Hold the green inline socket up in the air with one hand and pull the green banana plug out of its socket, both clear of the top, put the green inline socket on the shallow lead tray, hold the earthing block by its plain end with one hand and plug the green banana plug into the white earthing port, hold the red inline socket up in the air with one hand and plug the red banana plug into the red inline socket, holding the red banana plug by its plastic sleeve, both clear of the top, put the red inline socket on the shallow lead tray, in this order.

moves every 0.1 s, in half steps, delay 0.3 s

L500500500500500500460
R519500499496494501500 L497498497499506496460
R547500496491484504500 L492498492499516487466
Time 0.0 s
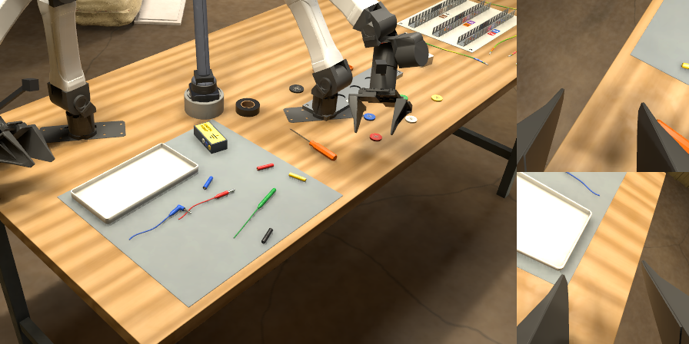C537 R402678490563562453478457413075 L568680528492576435410522537075

R580494497484474506500 L487496486500526479500
R601486501480468505500 L483492481499532475500
R607482511479466502500 L483488479495532474500
R609486520479466500500 L485488481495532472500
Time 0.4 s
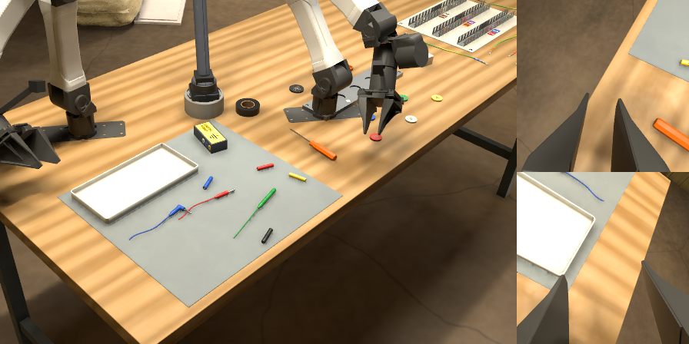C537 R410678489566562457488452413075 L566680527491577437415527545028

R610486531477466500500 L485488481495534472500
R607482540478466498500 L485488481495534472500
R601478549478466496500 L483490481495534474500
R591478555479464492500 L482490483493534473500
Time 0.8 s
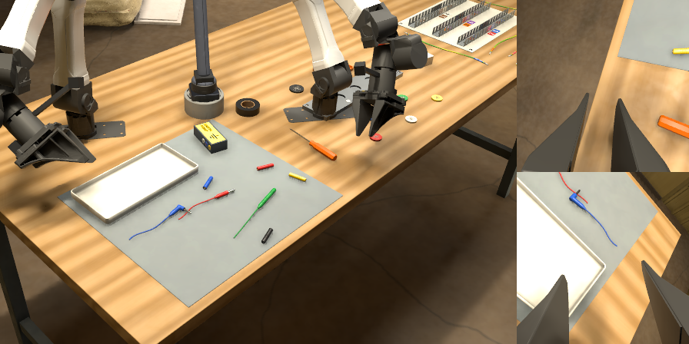C537 R431676493574558465509441420075 L562679524489577438432540562028

R587478562482464491500 L482492483493534473500
R584478569482464489500 L484494483493534473500
R575478567484468489500 L482494483493534473500
R560482559486474490500 L480492482493534473500
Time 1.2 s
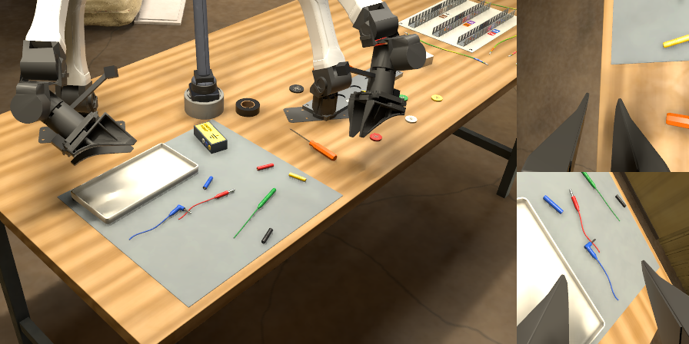C537 R449672502582552476524430433075 L557679522487578438455550574028

R542486543490482493500 L479494479493534473500
R522494525495490496500 L481494478491534473500
L483496481491534473500
L483496481491534474500
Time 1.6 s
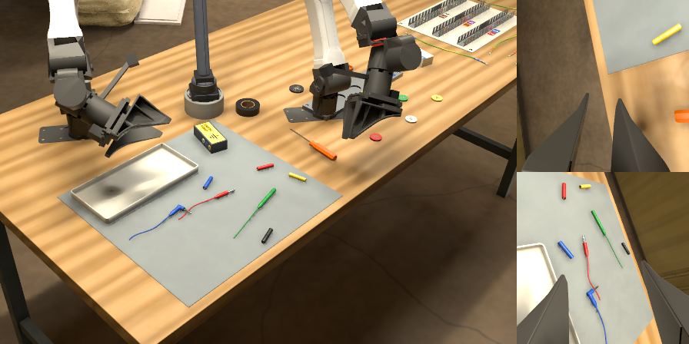C537 R461668513589545488531423444075 L552679520484578440481557580028

L483496481491532474500
L483496481491534474500
L482496483491534474500
L483498481491534474500
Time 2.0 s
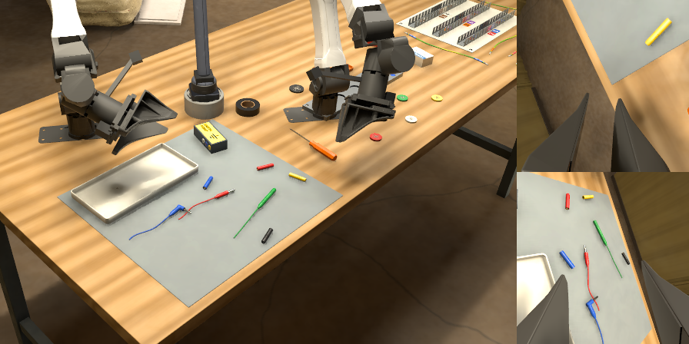C537 R462668514589545489532423445075 L548679518483578440508562578028

L481498480489534474500
L481498480489532474500
L481500480488532476500
L479502479488534476500
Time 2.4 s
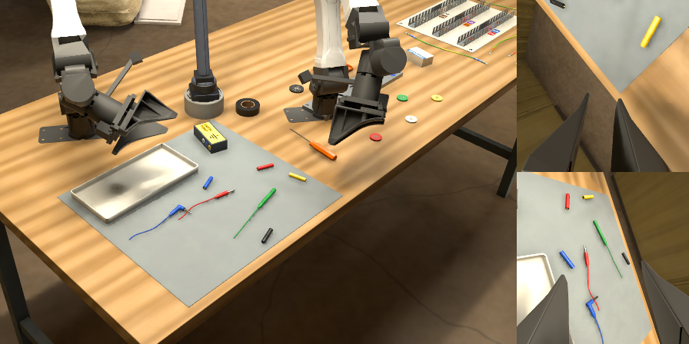C537 R462668514589545489532423445075 L544680516481578441535562570028

L479502478488534476500
L479502479488534476500
L481502478486534475500
L481502480486534475500
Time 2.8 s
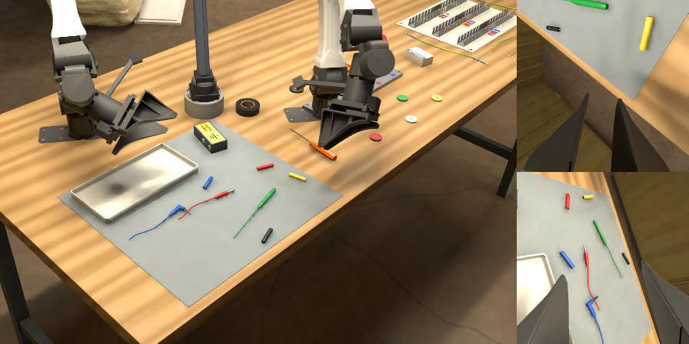C537 R462668514589545489532423445075 L539682515479578441558559556028

L479502479486534475500
L475502478486532477500
L474504476486532477500
L475504478486532477500
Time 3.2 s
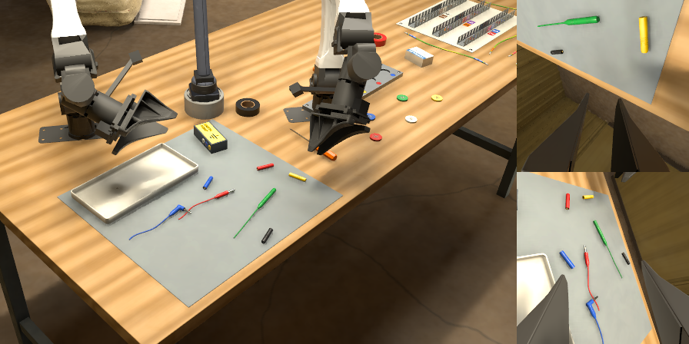C537 R462668514589545489532423445075 L535684513477577441577552537028

L475504478486534477500
L475506478486534477500
L473506478484534477500
L471506477484534477500
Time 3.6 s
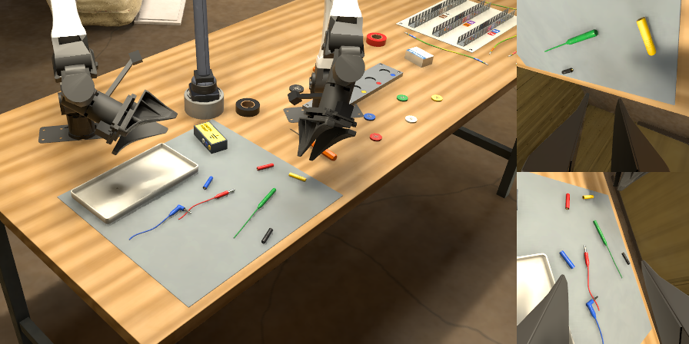C537 R462668514589545489532423445075 L530686511474576441590542515028

L469504477483532479500
L469504479485532479500
L468502481483534479500
L468502483483534479500
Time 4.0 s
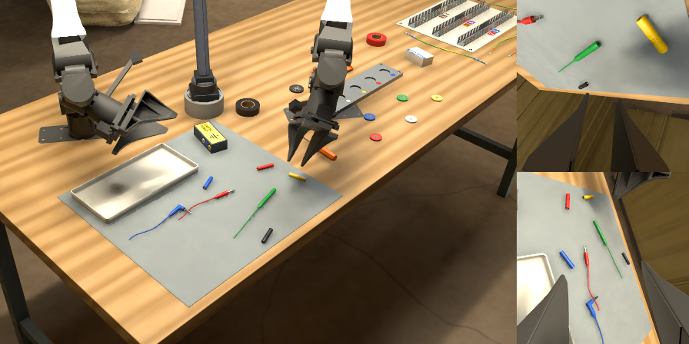C537 R462668514589545489532423445075 L525688508472575441595529491028

L466502482483532479500
L464504481483532479500
L468504483483528481500
L471500484483524485500
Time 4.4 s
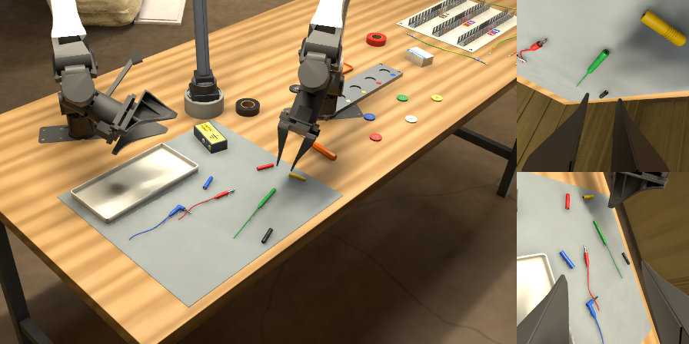C537 R462668514589545489532423445075 L519690507468574441593514467028

L481498486488516490500
hold
hold
hold
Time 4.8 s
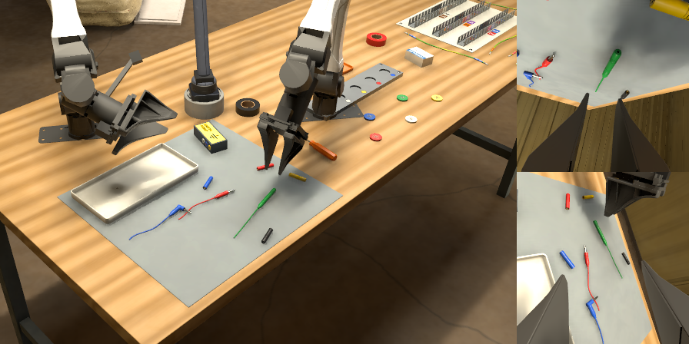C537 R462668514589545489532423445075 L513691505466572440588502452028

L504520493499500496500
L510540493502498494500
L510554493502498492500
L508556492
L503552490502500494500
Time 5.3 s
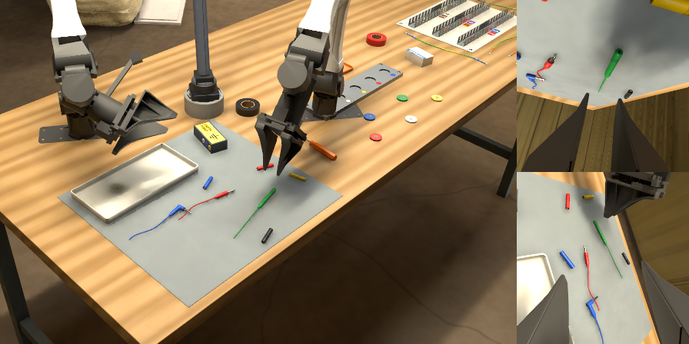C537 R462668514589545489532423445075 L514692504466573440587501451028

L496548493501502496500
L495540495
L499532498
hold
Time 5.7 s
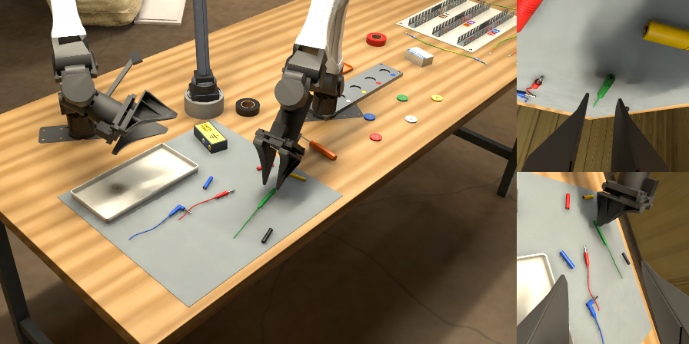C537 R462668514589545489532423445075 L513701503468574441587499451028

hold
L500512500501500498472
L501504498500500500500
hold
L498504499
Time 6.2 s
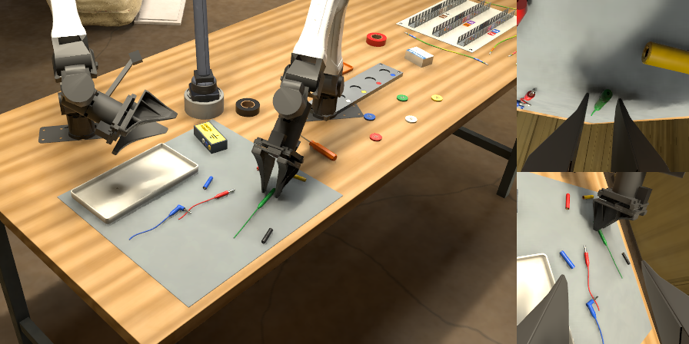C537 R462668514589545489532423445075 L513703502468574441587499451028

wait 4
R500500500498500499460 L497472495499500502500
R500500500498500499460 L493442494501504502500
R500500500498500499464 L469434500506516508500
L445442505511526513500
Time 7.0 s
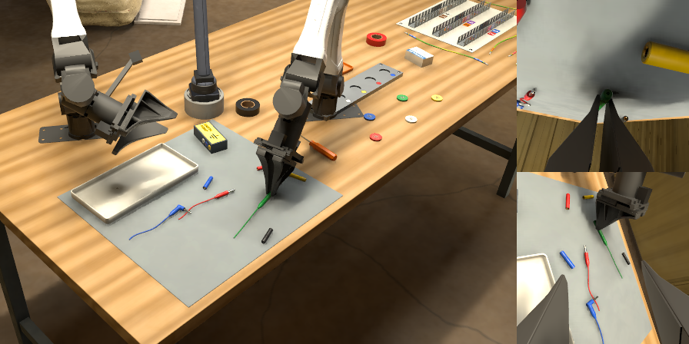C537 R462668514589545489532423445074 L513703502468574441587499451008

R501500502 L435452509514532516500
L432460514515536519500
L437470518519536520500
L442474523520534518500
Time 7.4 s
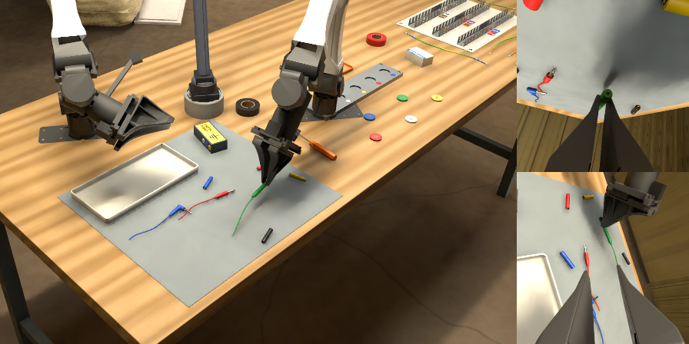C537 R462668514589545489532423445028 L507694503458576450582507443008

L442476523519532520500
L439474524517532521500
L440472523516532523500
L442468523516532523500
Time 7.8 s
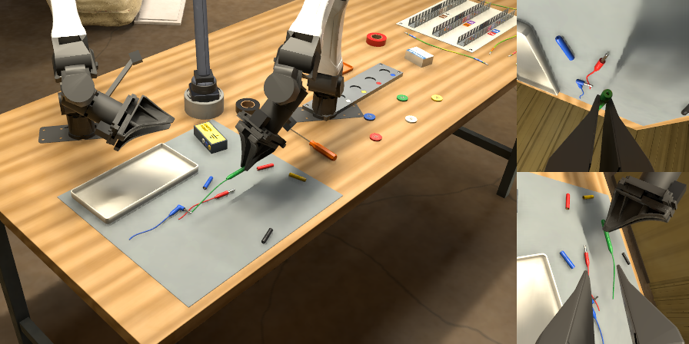C537 R462668514589545489532423445028 L496688506440574470565524428008

L445468524518530524500
L450468523518528524500
L459470522514524523500
L468476516512518518500
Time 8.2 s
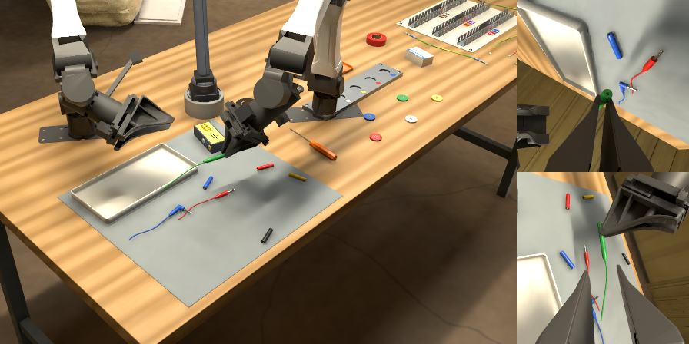C537 R462668514589545489532423445028 L486682511425566492545541421008

L480484511507512510500
hold
hold
hold
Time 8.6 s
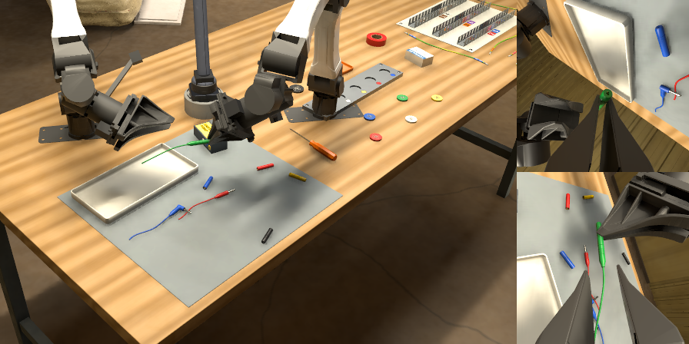C537 R462668514589545489532423445028 L479677514417556507529553420008

R512516493502502499500
R525532486507502498500
R535542485509502498500
R538542490506502500500
R537536494504502501500
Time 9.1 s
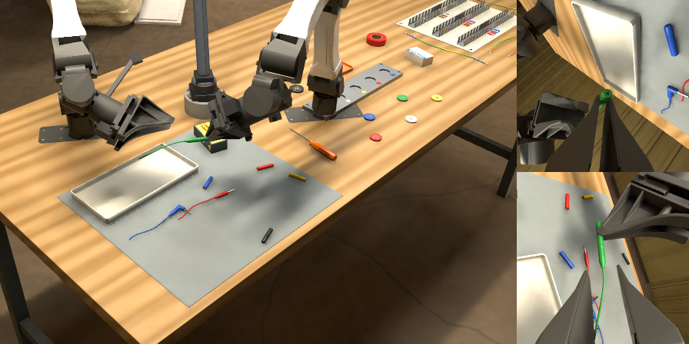C537 R464669513589544489531423444028 L479677514417555508528553420008

R530530496
R519520497
R508514500
hold
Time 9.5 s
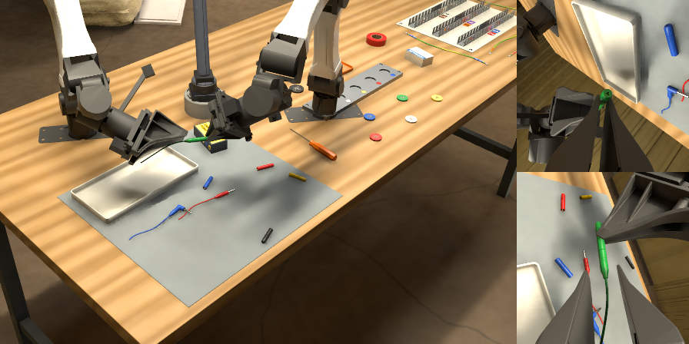C537 R471675511590543490530424442028 L479677514417555508528553420008

hold
R500506500502502501472 L496500499
R498502499 L499502498500500500500
R498502499500500500500 L499500498
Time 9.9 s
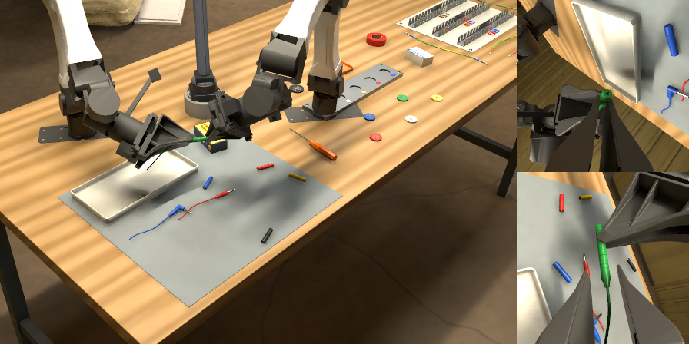C537 R472676511590543490530424442028 L479677514417555508528553420008

hold
hold
hold
hold
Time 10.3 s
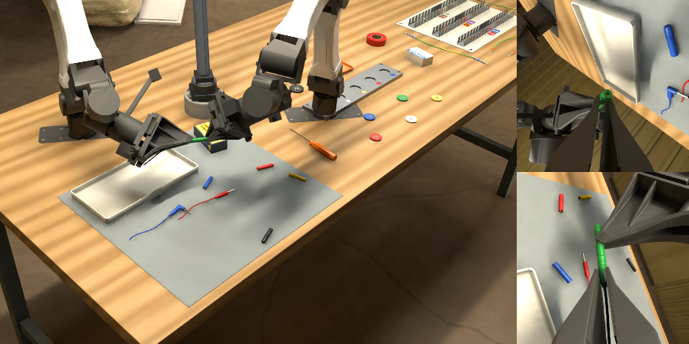C537 R472676511590543489529425441008 L480677514417556508528553420008

R496506493499504502500 L509508507505498495500
R492508483499508504500 L521518514513496489500
R488510476496512505500 L530524525519496485500
R484510468496516507500 L540530536524494480500
R479512463495518509500 L546534542530492475500
R473512455493520509500 L552538550535492472500
R468512450493522510500 L559540556537490471500
R464512444493524510500 L562542561540490468500
R462510444
R468504450 L552534558
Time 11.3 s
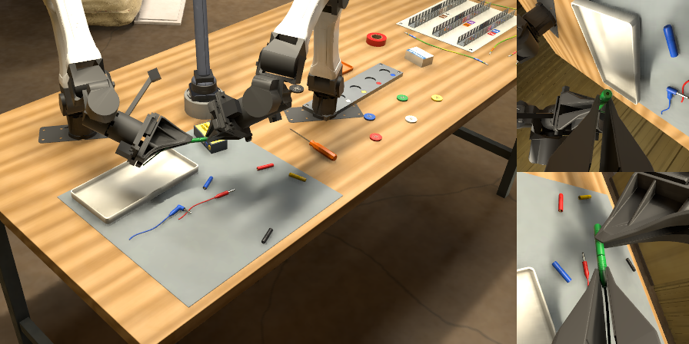C537 R471676510589543488529424442007 L480678514418557508529554421008

R485502471
hold
R496500484
hold
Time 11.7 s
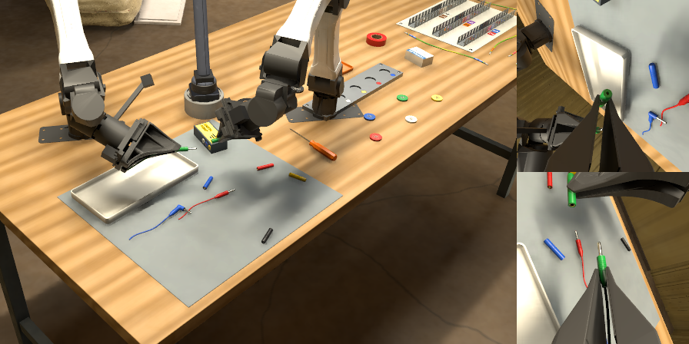C537 R466677504587545481526424440008 L486682521424564515538561431008

R498498485495504505500 L509508505
R508494488492496506500 L495514503493506494500
R517490490487484509500 L477518500481514495500
R519488485482478512500 L466522497470520496500
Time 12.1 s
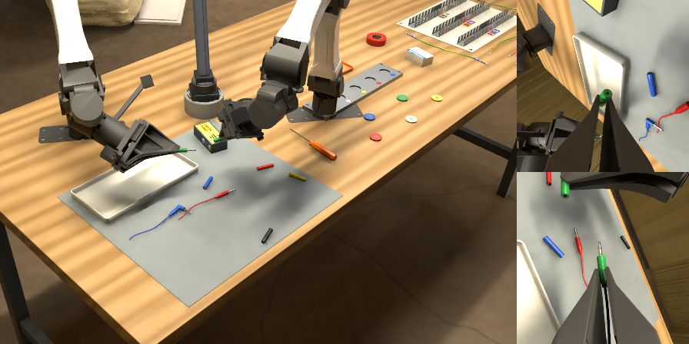C537 R466678504587546480527424441008 L487682522425564515538561431008

R520486481480474513500 L459526497466524495500
R519482478478474512500 L459526499464524494500
R518480480476472512500 L455522498462522494500
R515482483476472512500 L453522497464522494500
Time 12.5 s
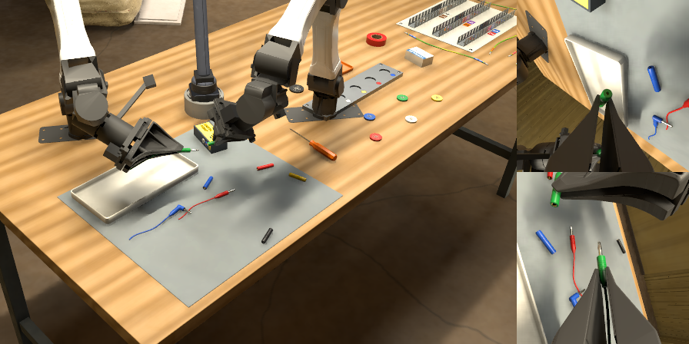C537 R469675502586549486538420454008 L481685521428568513531548418008

R515482483476472510500 L451518499464522496500
R514482485476472510500 L448526500464522496500
R513480485476472510500 L447538504466522495500
R512478487479472509500 L447540504468520495500
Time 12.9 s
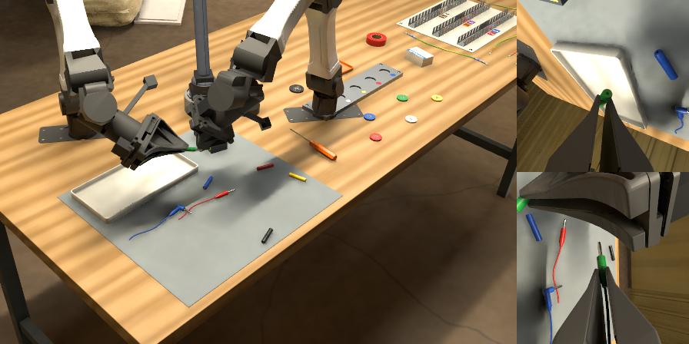C537 R472671498584553493550417476008 L472688520431572506519526405008

R510478486479472509500 L451544503468520497500
R510480488477470508500 L470552504478514498500
R510480488477470508500 L488560505
R509484490482474505500 L499548504497502497500
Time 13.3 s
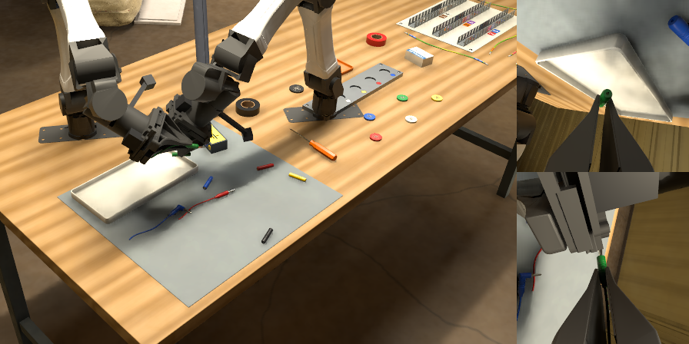C537 R474667496582557500557418499008 L461693520432573498506503400008

R506490493486480504500
R503496497
hold
R502502499499498502500
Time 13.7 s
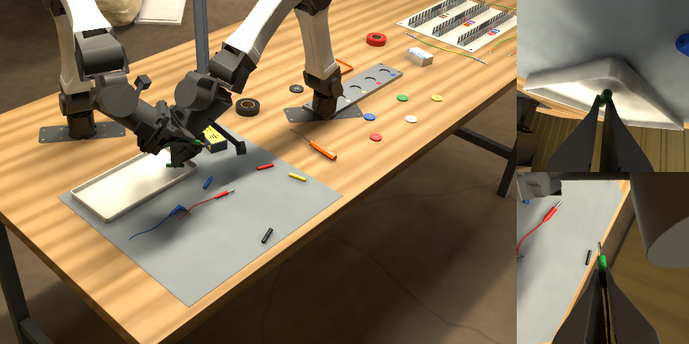C537 R475663494580560506558421520008 L460699521432573497503499400008

hold
R502502499
L499514502
L501524504501500496500
L500534508
L501536511
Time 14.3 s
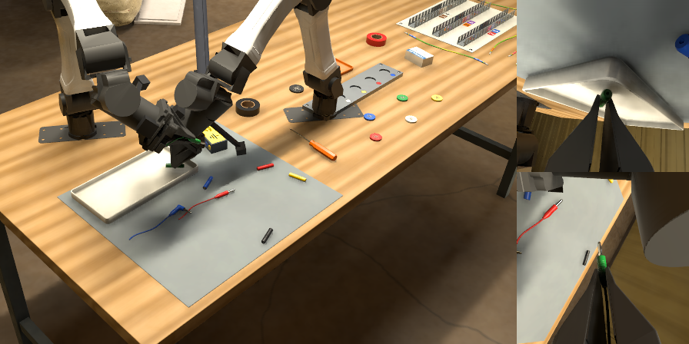C537 R475663494580560507558421522008 L460699521432573497503499400008

L502530509
L504526509
hold
L506526510
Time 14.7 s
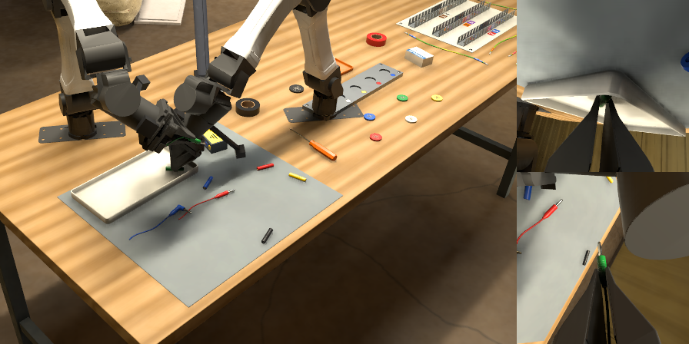C537 R475663494580560507558421522008 L459702521432573497503499400008

hold
L506524510502500494514
L503514503501500498500
L501502498500500500500
L502502499
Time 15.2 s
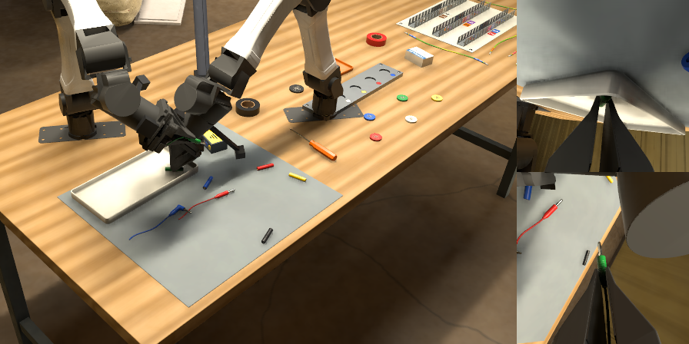C537 R475663494580560507558421522008 L459702521432573496504498400014

L502498501
L505478497499500502500
L511454497499500504500
L518434497
L518424497
L510438494
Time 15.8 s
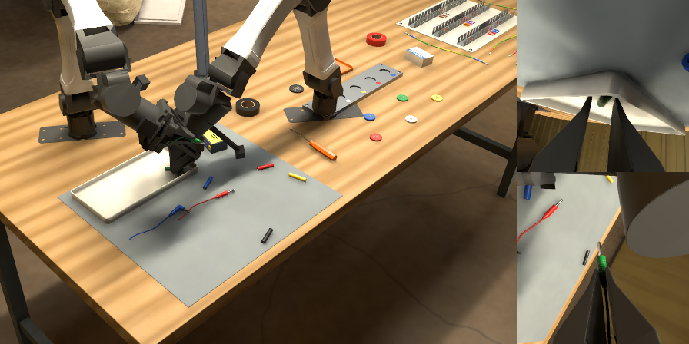C537 R475663494580560507558421522008 L460701521432573496504499400022

hold
L499480498497502503500
hold
L498484499498504501540
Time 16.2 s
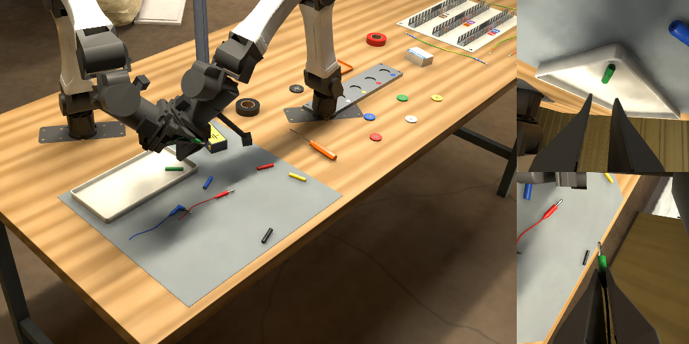C537 R475663494580560507558421522008 L463692521431573496505499400022

L501482513494512498500
L501482525490520493500
L502484536488528490500
L503488542489534489500
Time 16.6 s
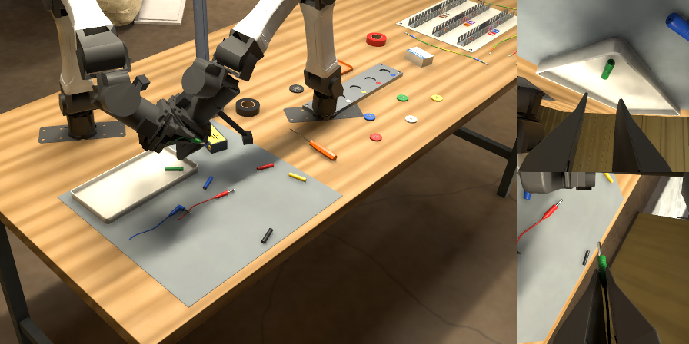C537 R475663494580560507558421522008 L464692522432574497502498400052

L507486541489538487500
L510484538487538488500
L511482536489538489500
L510482538488538490500
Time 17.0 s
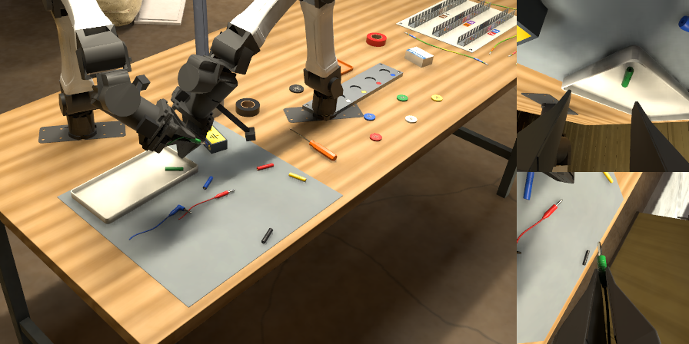C537 R475663494580560507558421522008 L465693530440579507480494402062

L508482538490538491500
L508484538490538491500
L511482536492538492500
L513480537492538492500
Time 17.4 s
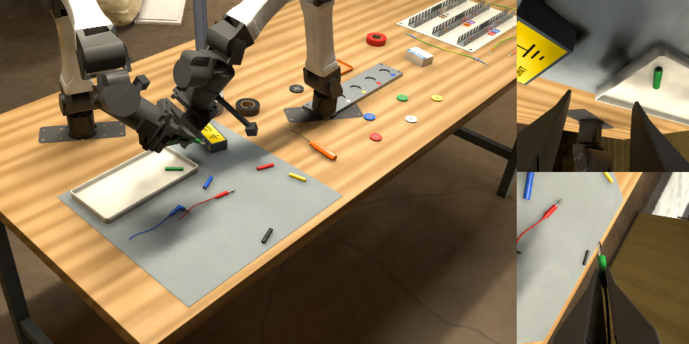C537 R475663494580560507558421522008 L468692538449584517455491411062

L515476535492540492500
L516476538493540494500
L516476538495540495500
L517476536495538495500
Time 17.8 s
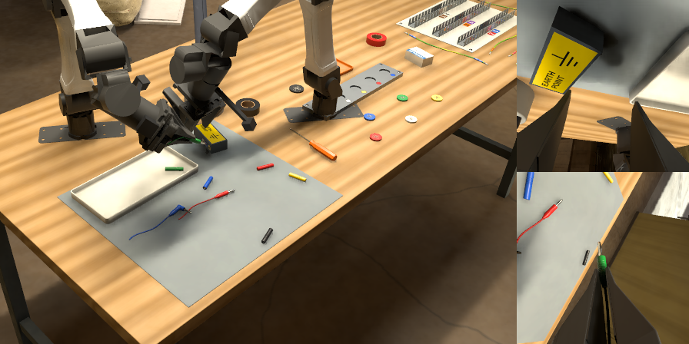C537 R475663494580560507557421522008 L471691545461588527434493425062

L514476533495534496500
L511480526496528499500
L506482516496518501500
L501486504
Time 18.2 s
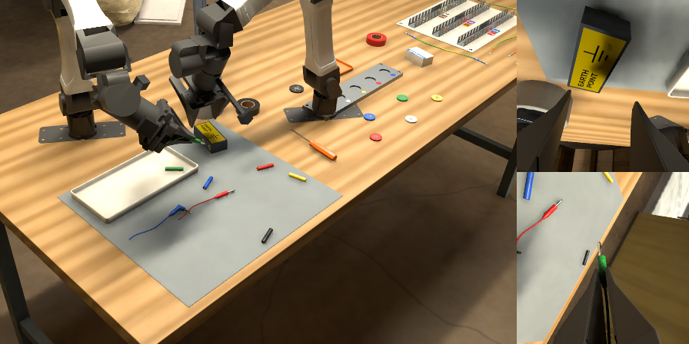C537 R475663494580560507557421522008 L475689553473590534417497444062

hold
hold
L501512502499504498500
L505536504502504494500
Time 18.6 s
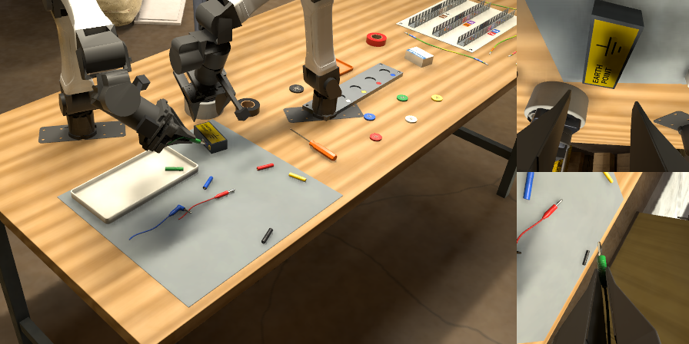C537 R475663494580560507557421522008 L476688555476590536413497450062

L507552506
L506556510502502494500
L503554511
L501548511
L502540509
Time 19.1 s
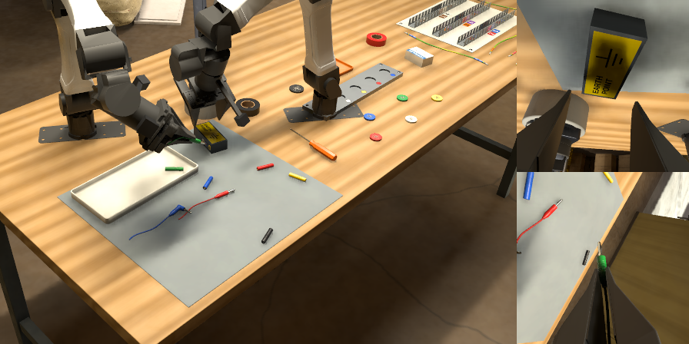C537 R475663494580560507557421522008 L476695556478590537413498451062

L502530507
L503522505
hold
hold
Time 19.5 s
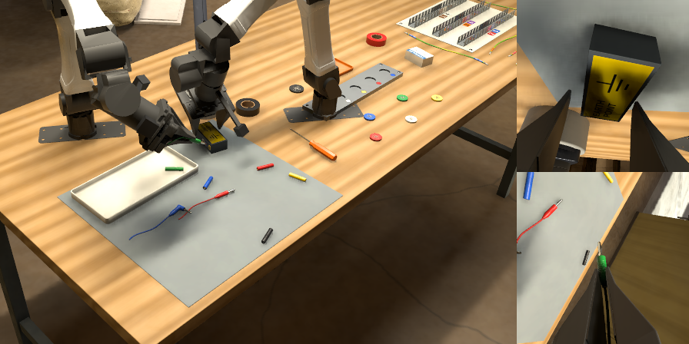C537 R475663494580560507557421522008 L476701557478590537413499451062

hold
L502504501501500498460
L500500500500500500460
L500498500500500500460
L502500501500500500460
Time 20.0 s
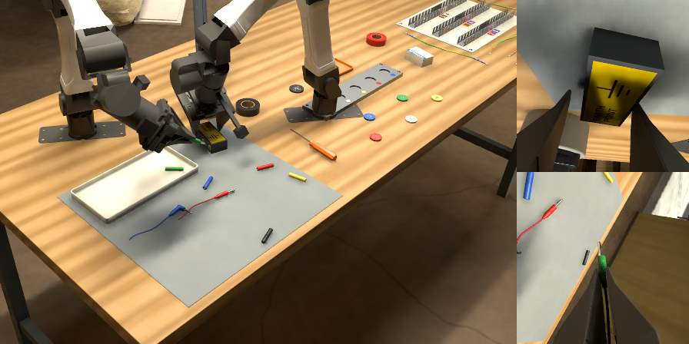C537 R475663494580560507557421522008 L476701557478590537413499451058

hold
L501500502
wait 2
L496466499498500499500
L493434496494498500500
L494424478480494498500
R504500501 L500434465468488495500
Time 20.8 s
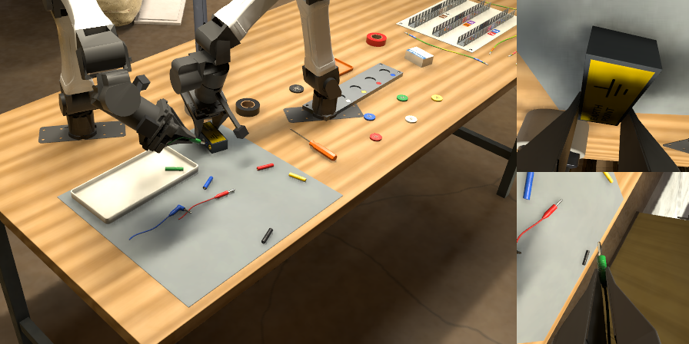C537 R475663494580560507557421522008 L476700557479590537413499451041

R508486517495494503500 L503450453460484493500
R513468535489490503500 L502462449458482494500
R517450557482484503500 L506470450460482495500
R519440572478480504500 L507472452461482497500
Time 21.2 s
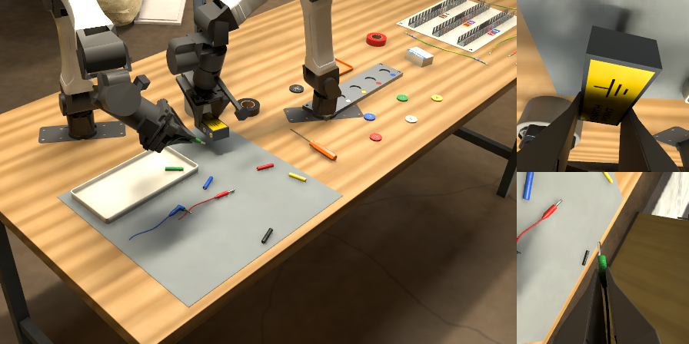C537 R476662495579560508557421523008 L477691552481596521416495446041

R526458578479480502500 L507472454461482499500
R529486573483486501500 L506472456461480499500
R526510555491492504500 L508474458461478499500
R519522535 L509476461460478501500
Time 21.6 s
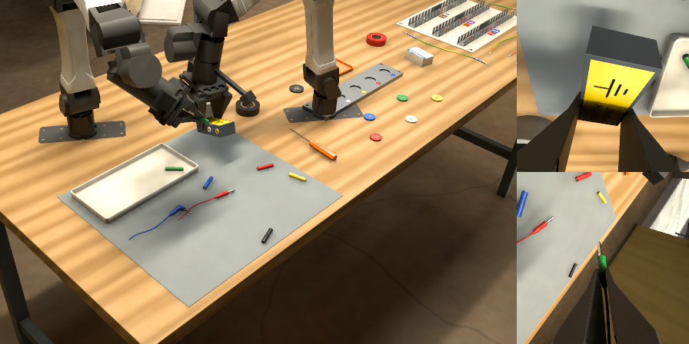C537 R480655507577563511556426538008 L479687542485599495423485438041

R512518518498500501500 L509476461460478503500
R504508507 L509472461459478505500
L506472464460478508500
L507470467460478510500
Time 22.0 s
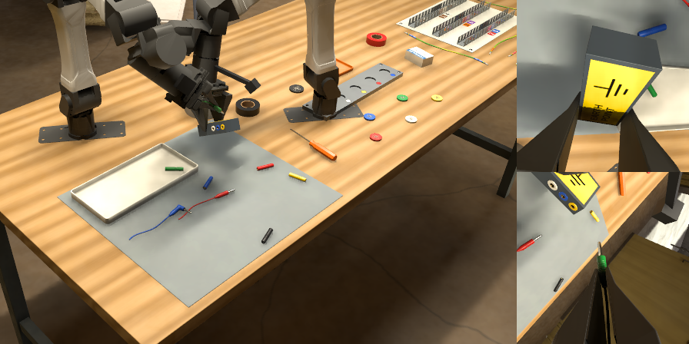C537 R485658515575565512555428542008 L481684535490595469432471433041

L508470471460478510500
L507470475459478511500
L508468477461478514500
L510468480463478514500
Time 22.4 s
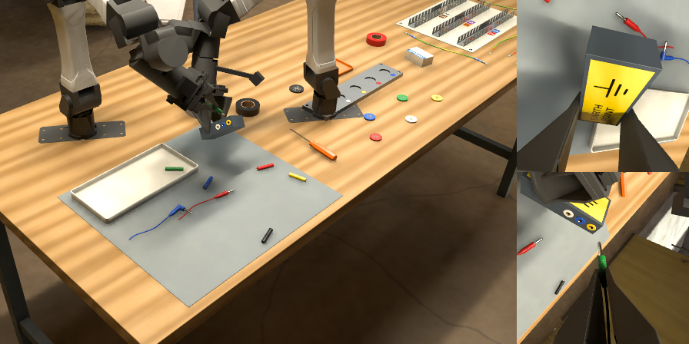C537 R485658516575565512555428542008 L482681529493584446443452433041

L511470484468480512500
L509474490474486509500
L505480495483492508500
hold
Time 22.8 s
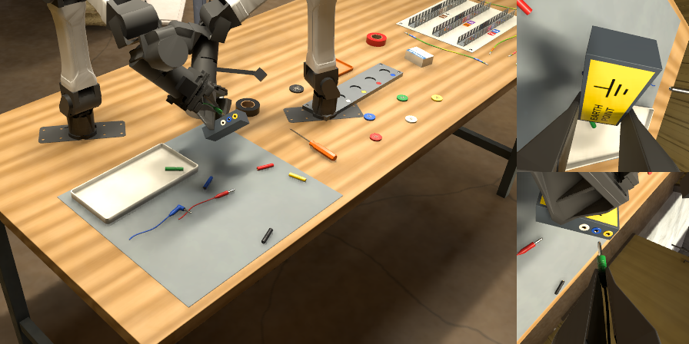C537 R485658516575565512555428542008 L484677525497570429456435438041

hold
hold
R500498500496500499500 L500484494491498504500
R498500499494498498500 L499480489488496505500
R498502499494496498500 L497478489486496504500
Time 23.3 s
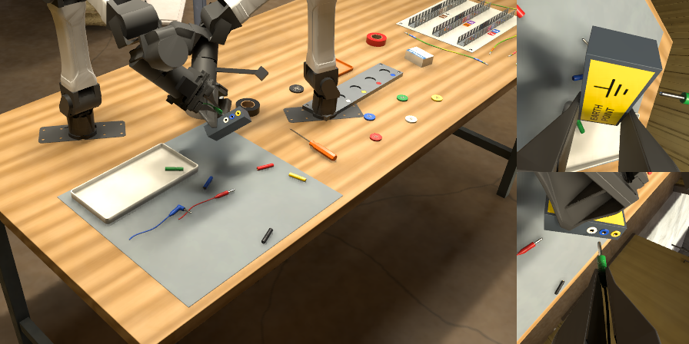C537 R485658516575565512555428542008 L485676524498567425459432440041

R498502499494496498500 L496480491
L496482491489500501500
R499500502496498499500
L498486493
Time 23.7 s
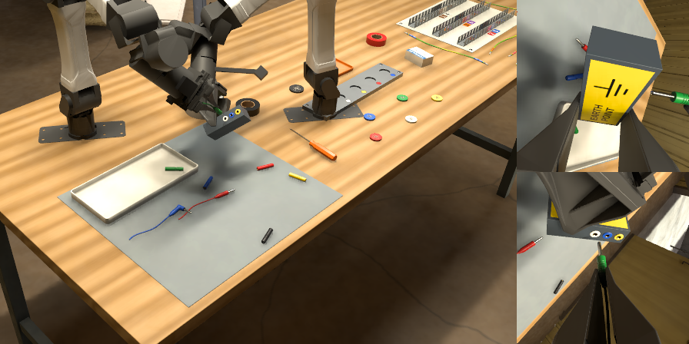C537 R484659515575565512554429544008 L484675523498564423461428442041

hold
R498500499
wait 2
R500498500500502500500 L507490498495500495500
R502498501504504501500 L511492497496500491500
L511492497497500489500
R500500500 L509492498
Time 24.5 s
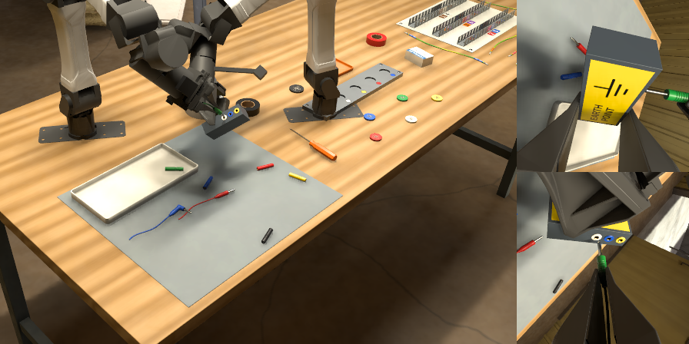C537 R484659515575565512554429545008 L484674523497562422461428443041

R500500500500502500500 L505490497495500495500
hold
hold
R500502500496498499500 L497492495495496505500
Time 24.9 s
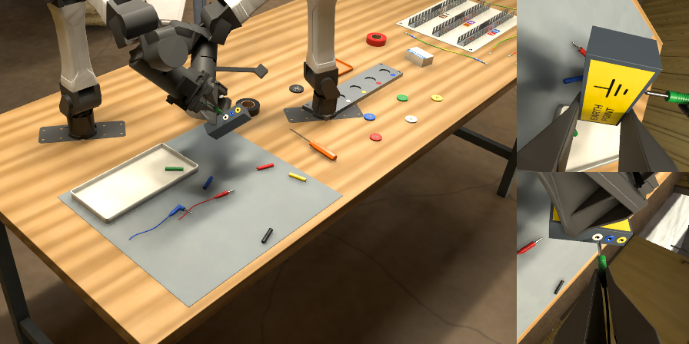C537 R485659516575565512555428543008 L485674523499563422458429443041

R499504502492494498500 L491490495493496510500
R499504504490492497500 L491490493492496512500
R500504506492490498500 L494488492493496509500
R502502507492492498500
R503500505494492498500 L497488497493498504500
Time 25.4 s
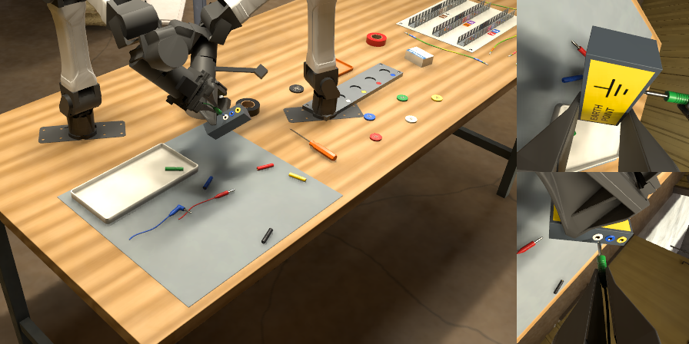C537 R484659515575565512554429545008 L484674523498562422461427444041

R503502505494494498500 L495484495492498506500
R502504507496494499500 L496482491490496506500
R504504509498492499500 L496480493490496506500
R501506511498492501500 L496476491490496507500
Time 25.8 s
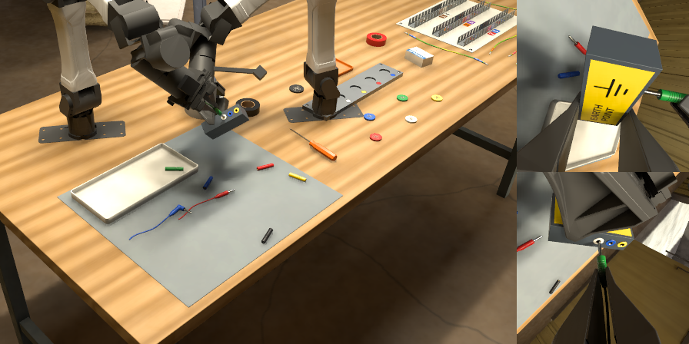C537 R485660516575565513551430550008 L483673522497561421463425444041

hold
R502506509
L496478493
hold
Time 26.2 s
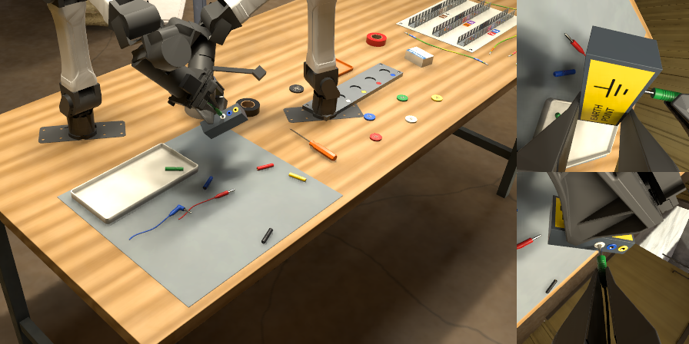C537 R485660517575565514550431553008 L483673522496560420465424445041

R501506511
R500516516507496504500 L494472490488498505500
R497528526510498507500 L491464487
R494536536516496511500 L493454481484498506500
R489544547518494516500 L487442480479500507500
R485552552522492519500 L482428474474498511500
R482558557523490521500 L481416472471496515500
R478564571528490525500 L480396467463492521500
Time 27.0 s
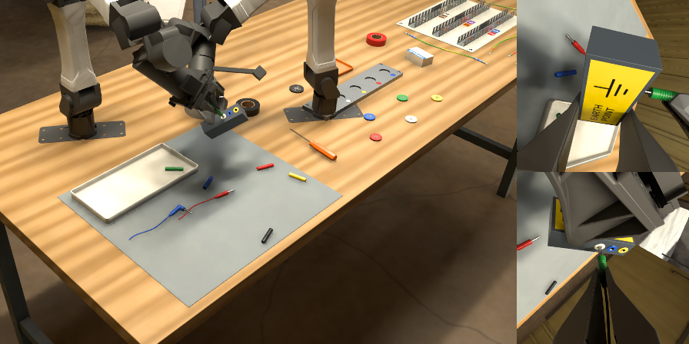C537 R485661517575565514550431552008 L483673522497560420464425445041

R474570586536488529500 L477376462455490527500
R468576599543486533500 L478358459451488528500
R463580610548484536500 L479344455444488528500
R456580612549484541500 L480338453443488526500
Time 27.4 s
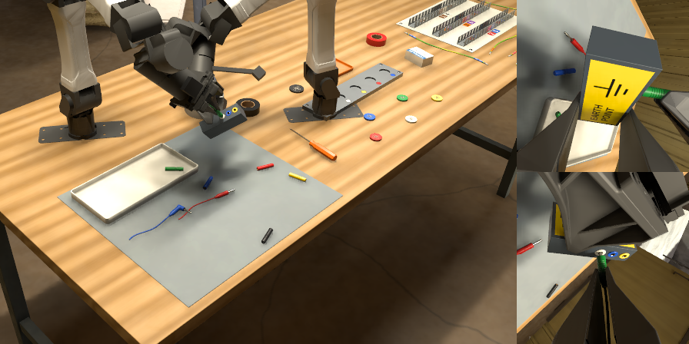C537 R485662518574565515550431552008 L483673522496560420465424445041

R451584615550482543500 L478330452441488525500
L479328450
R452582611549484541500 L477326450440488529500
hold
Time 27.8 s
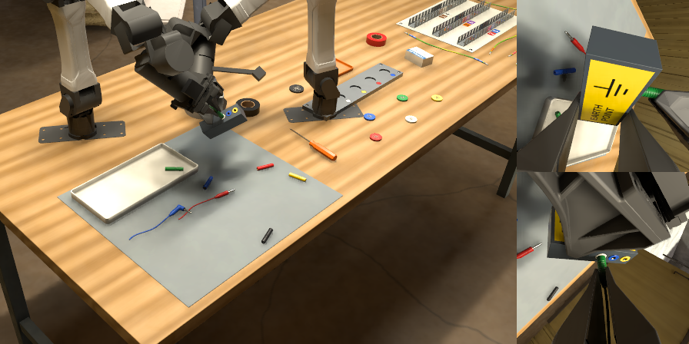C537 R485664520574566516551430551008 L483673521496559420466424445041

L477326448
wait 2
R458570592544486537500 L479356457450490523500
R462560575537490531500 L481386464459492520500
R472548556529492523500 L487412471467494516500
R480536540522494517500 L493438479476496510500
R486524527514496510500 L497464487486498506500
R492510512505498505500 L504490495494498500500
R499496496498500499500 L511512505503498497500
R504484485491502493500 L518528511510498494500
R507482483491502493500 L518532511510498493500
R506482485 L517532513
hold
L517532513
R506482487491502493517 L517530513
R504492493495500496500 L513516504505498495500
R499500502500500500500 L505500497500500500500
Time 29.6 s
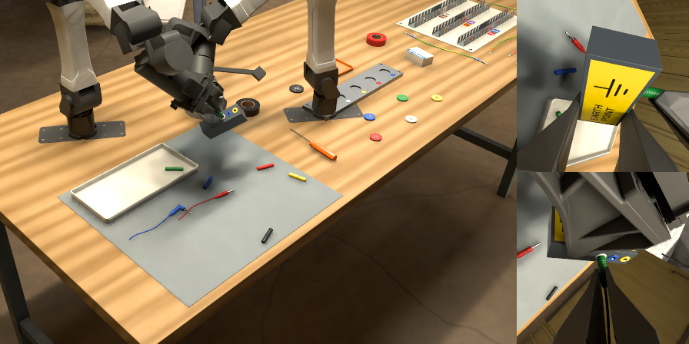C537 R485663518575564514550430552008 L482674522496560420465424445041

R499502502 L501498496498500499500
R496498501
R487484496499500498500
R476468495497500495500
R467452493
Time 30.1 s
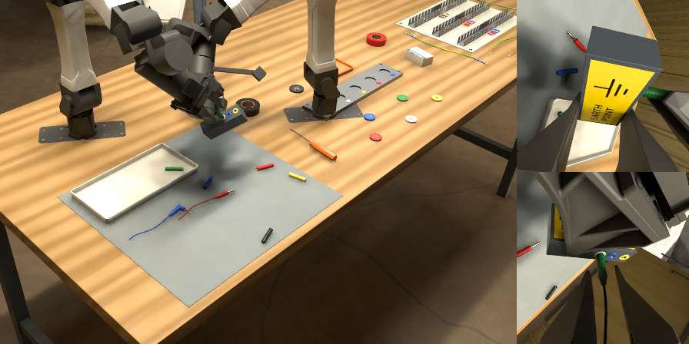C537 R486663518576564514550430552025 L483674522496561421465425444041

R466444495
R476454497
hold
hold
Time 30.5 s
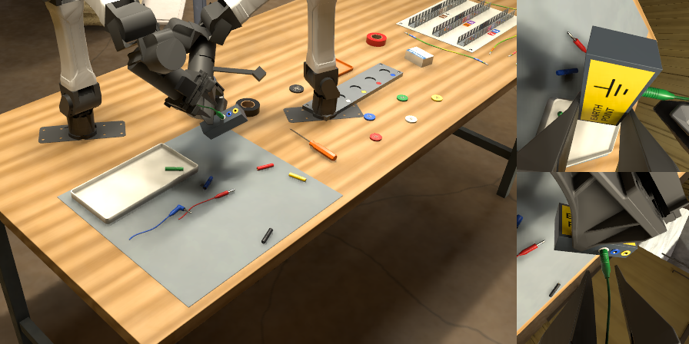C537 R481659517576564513550430551025 L483674522496561421465425444041

hold
R502502501492488498503 L500510500508506494500
R506518500486478498500 L497522503520512489500
R508528492484472500500 L494526507529516487500
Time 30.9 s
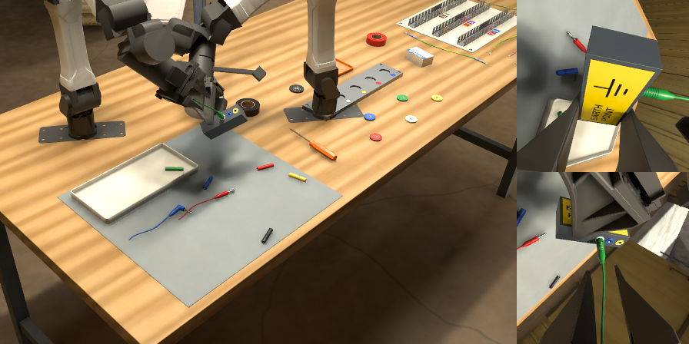C537 R479656517576564513549430552025 L483674522496561421465425444041

R509530490481468501500 L490520507530518488500
R508530488480466498500 L484514512532522488500
R505530489480466498500 L485512517532522490500
R506530487478466496500 L488514520532522490500
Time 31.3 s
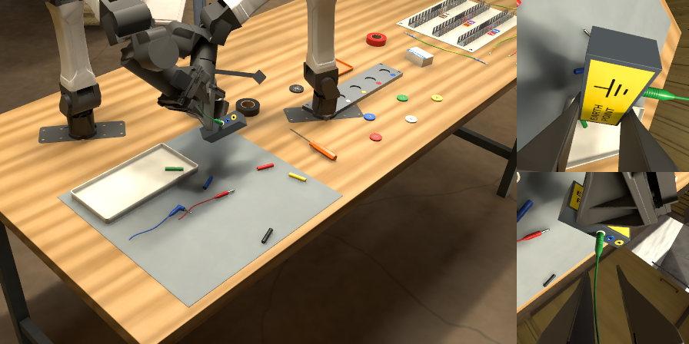C537 R480661515574566517540438567028 L482679524494574433454438436041

R508530486478466496500 L490514520533522493500
R510530486480466497500 L491514524535522493500
R511530489482466497500 L490512528535522495500
R510530488481466495500 L491514533534522497500
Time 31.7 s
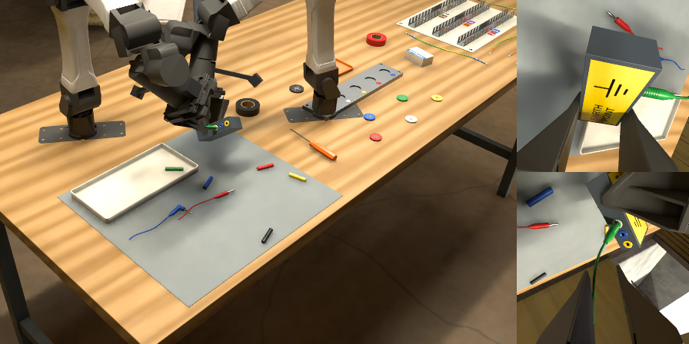C537 R480668512570568522523449583028 L480683529490588453441457432041

R510528488481466495500 L493516533534522499500
R511528489483466495500 L492516535535522501500
R513530489483466493500 L490516537535520501500
R511532489483466493500 L489516540536520504500
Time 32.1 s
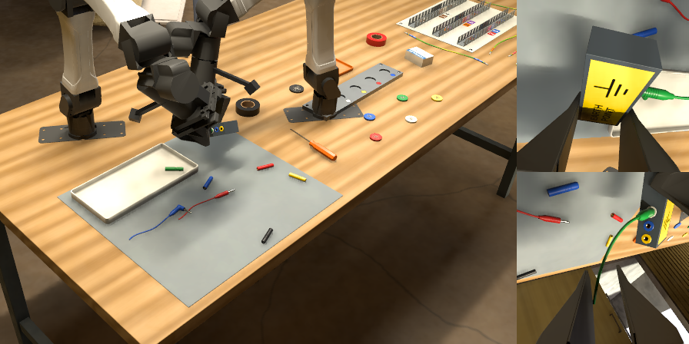C537 R481674509566570527502462592028 L479686536487596477430474433041

R511532491483464493500 L490516543536520506500
R515532492484464491500 L495518546538518506500
R515532492484464491500 L497522549538516506500
R515530492486466492500 L497524549540516507500
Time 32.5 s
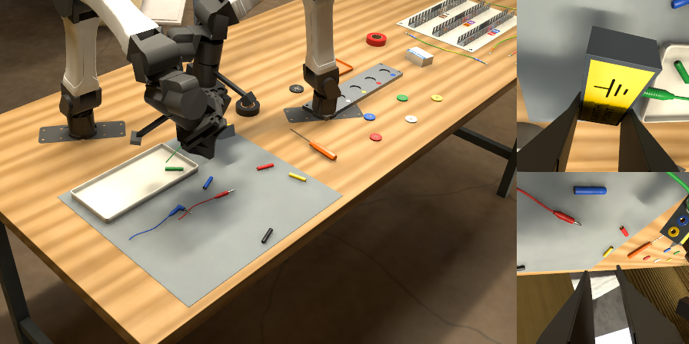C537 R483680506562571532480475595028 L478690545484599503421489439041

R515528492486466492500 L497528547537514508500
R514526494488470490500 L498544537529510508500
R514524496491474493500 L499556525519506505500
R511516499495484495500 L499550512
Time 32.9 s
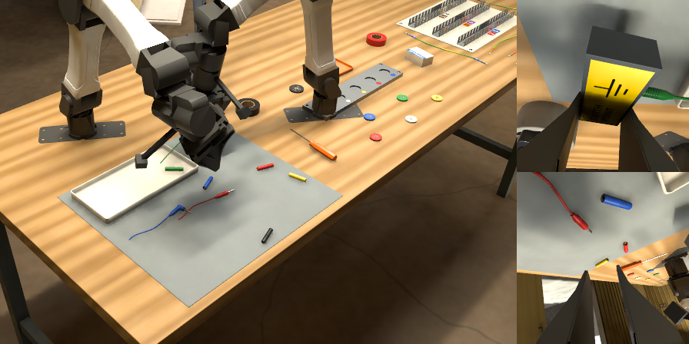C537 R485686504558572537458488590028 L476694554479594529415497447041

L499534504505502504500
R505504504 L498518501
R505504504502498501500 L498518501
hold
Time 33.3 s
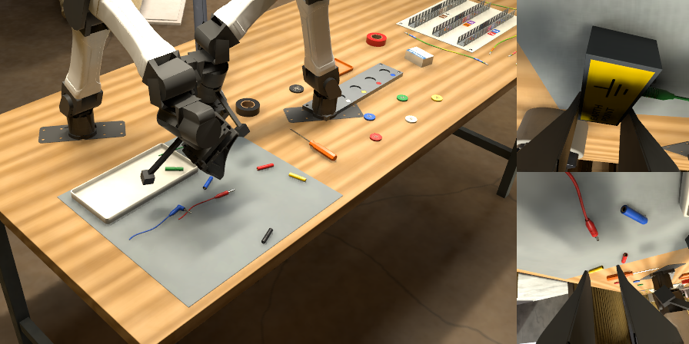C537 R486689503557572540448494585028 L476701557478590537414500449041

hold
L499508502500502500517
L499500502500500500500
L500500500
L500496500
L500482494499500502500
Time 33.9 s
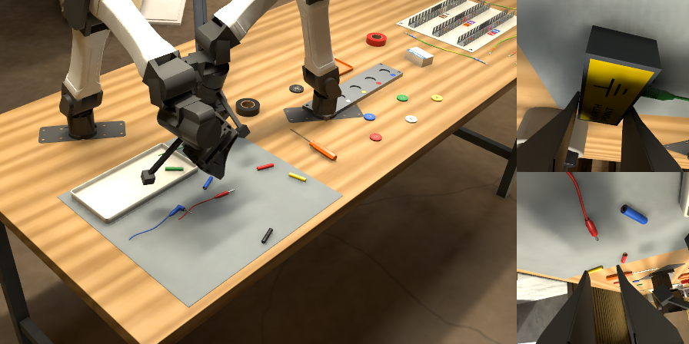C537 R486689503556572540448494585028 L476701557478590537414500449058

L501464490499500504500
L500446485
L503438482
L502436484
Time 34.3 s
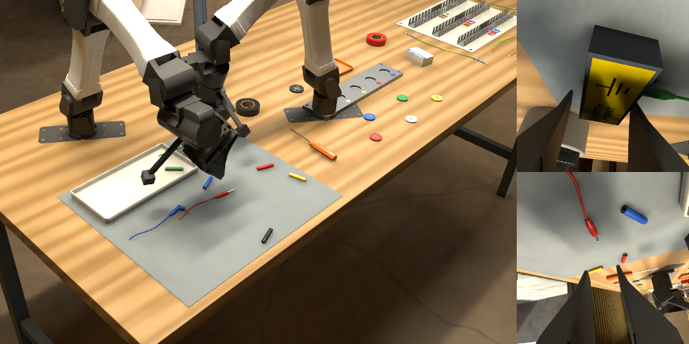C537 R486689503556572540448494585028 L477700557479590538414501449058

L503440488497500503500
L502458492
hold
hold
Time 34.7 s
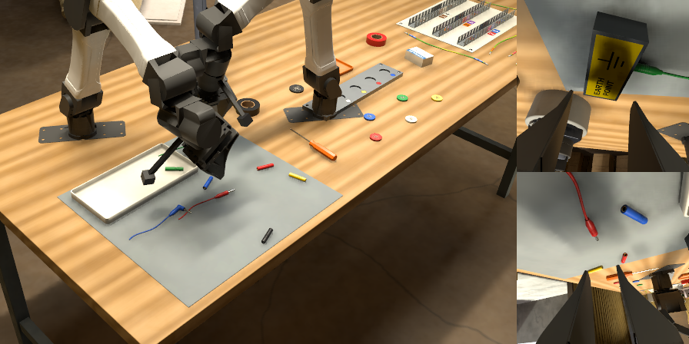C537 R486689503556572540448494585028 L478690555478590537414500449058

hold
R496520493500498500500 L509492484497486503469
R490534483498498501500 L520498472496472505500
R488538482496496501500 L531502465496462505500
R486534484498496501500 L535504464497458503500
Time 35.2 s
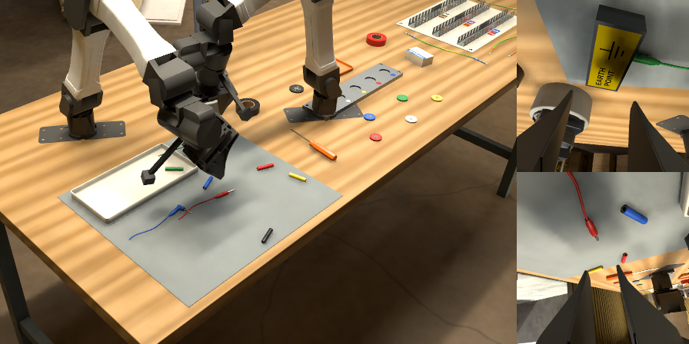C537 R486689502556572540448494585028 L478688554477590536415500447050

R488528490 L535504464499458504500
L535502464498458506500
R494516498 L537500465496458505500
R495514496 L534500466496458507500
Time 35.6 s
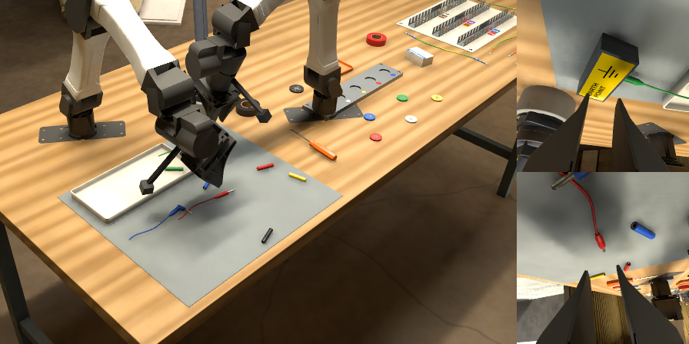C537 R485693500556573540445496584028 L484689547466590528433497426027

L536502467498458508500
L538504469498458508500
L537504471498458508500
L539502473500458508500
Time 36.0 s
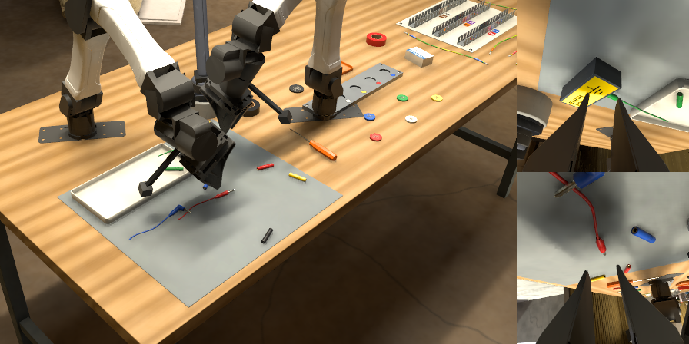C537 R484694500556573540446496584028 L491690541456589516455494411027

L538502475500458508500
L539502478500458508500
L539502478499458510500
L540502476499458510500
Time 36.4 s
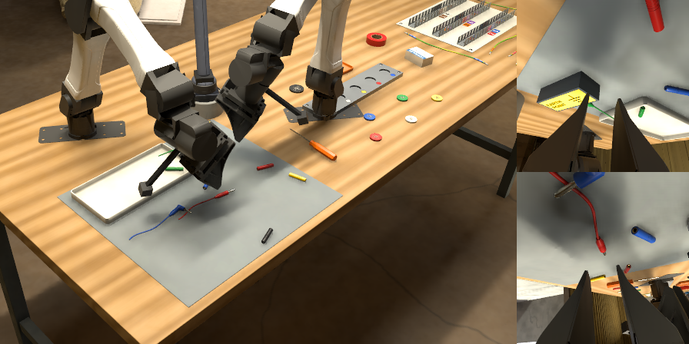C537 R484694500556573540446496584028 L498691536450586503482493402027

L539504478499460510500
L539506480499460512500
L538506484499458512500
L535504485499460512500
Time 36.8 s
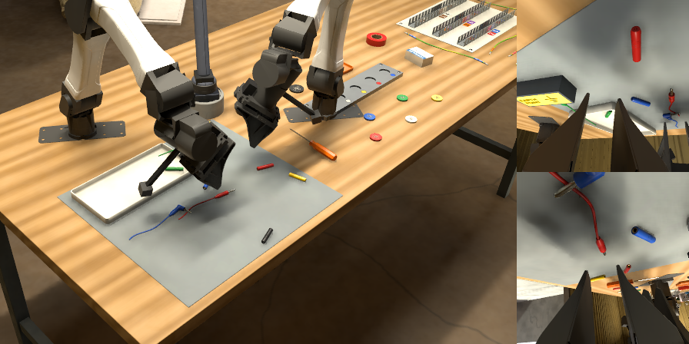C537 R484694500556573540446496584028 L505692531446583489510493401027

L533504486499464512500
L532504490497470510500
L520502495498482506500
L509500496499492504500
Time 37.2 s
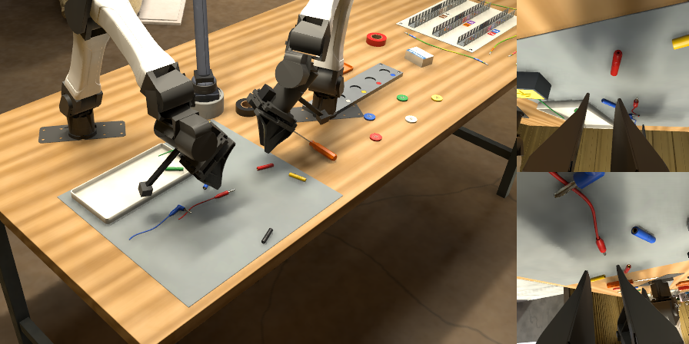C537 R484694500556573540446496584028 L512693528444579475535495407027

hold
hold
R505530505 L491520502502500501500
R513544514501498504500 L482540503504502499500
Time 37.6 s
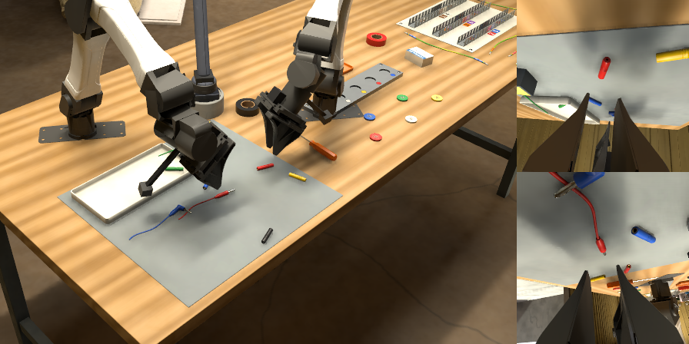C537 R484694500556573540446496584028 L514693527445578470542495410027

R512554516 L484554500
R512552516 L485554496
R507546512501498502500 L490546497
R506538510 L492536500
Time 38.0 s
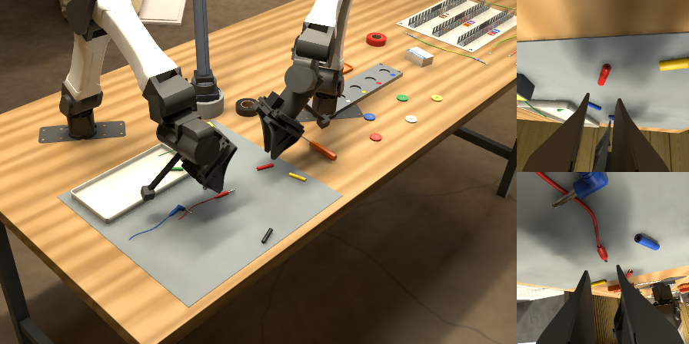C537 R486698501555573540445496583028 L512698527444578472541497409027

R502528507
L499514504
hold
hold
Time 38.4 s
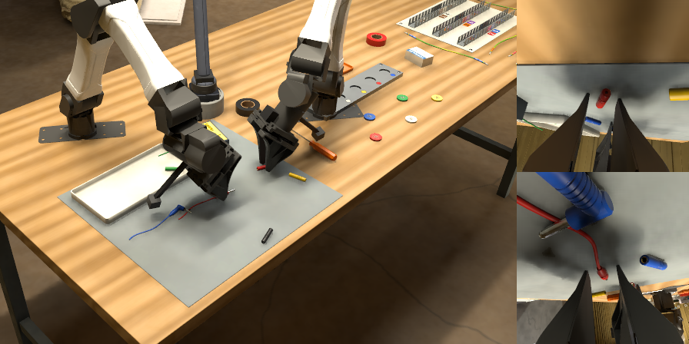C537 R488703503555573540445496583028 L510703526444578472542497409027

R498510501499500502472 L501508502501500498473
R497502497500500500500 L501502502500500500500
R497500497 L502500499
R500500500500500500500
hold
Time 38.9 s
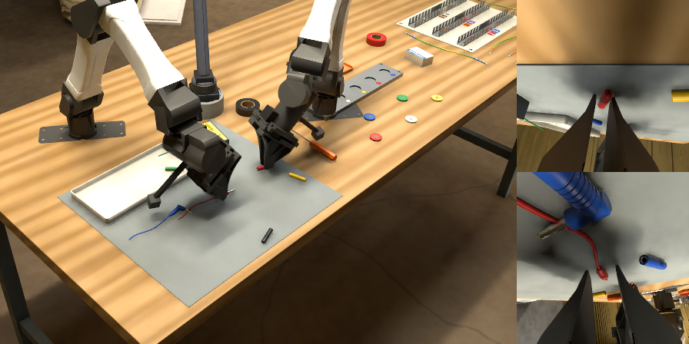C537 R487703502555573540445496583008 L510703527444578472541498409008

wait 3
R497464495499500498500 L500472500
R491430493497500495500 L494444498
R474402491494502492500 L474422491507500506500
R456388488489504487500 L451414482515500513500
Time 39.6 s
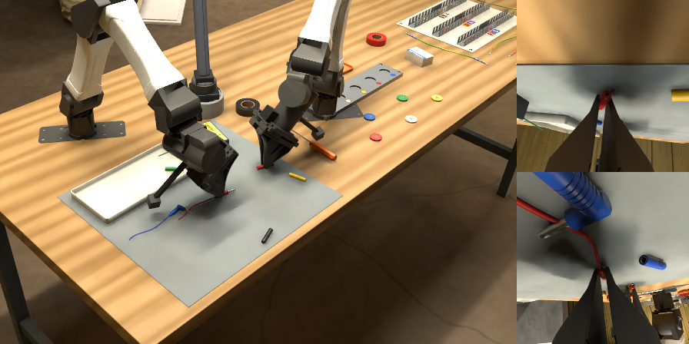C537 R487702502555573541445495583007 L510703527444578473541498409008

R442386486485506481500 L436410476524500519500
R433390487483508479500 L428414474530498519500
R423402499483508481500 L425418477532498517500
R418414512482508483500 L424422483534500518500
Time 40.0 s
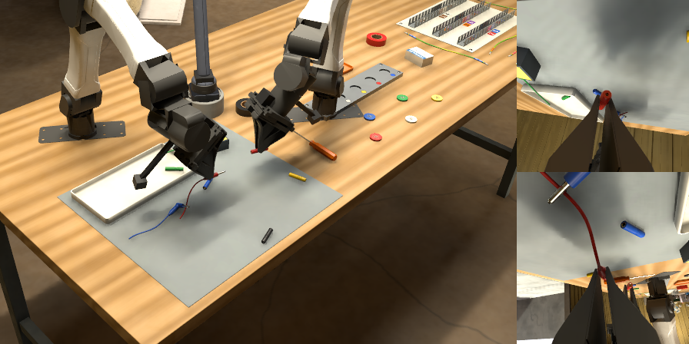C537 R479684500560572535447503585007 L503687524439576479541509409008

R414420524482508484500 L421426486536500519500
R414422534477508485500 L419432484537500517500
R419426546475510485500 L423438487537500517500
R430436557475510487500 L426440490539500515500
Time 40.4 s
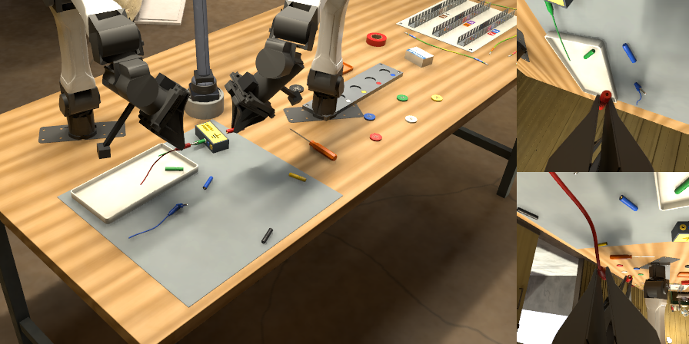C537 R464667499570568520454522586007 L489672519430571494540532414008

R470458554482506491500 L433444496540500513500
R511484543491502495500 L438448499536500512500
R518500524 L448458502533500509500
R509504511 L459470505527500508500
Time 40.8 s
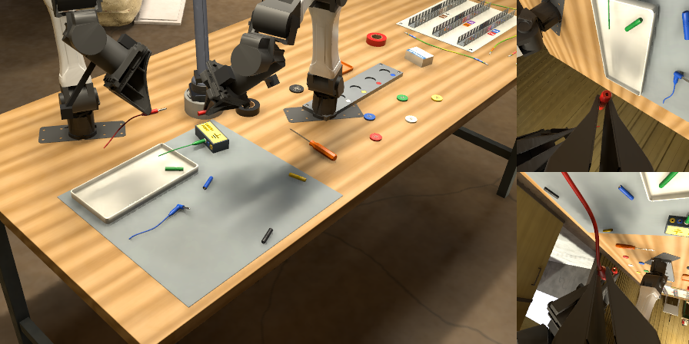C537 R452654507577564504461541582007 L476660516423564509537555425008

R501500502498500501500 L476486506
hold
hold
hold
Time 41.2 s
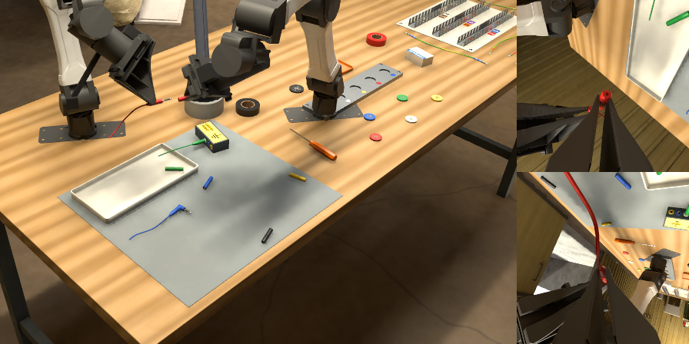C537 R455654510577564504462541583007 L468653516420557518534568435008

R506496502495496496500 L495498509513498499500
R509492505494490492500 L496496513519494499500
R511492505496490491500 L494496513519494499500
R509494507498492493500 L495500511515498500500
R505496504499496496500
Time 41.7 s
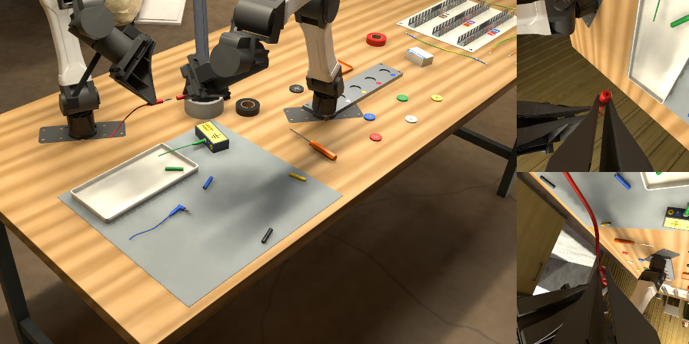C537 R455653510577563505461542582007 L468653517420557519535570438008

hold
hold
R500502500502502501500 L496500501503500503500
R497504497504504501500 L494498498501500504500
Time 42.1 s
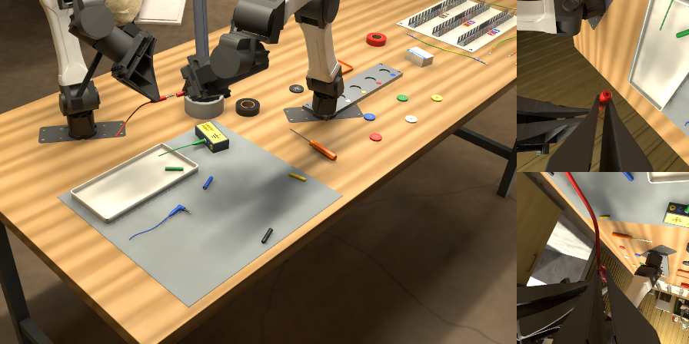C537 R456652511579561507459545580007 L468652518420556520537573442008

R497504497501504502500 L492498500501502504500
R499504498
hold
hold
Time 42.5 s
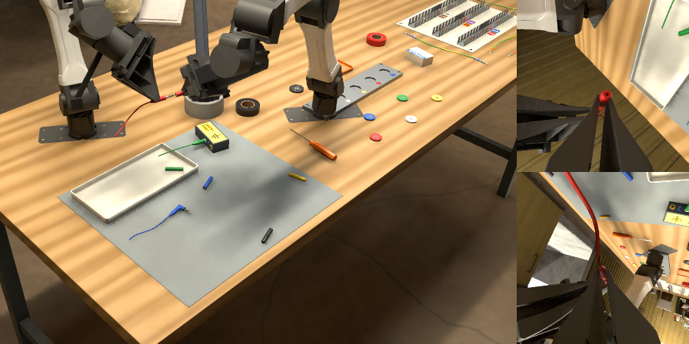C537 R456653511579561506460544581007 L468652518419555520536573442008

R502500501498498499500 L498500501
R506498502499496498500 L499500502
R507496504501496496500 L497498503
R509496505501496496500 L496498505506500502500
R509496507501496496500 L497496503506498502500
R509496507501496496500 L495496505508498502500
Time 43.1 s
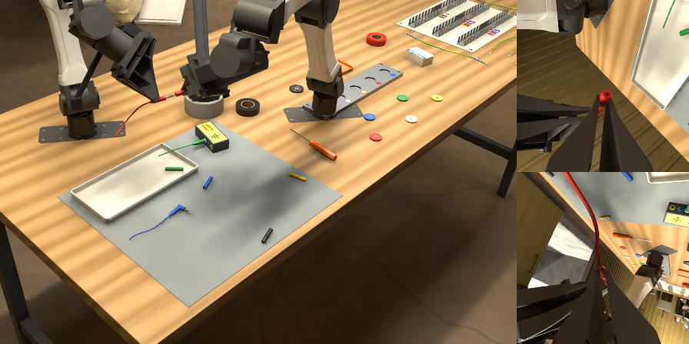C537 R456652511579561507459544580007 L468652518419555520535573442008

R508496508502496494500 L498496501508496502500
R511494511502494492500 L493496504
R513492514504494493500 L491496502
R515492514505492491500 L495496496503498505500
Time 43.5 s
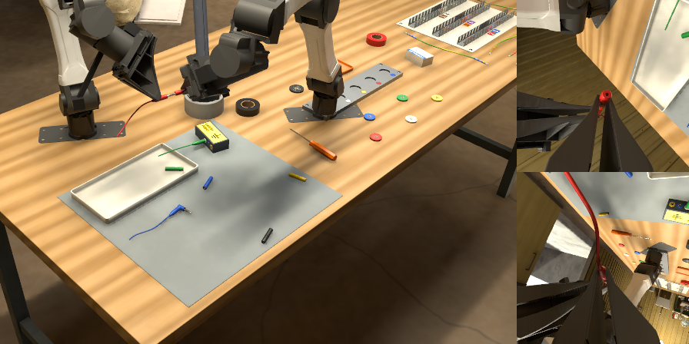C537 R457652512580560508459544580007 L468651518419555520537575445008

R513492514 L495496496
hold
hold
R518490517505492491500 L493500488493500504500
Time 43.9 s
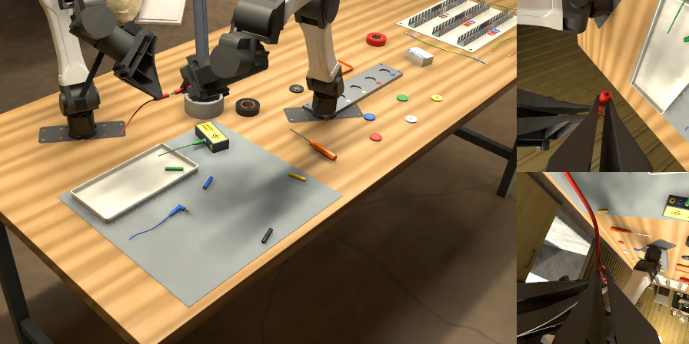C537 R458652513580559510458544580007 L467651518418554521537577448008

R525486524505490489500 L490502483488500505500
R533480530506486485500 L486502477486500506500
R541472539506482479500 L481502470481502509500
R546464544507478475500 L478502461476500510500
R548458551510476472500 L474504451474498509500
R557448564514470466500 L467502439467498514500
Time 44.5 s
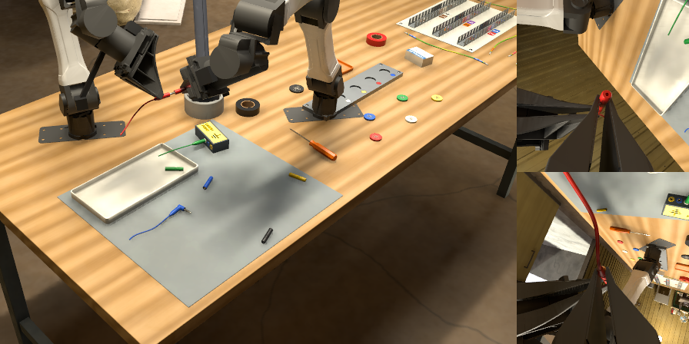C537 R459651513580558511458543579007 L467651518418553521537577448008

R566440577516466459500 L458500428458500517500
R571430586517460453500 L450496419450502521500
R577422594517454447500 L443492415445502526500
R576416598518450445500 L441492413445502526500
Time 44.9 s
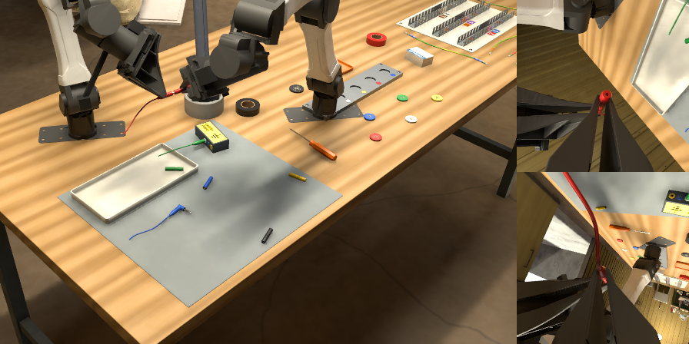C537 R460651514581558512458542580007 L467651518418554521537577448008

R579412603518448443500 L438494410
L439494408443502526500
R576414598 L439494406
hold
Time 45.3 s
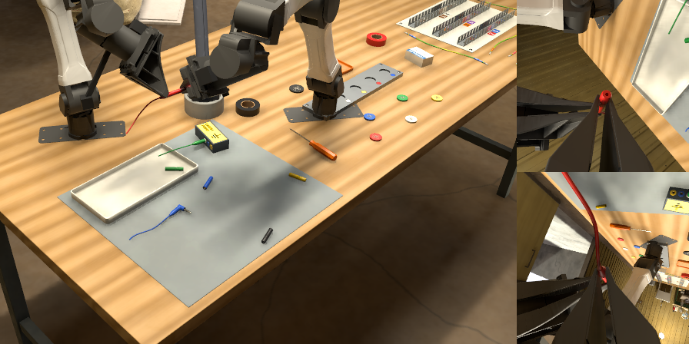C537 R461651515581558513457542580007 L466651518418553521537577447008

hold
R564430584518458451500 L448494419452500524500
R553448569518466459500 L458494434459500520500
R541460553515474469500 L467496447467500516500
R531472538511480476500 L477498462476500512500
R518484524508488486500 L486500475486500506500
R504496509506496493500 L494500490493500502500
R492504498501502502500 L501498504501500498500
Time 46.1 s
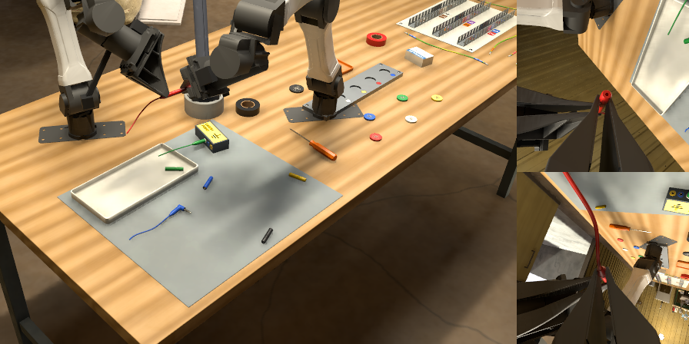C537 R460652515580558512458542580007 L467651518418554521537577448008

R482512489500506508500 L508498515507498496500
R482514489499508510500 L511500513510498494500
R482512489 L508500517
L508498517507500496500
hold
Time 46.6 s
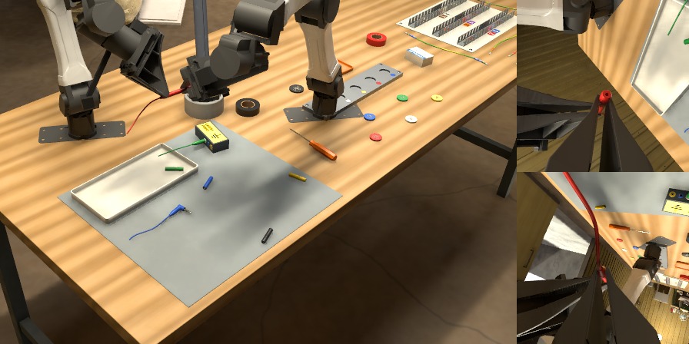C537 R460652514580559510459542581007 L467651519418554521538577449008

R484512491500506508518
R489508495501504504500
R498502501499500502500
R499502502500498500500
R496500499
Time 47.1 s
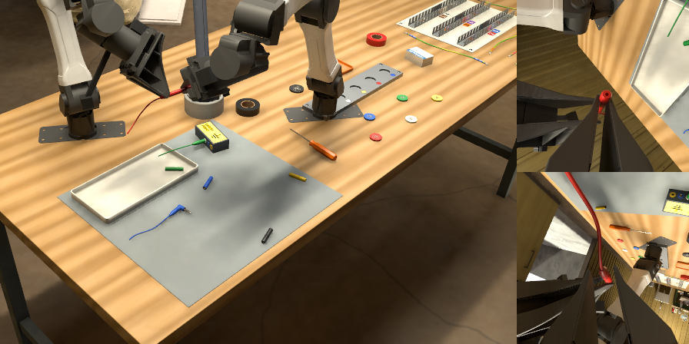C537 R460652514580559510459542581025 L468651519419554522538578450008

R488492497502500501500
R476482495
R469470493501502498500
R466466495
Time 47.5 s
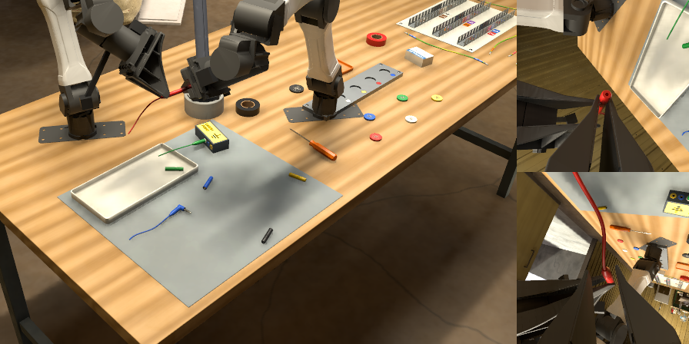C537 R459652513580559510459542581025 L468651519419554522538578450008

R478476498501500496500
R492486500
hold
hold
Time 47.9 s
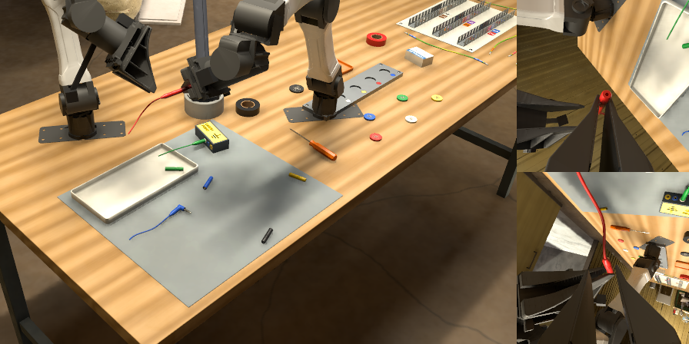C537 R453647512580559509460543581025 L468651519419554522538578450008

R502500523499498502500 L495514505491502493500
R502506551499498504500 L484534500478504490500
R501508577498498506500 L475554493467504484500
R500510589500498508500 L471564492464504481500
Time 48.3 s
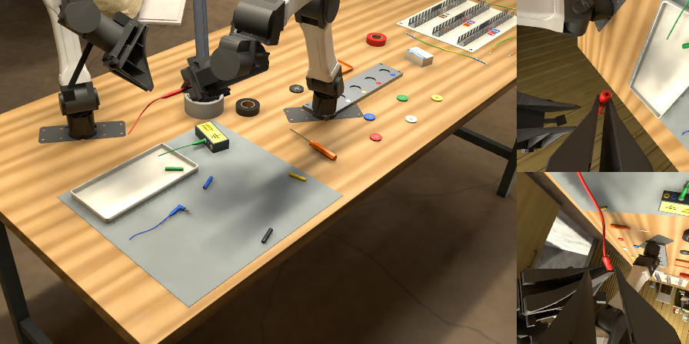C537 R453647513580559510459542581025 L467652519420555522539576449008

R495508577 L472562488461504483500
R493508554 L476556483461504485500
R494506527 L477550479459504484500
L476546481459502484500
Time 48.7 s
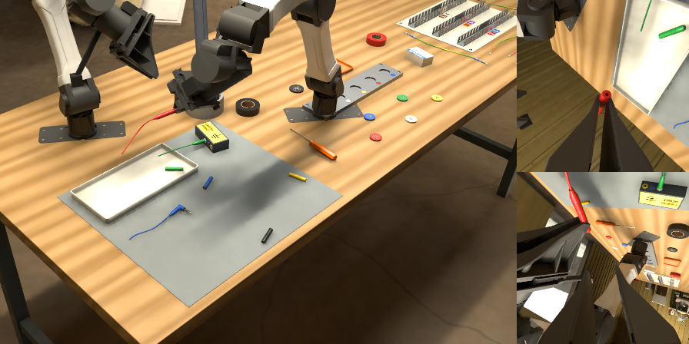C537 R453648529578562511456541580025 L462666517428568511546559434008

L475544485459502484500
R501504498 L475544487458502486500
L473542486458500486500
L473542484460500489500
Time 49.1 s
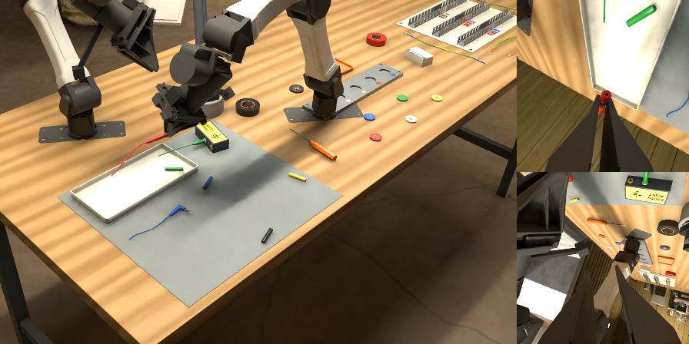C537 R452648533578562512456540580025 L458677513436577493551535421008

L477556487462500487500
L482578491467498484500
L488580497480498488500
L494574498491500493500
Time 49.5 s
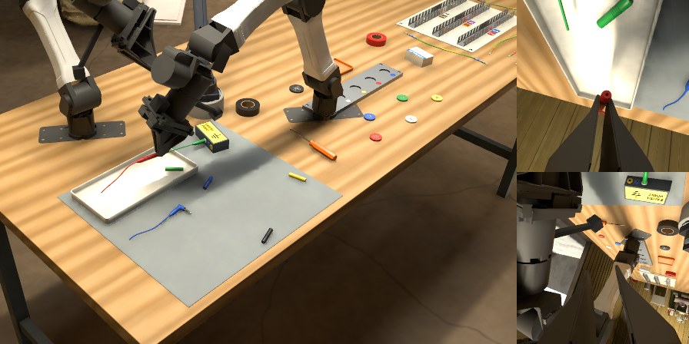C537 R452648534578562511456540581025 L453688510444578473553509416008

L501554502
L503534503
hold
hold
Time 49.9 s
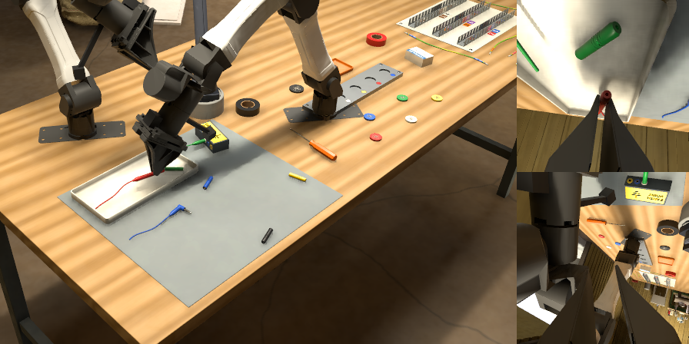C537 R452648534578562512456540581025 L451698510447578466554500416008

L501528502
L503540505
L505542505497502497500
L503536505
L506534508
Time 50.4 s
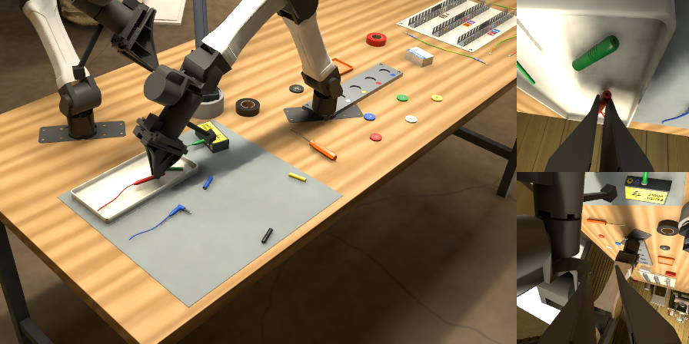C537 R452648534578562512456540581025 L451700510447578466554500416008

hold
hold
L507518506502500494514
L502504501501500498500
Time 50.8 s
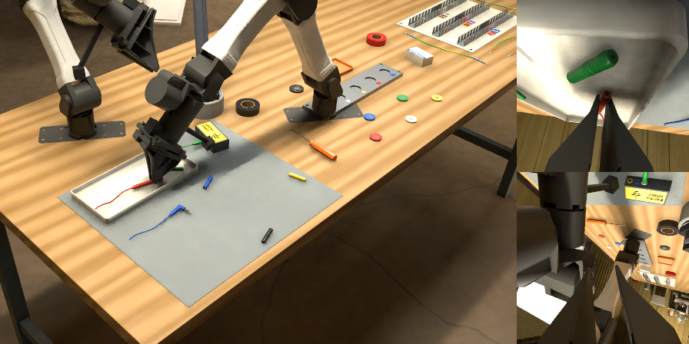C537 R452648534578562512456540581025 L450701509445575464554499416008

L500502500500500500500
L502498501
L506474500498500499500
L512448501498500501500
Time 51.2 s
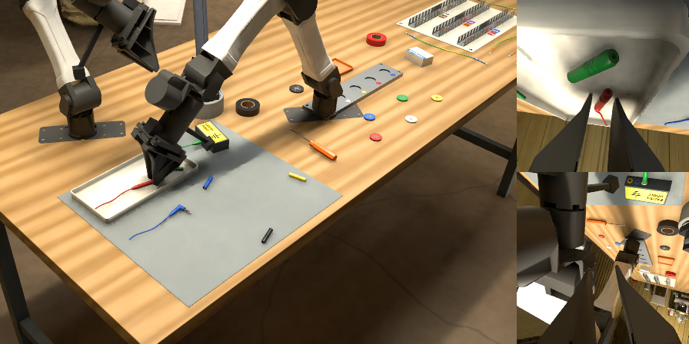C537 R452648534578562512456540581025 L450701509445575464554499416022

L515424504
L515410504
L518408503
L521414506
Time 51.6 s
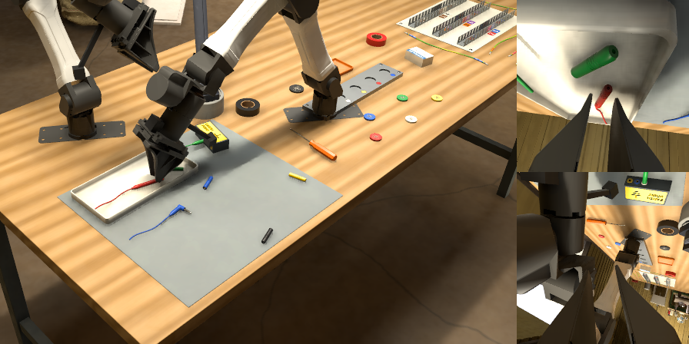C537 R452648534578562512456540581025 L453697510446576464554499416022

L524424509
L523434513
L516452509
hold
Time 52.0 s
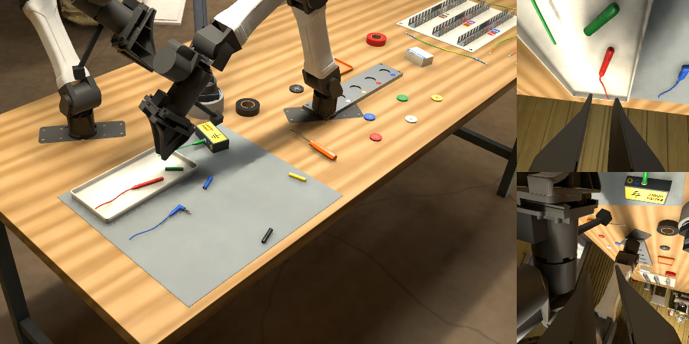C537 R452648534578562512456540581025 L456684512445575463554499416022

hold
hold
hold
hold
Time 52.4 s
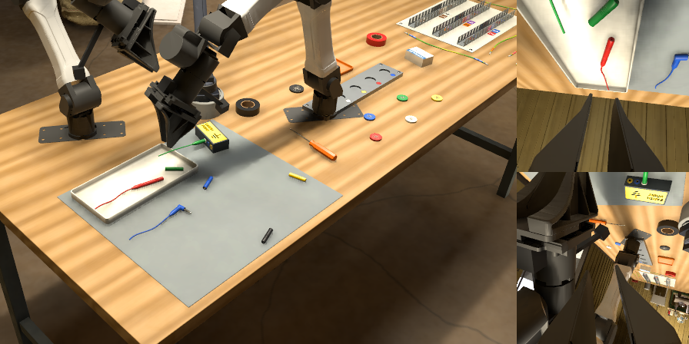C537 R452648534578562512456540581025 L458680514445575463554499416022

hold
hold
hold
hold
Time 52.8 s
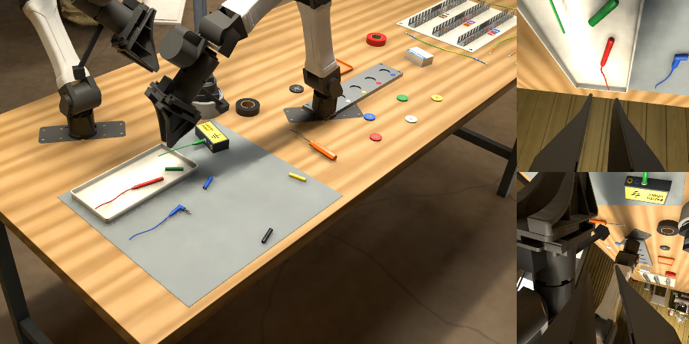C537 R452648534578562512456540581025 L458680514445575463554499416022

hold
hold
hold
hold
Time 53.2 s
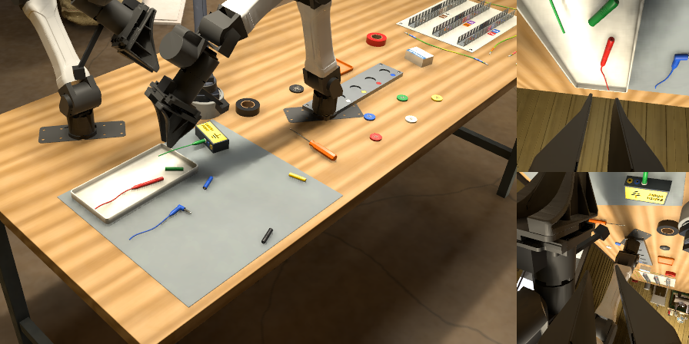C537 R452648534578562512456540581025 L458680514445575463554499416022

done
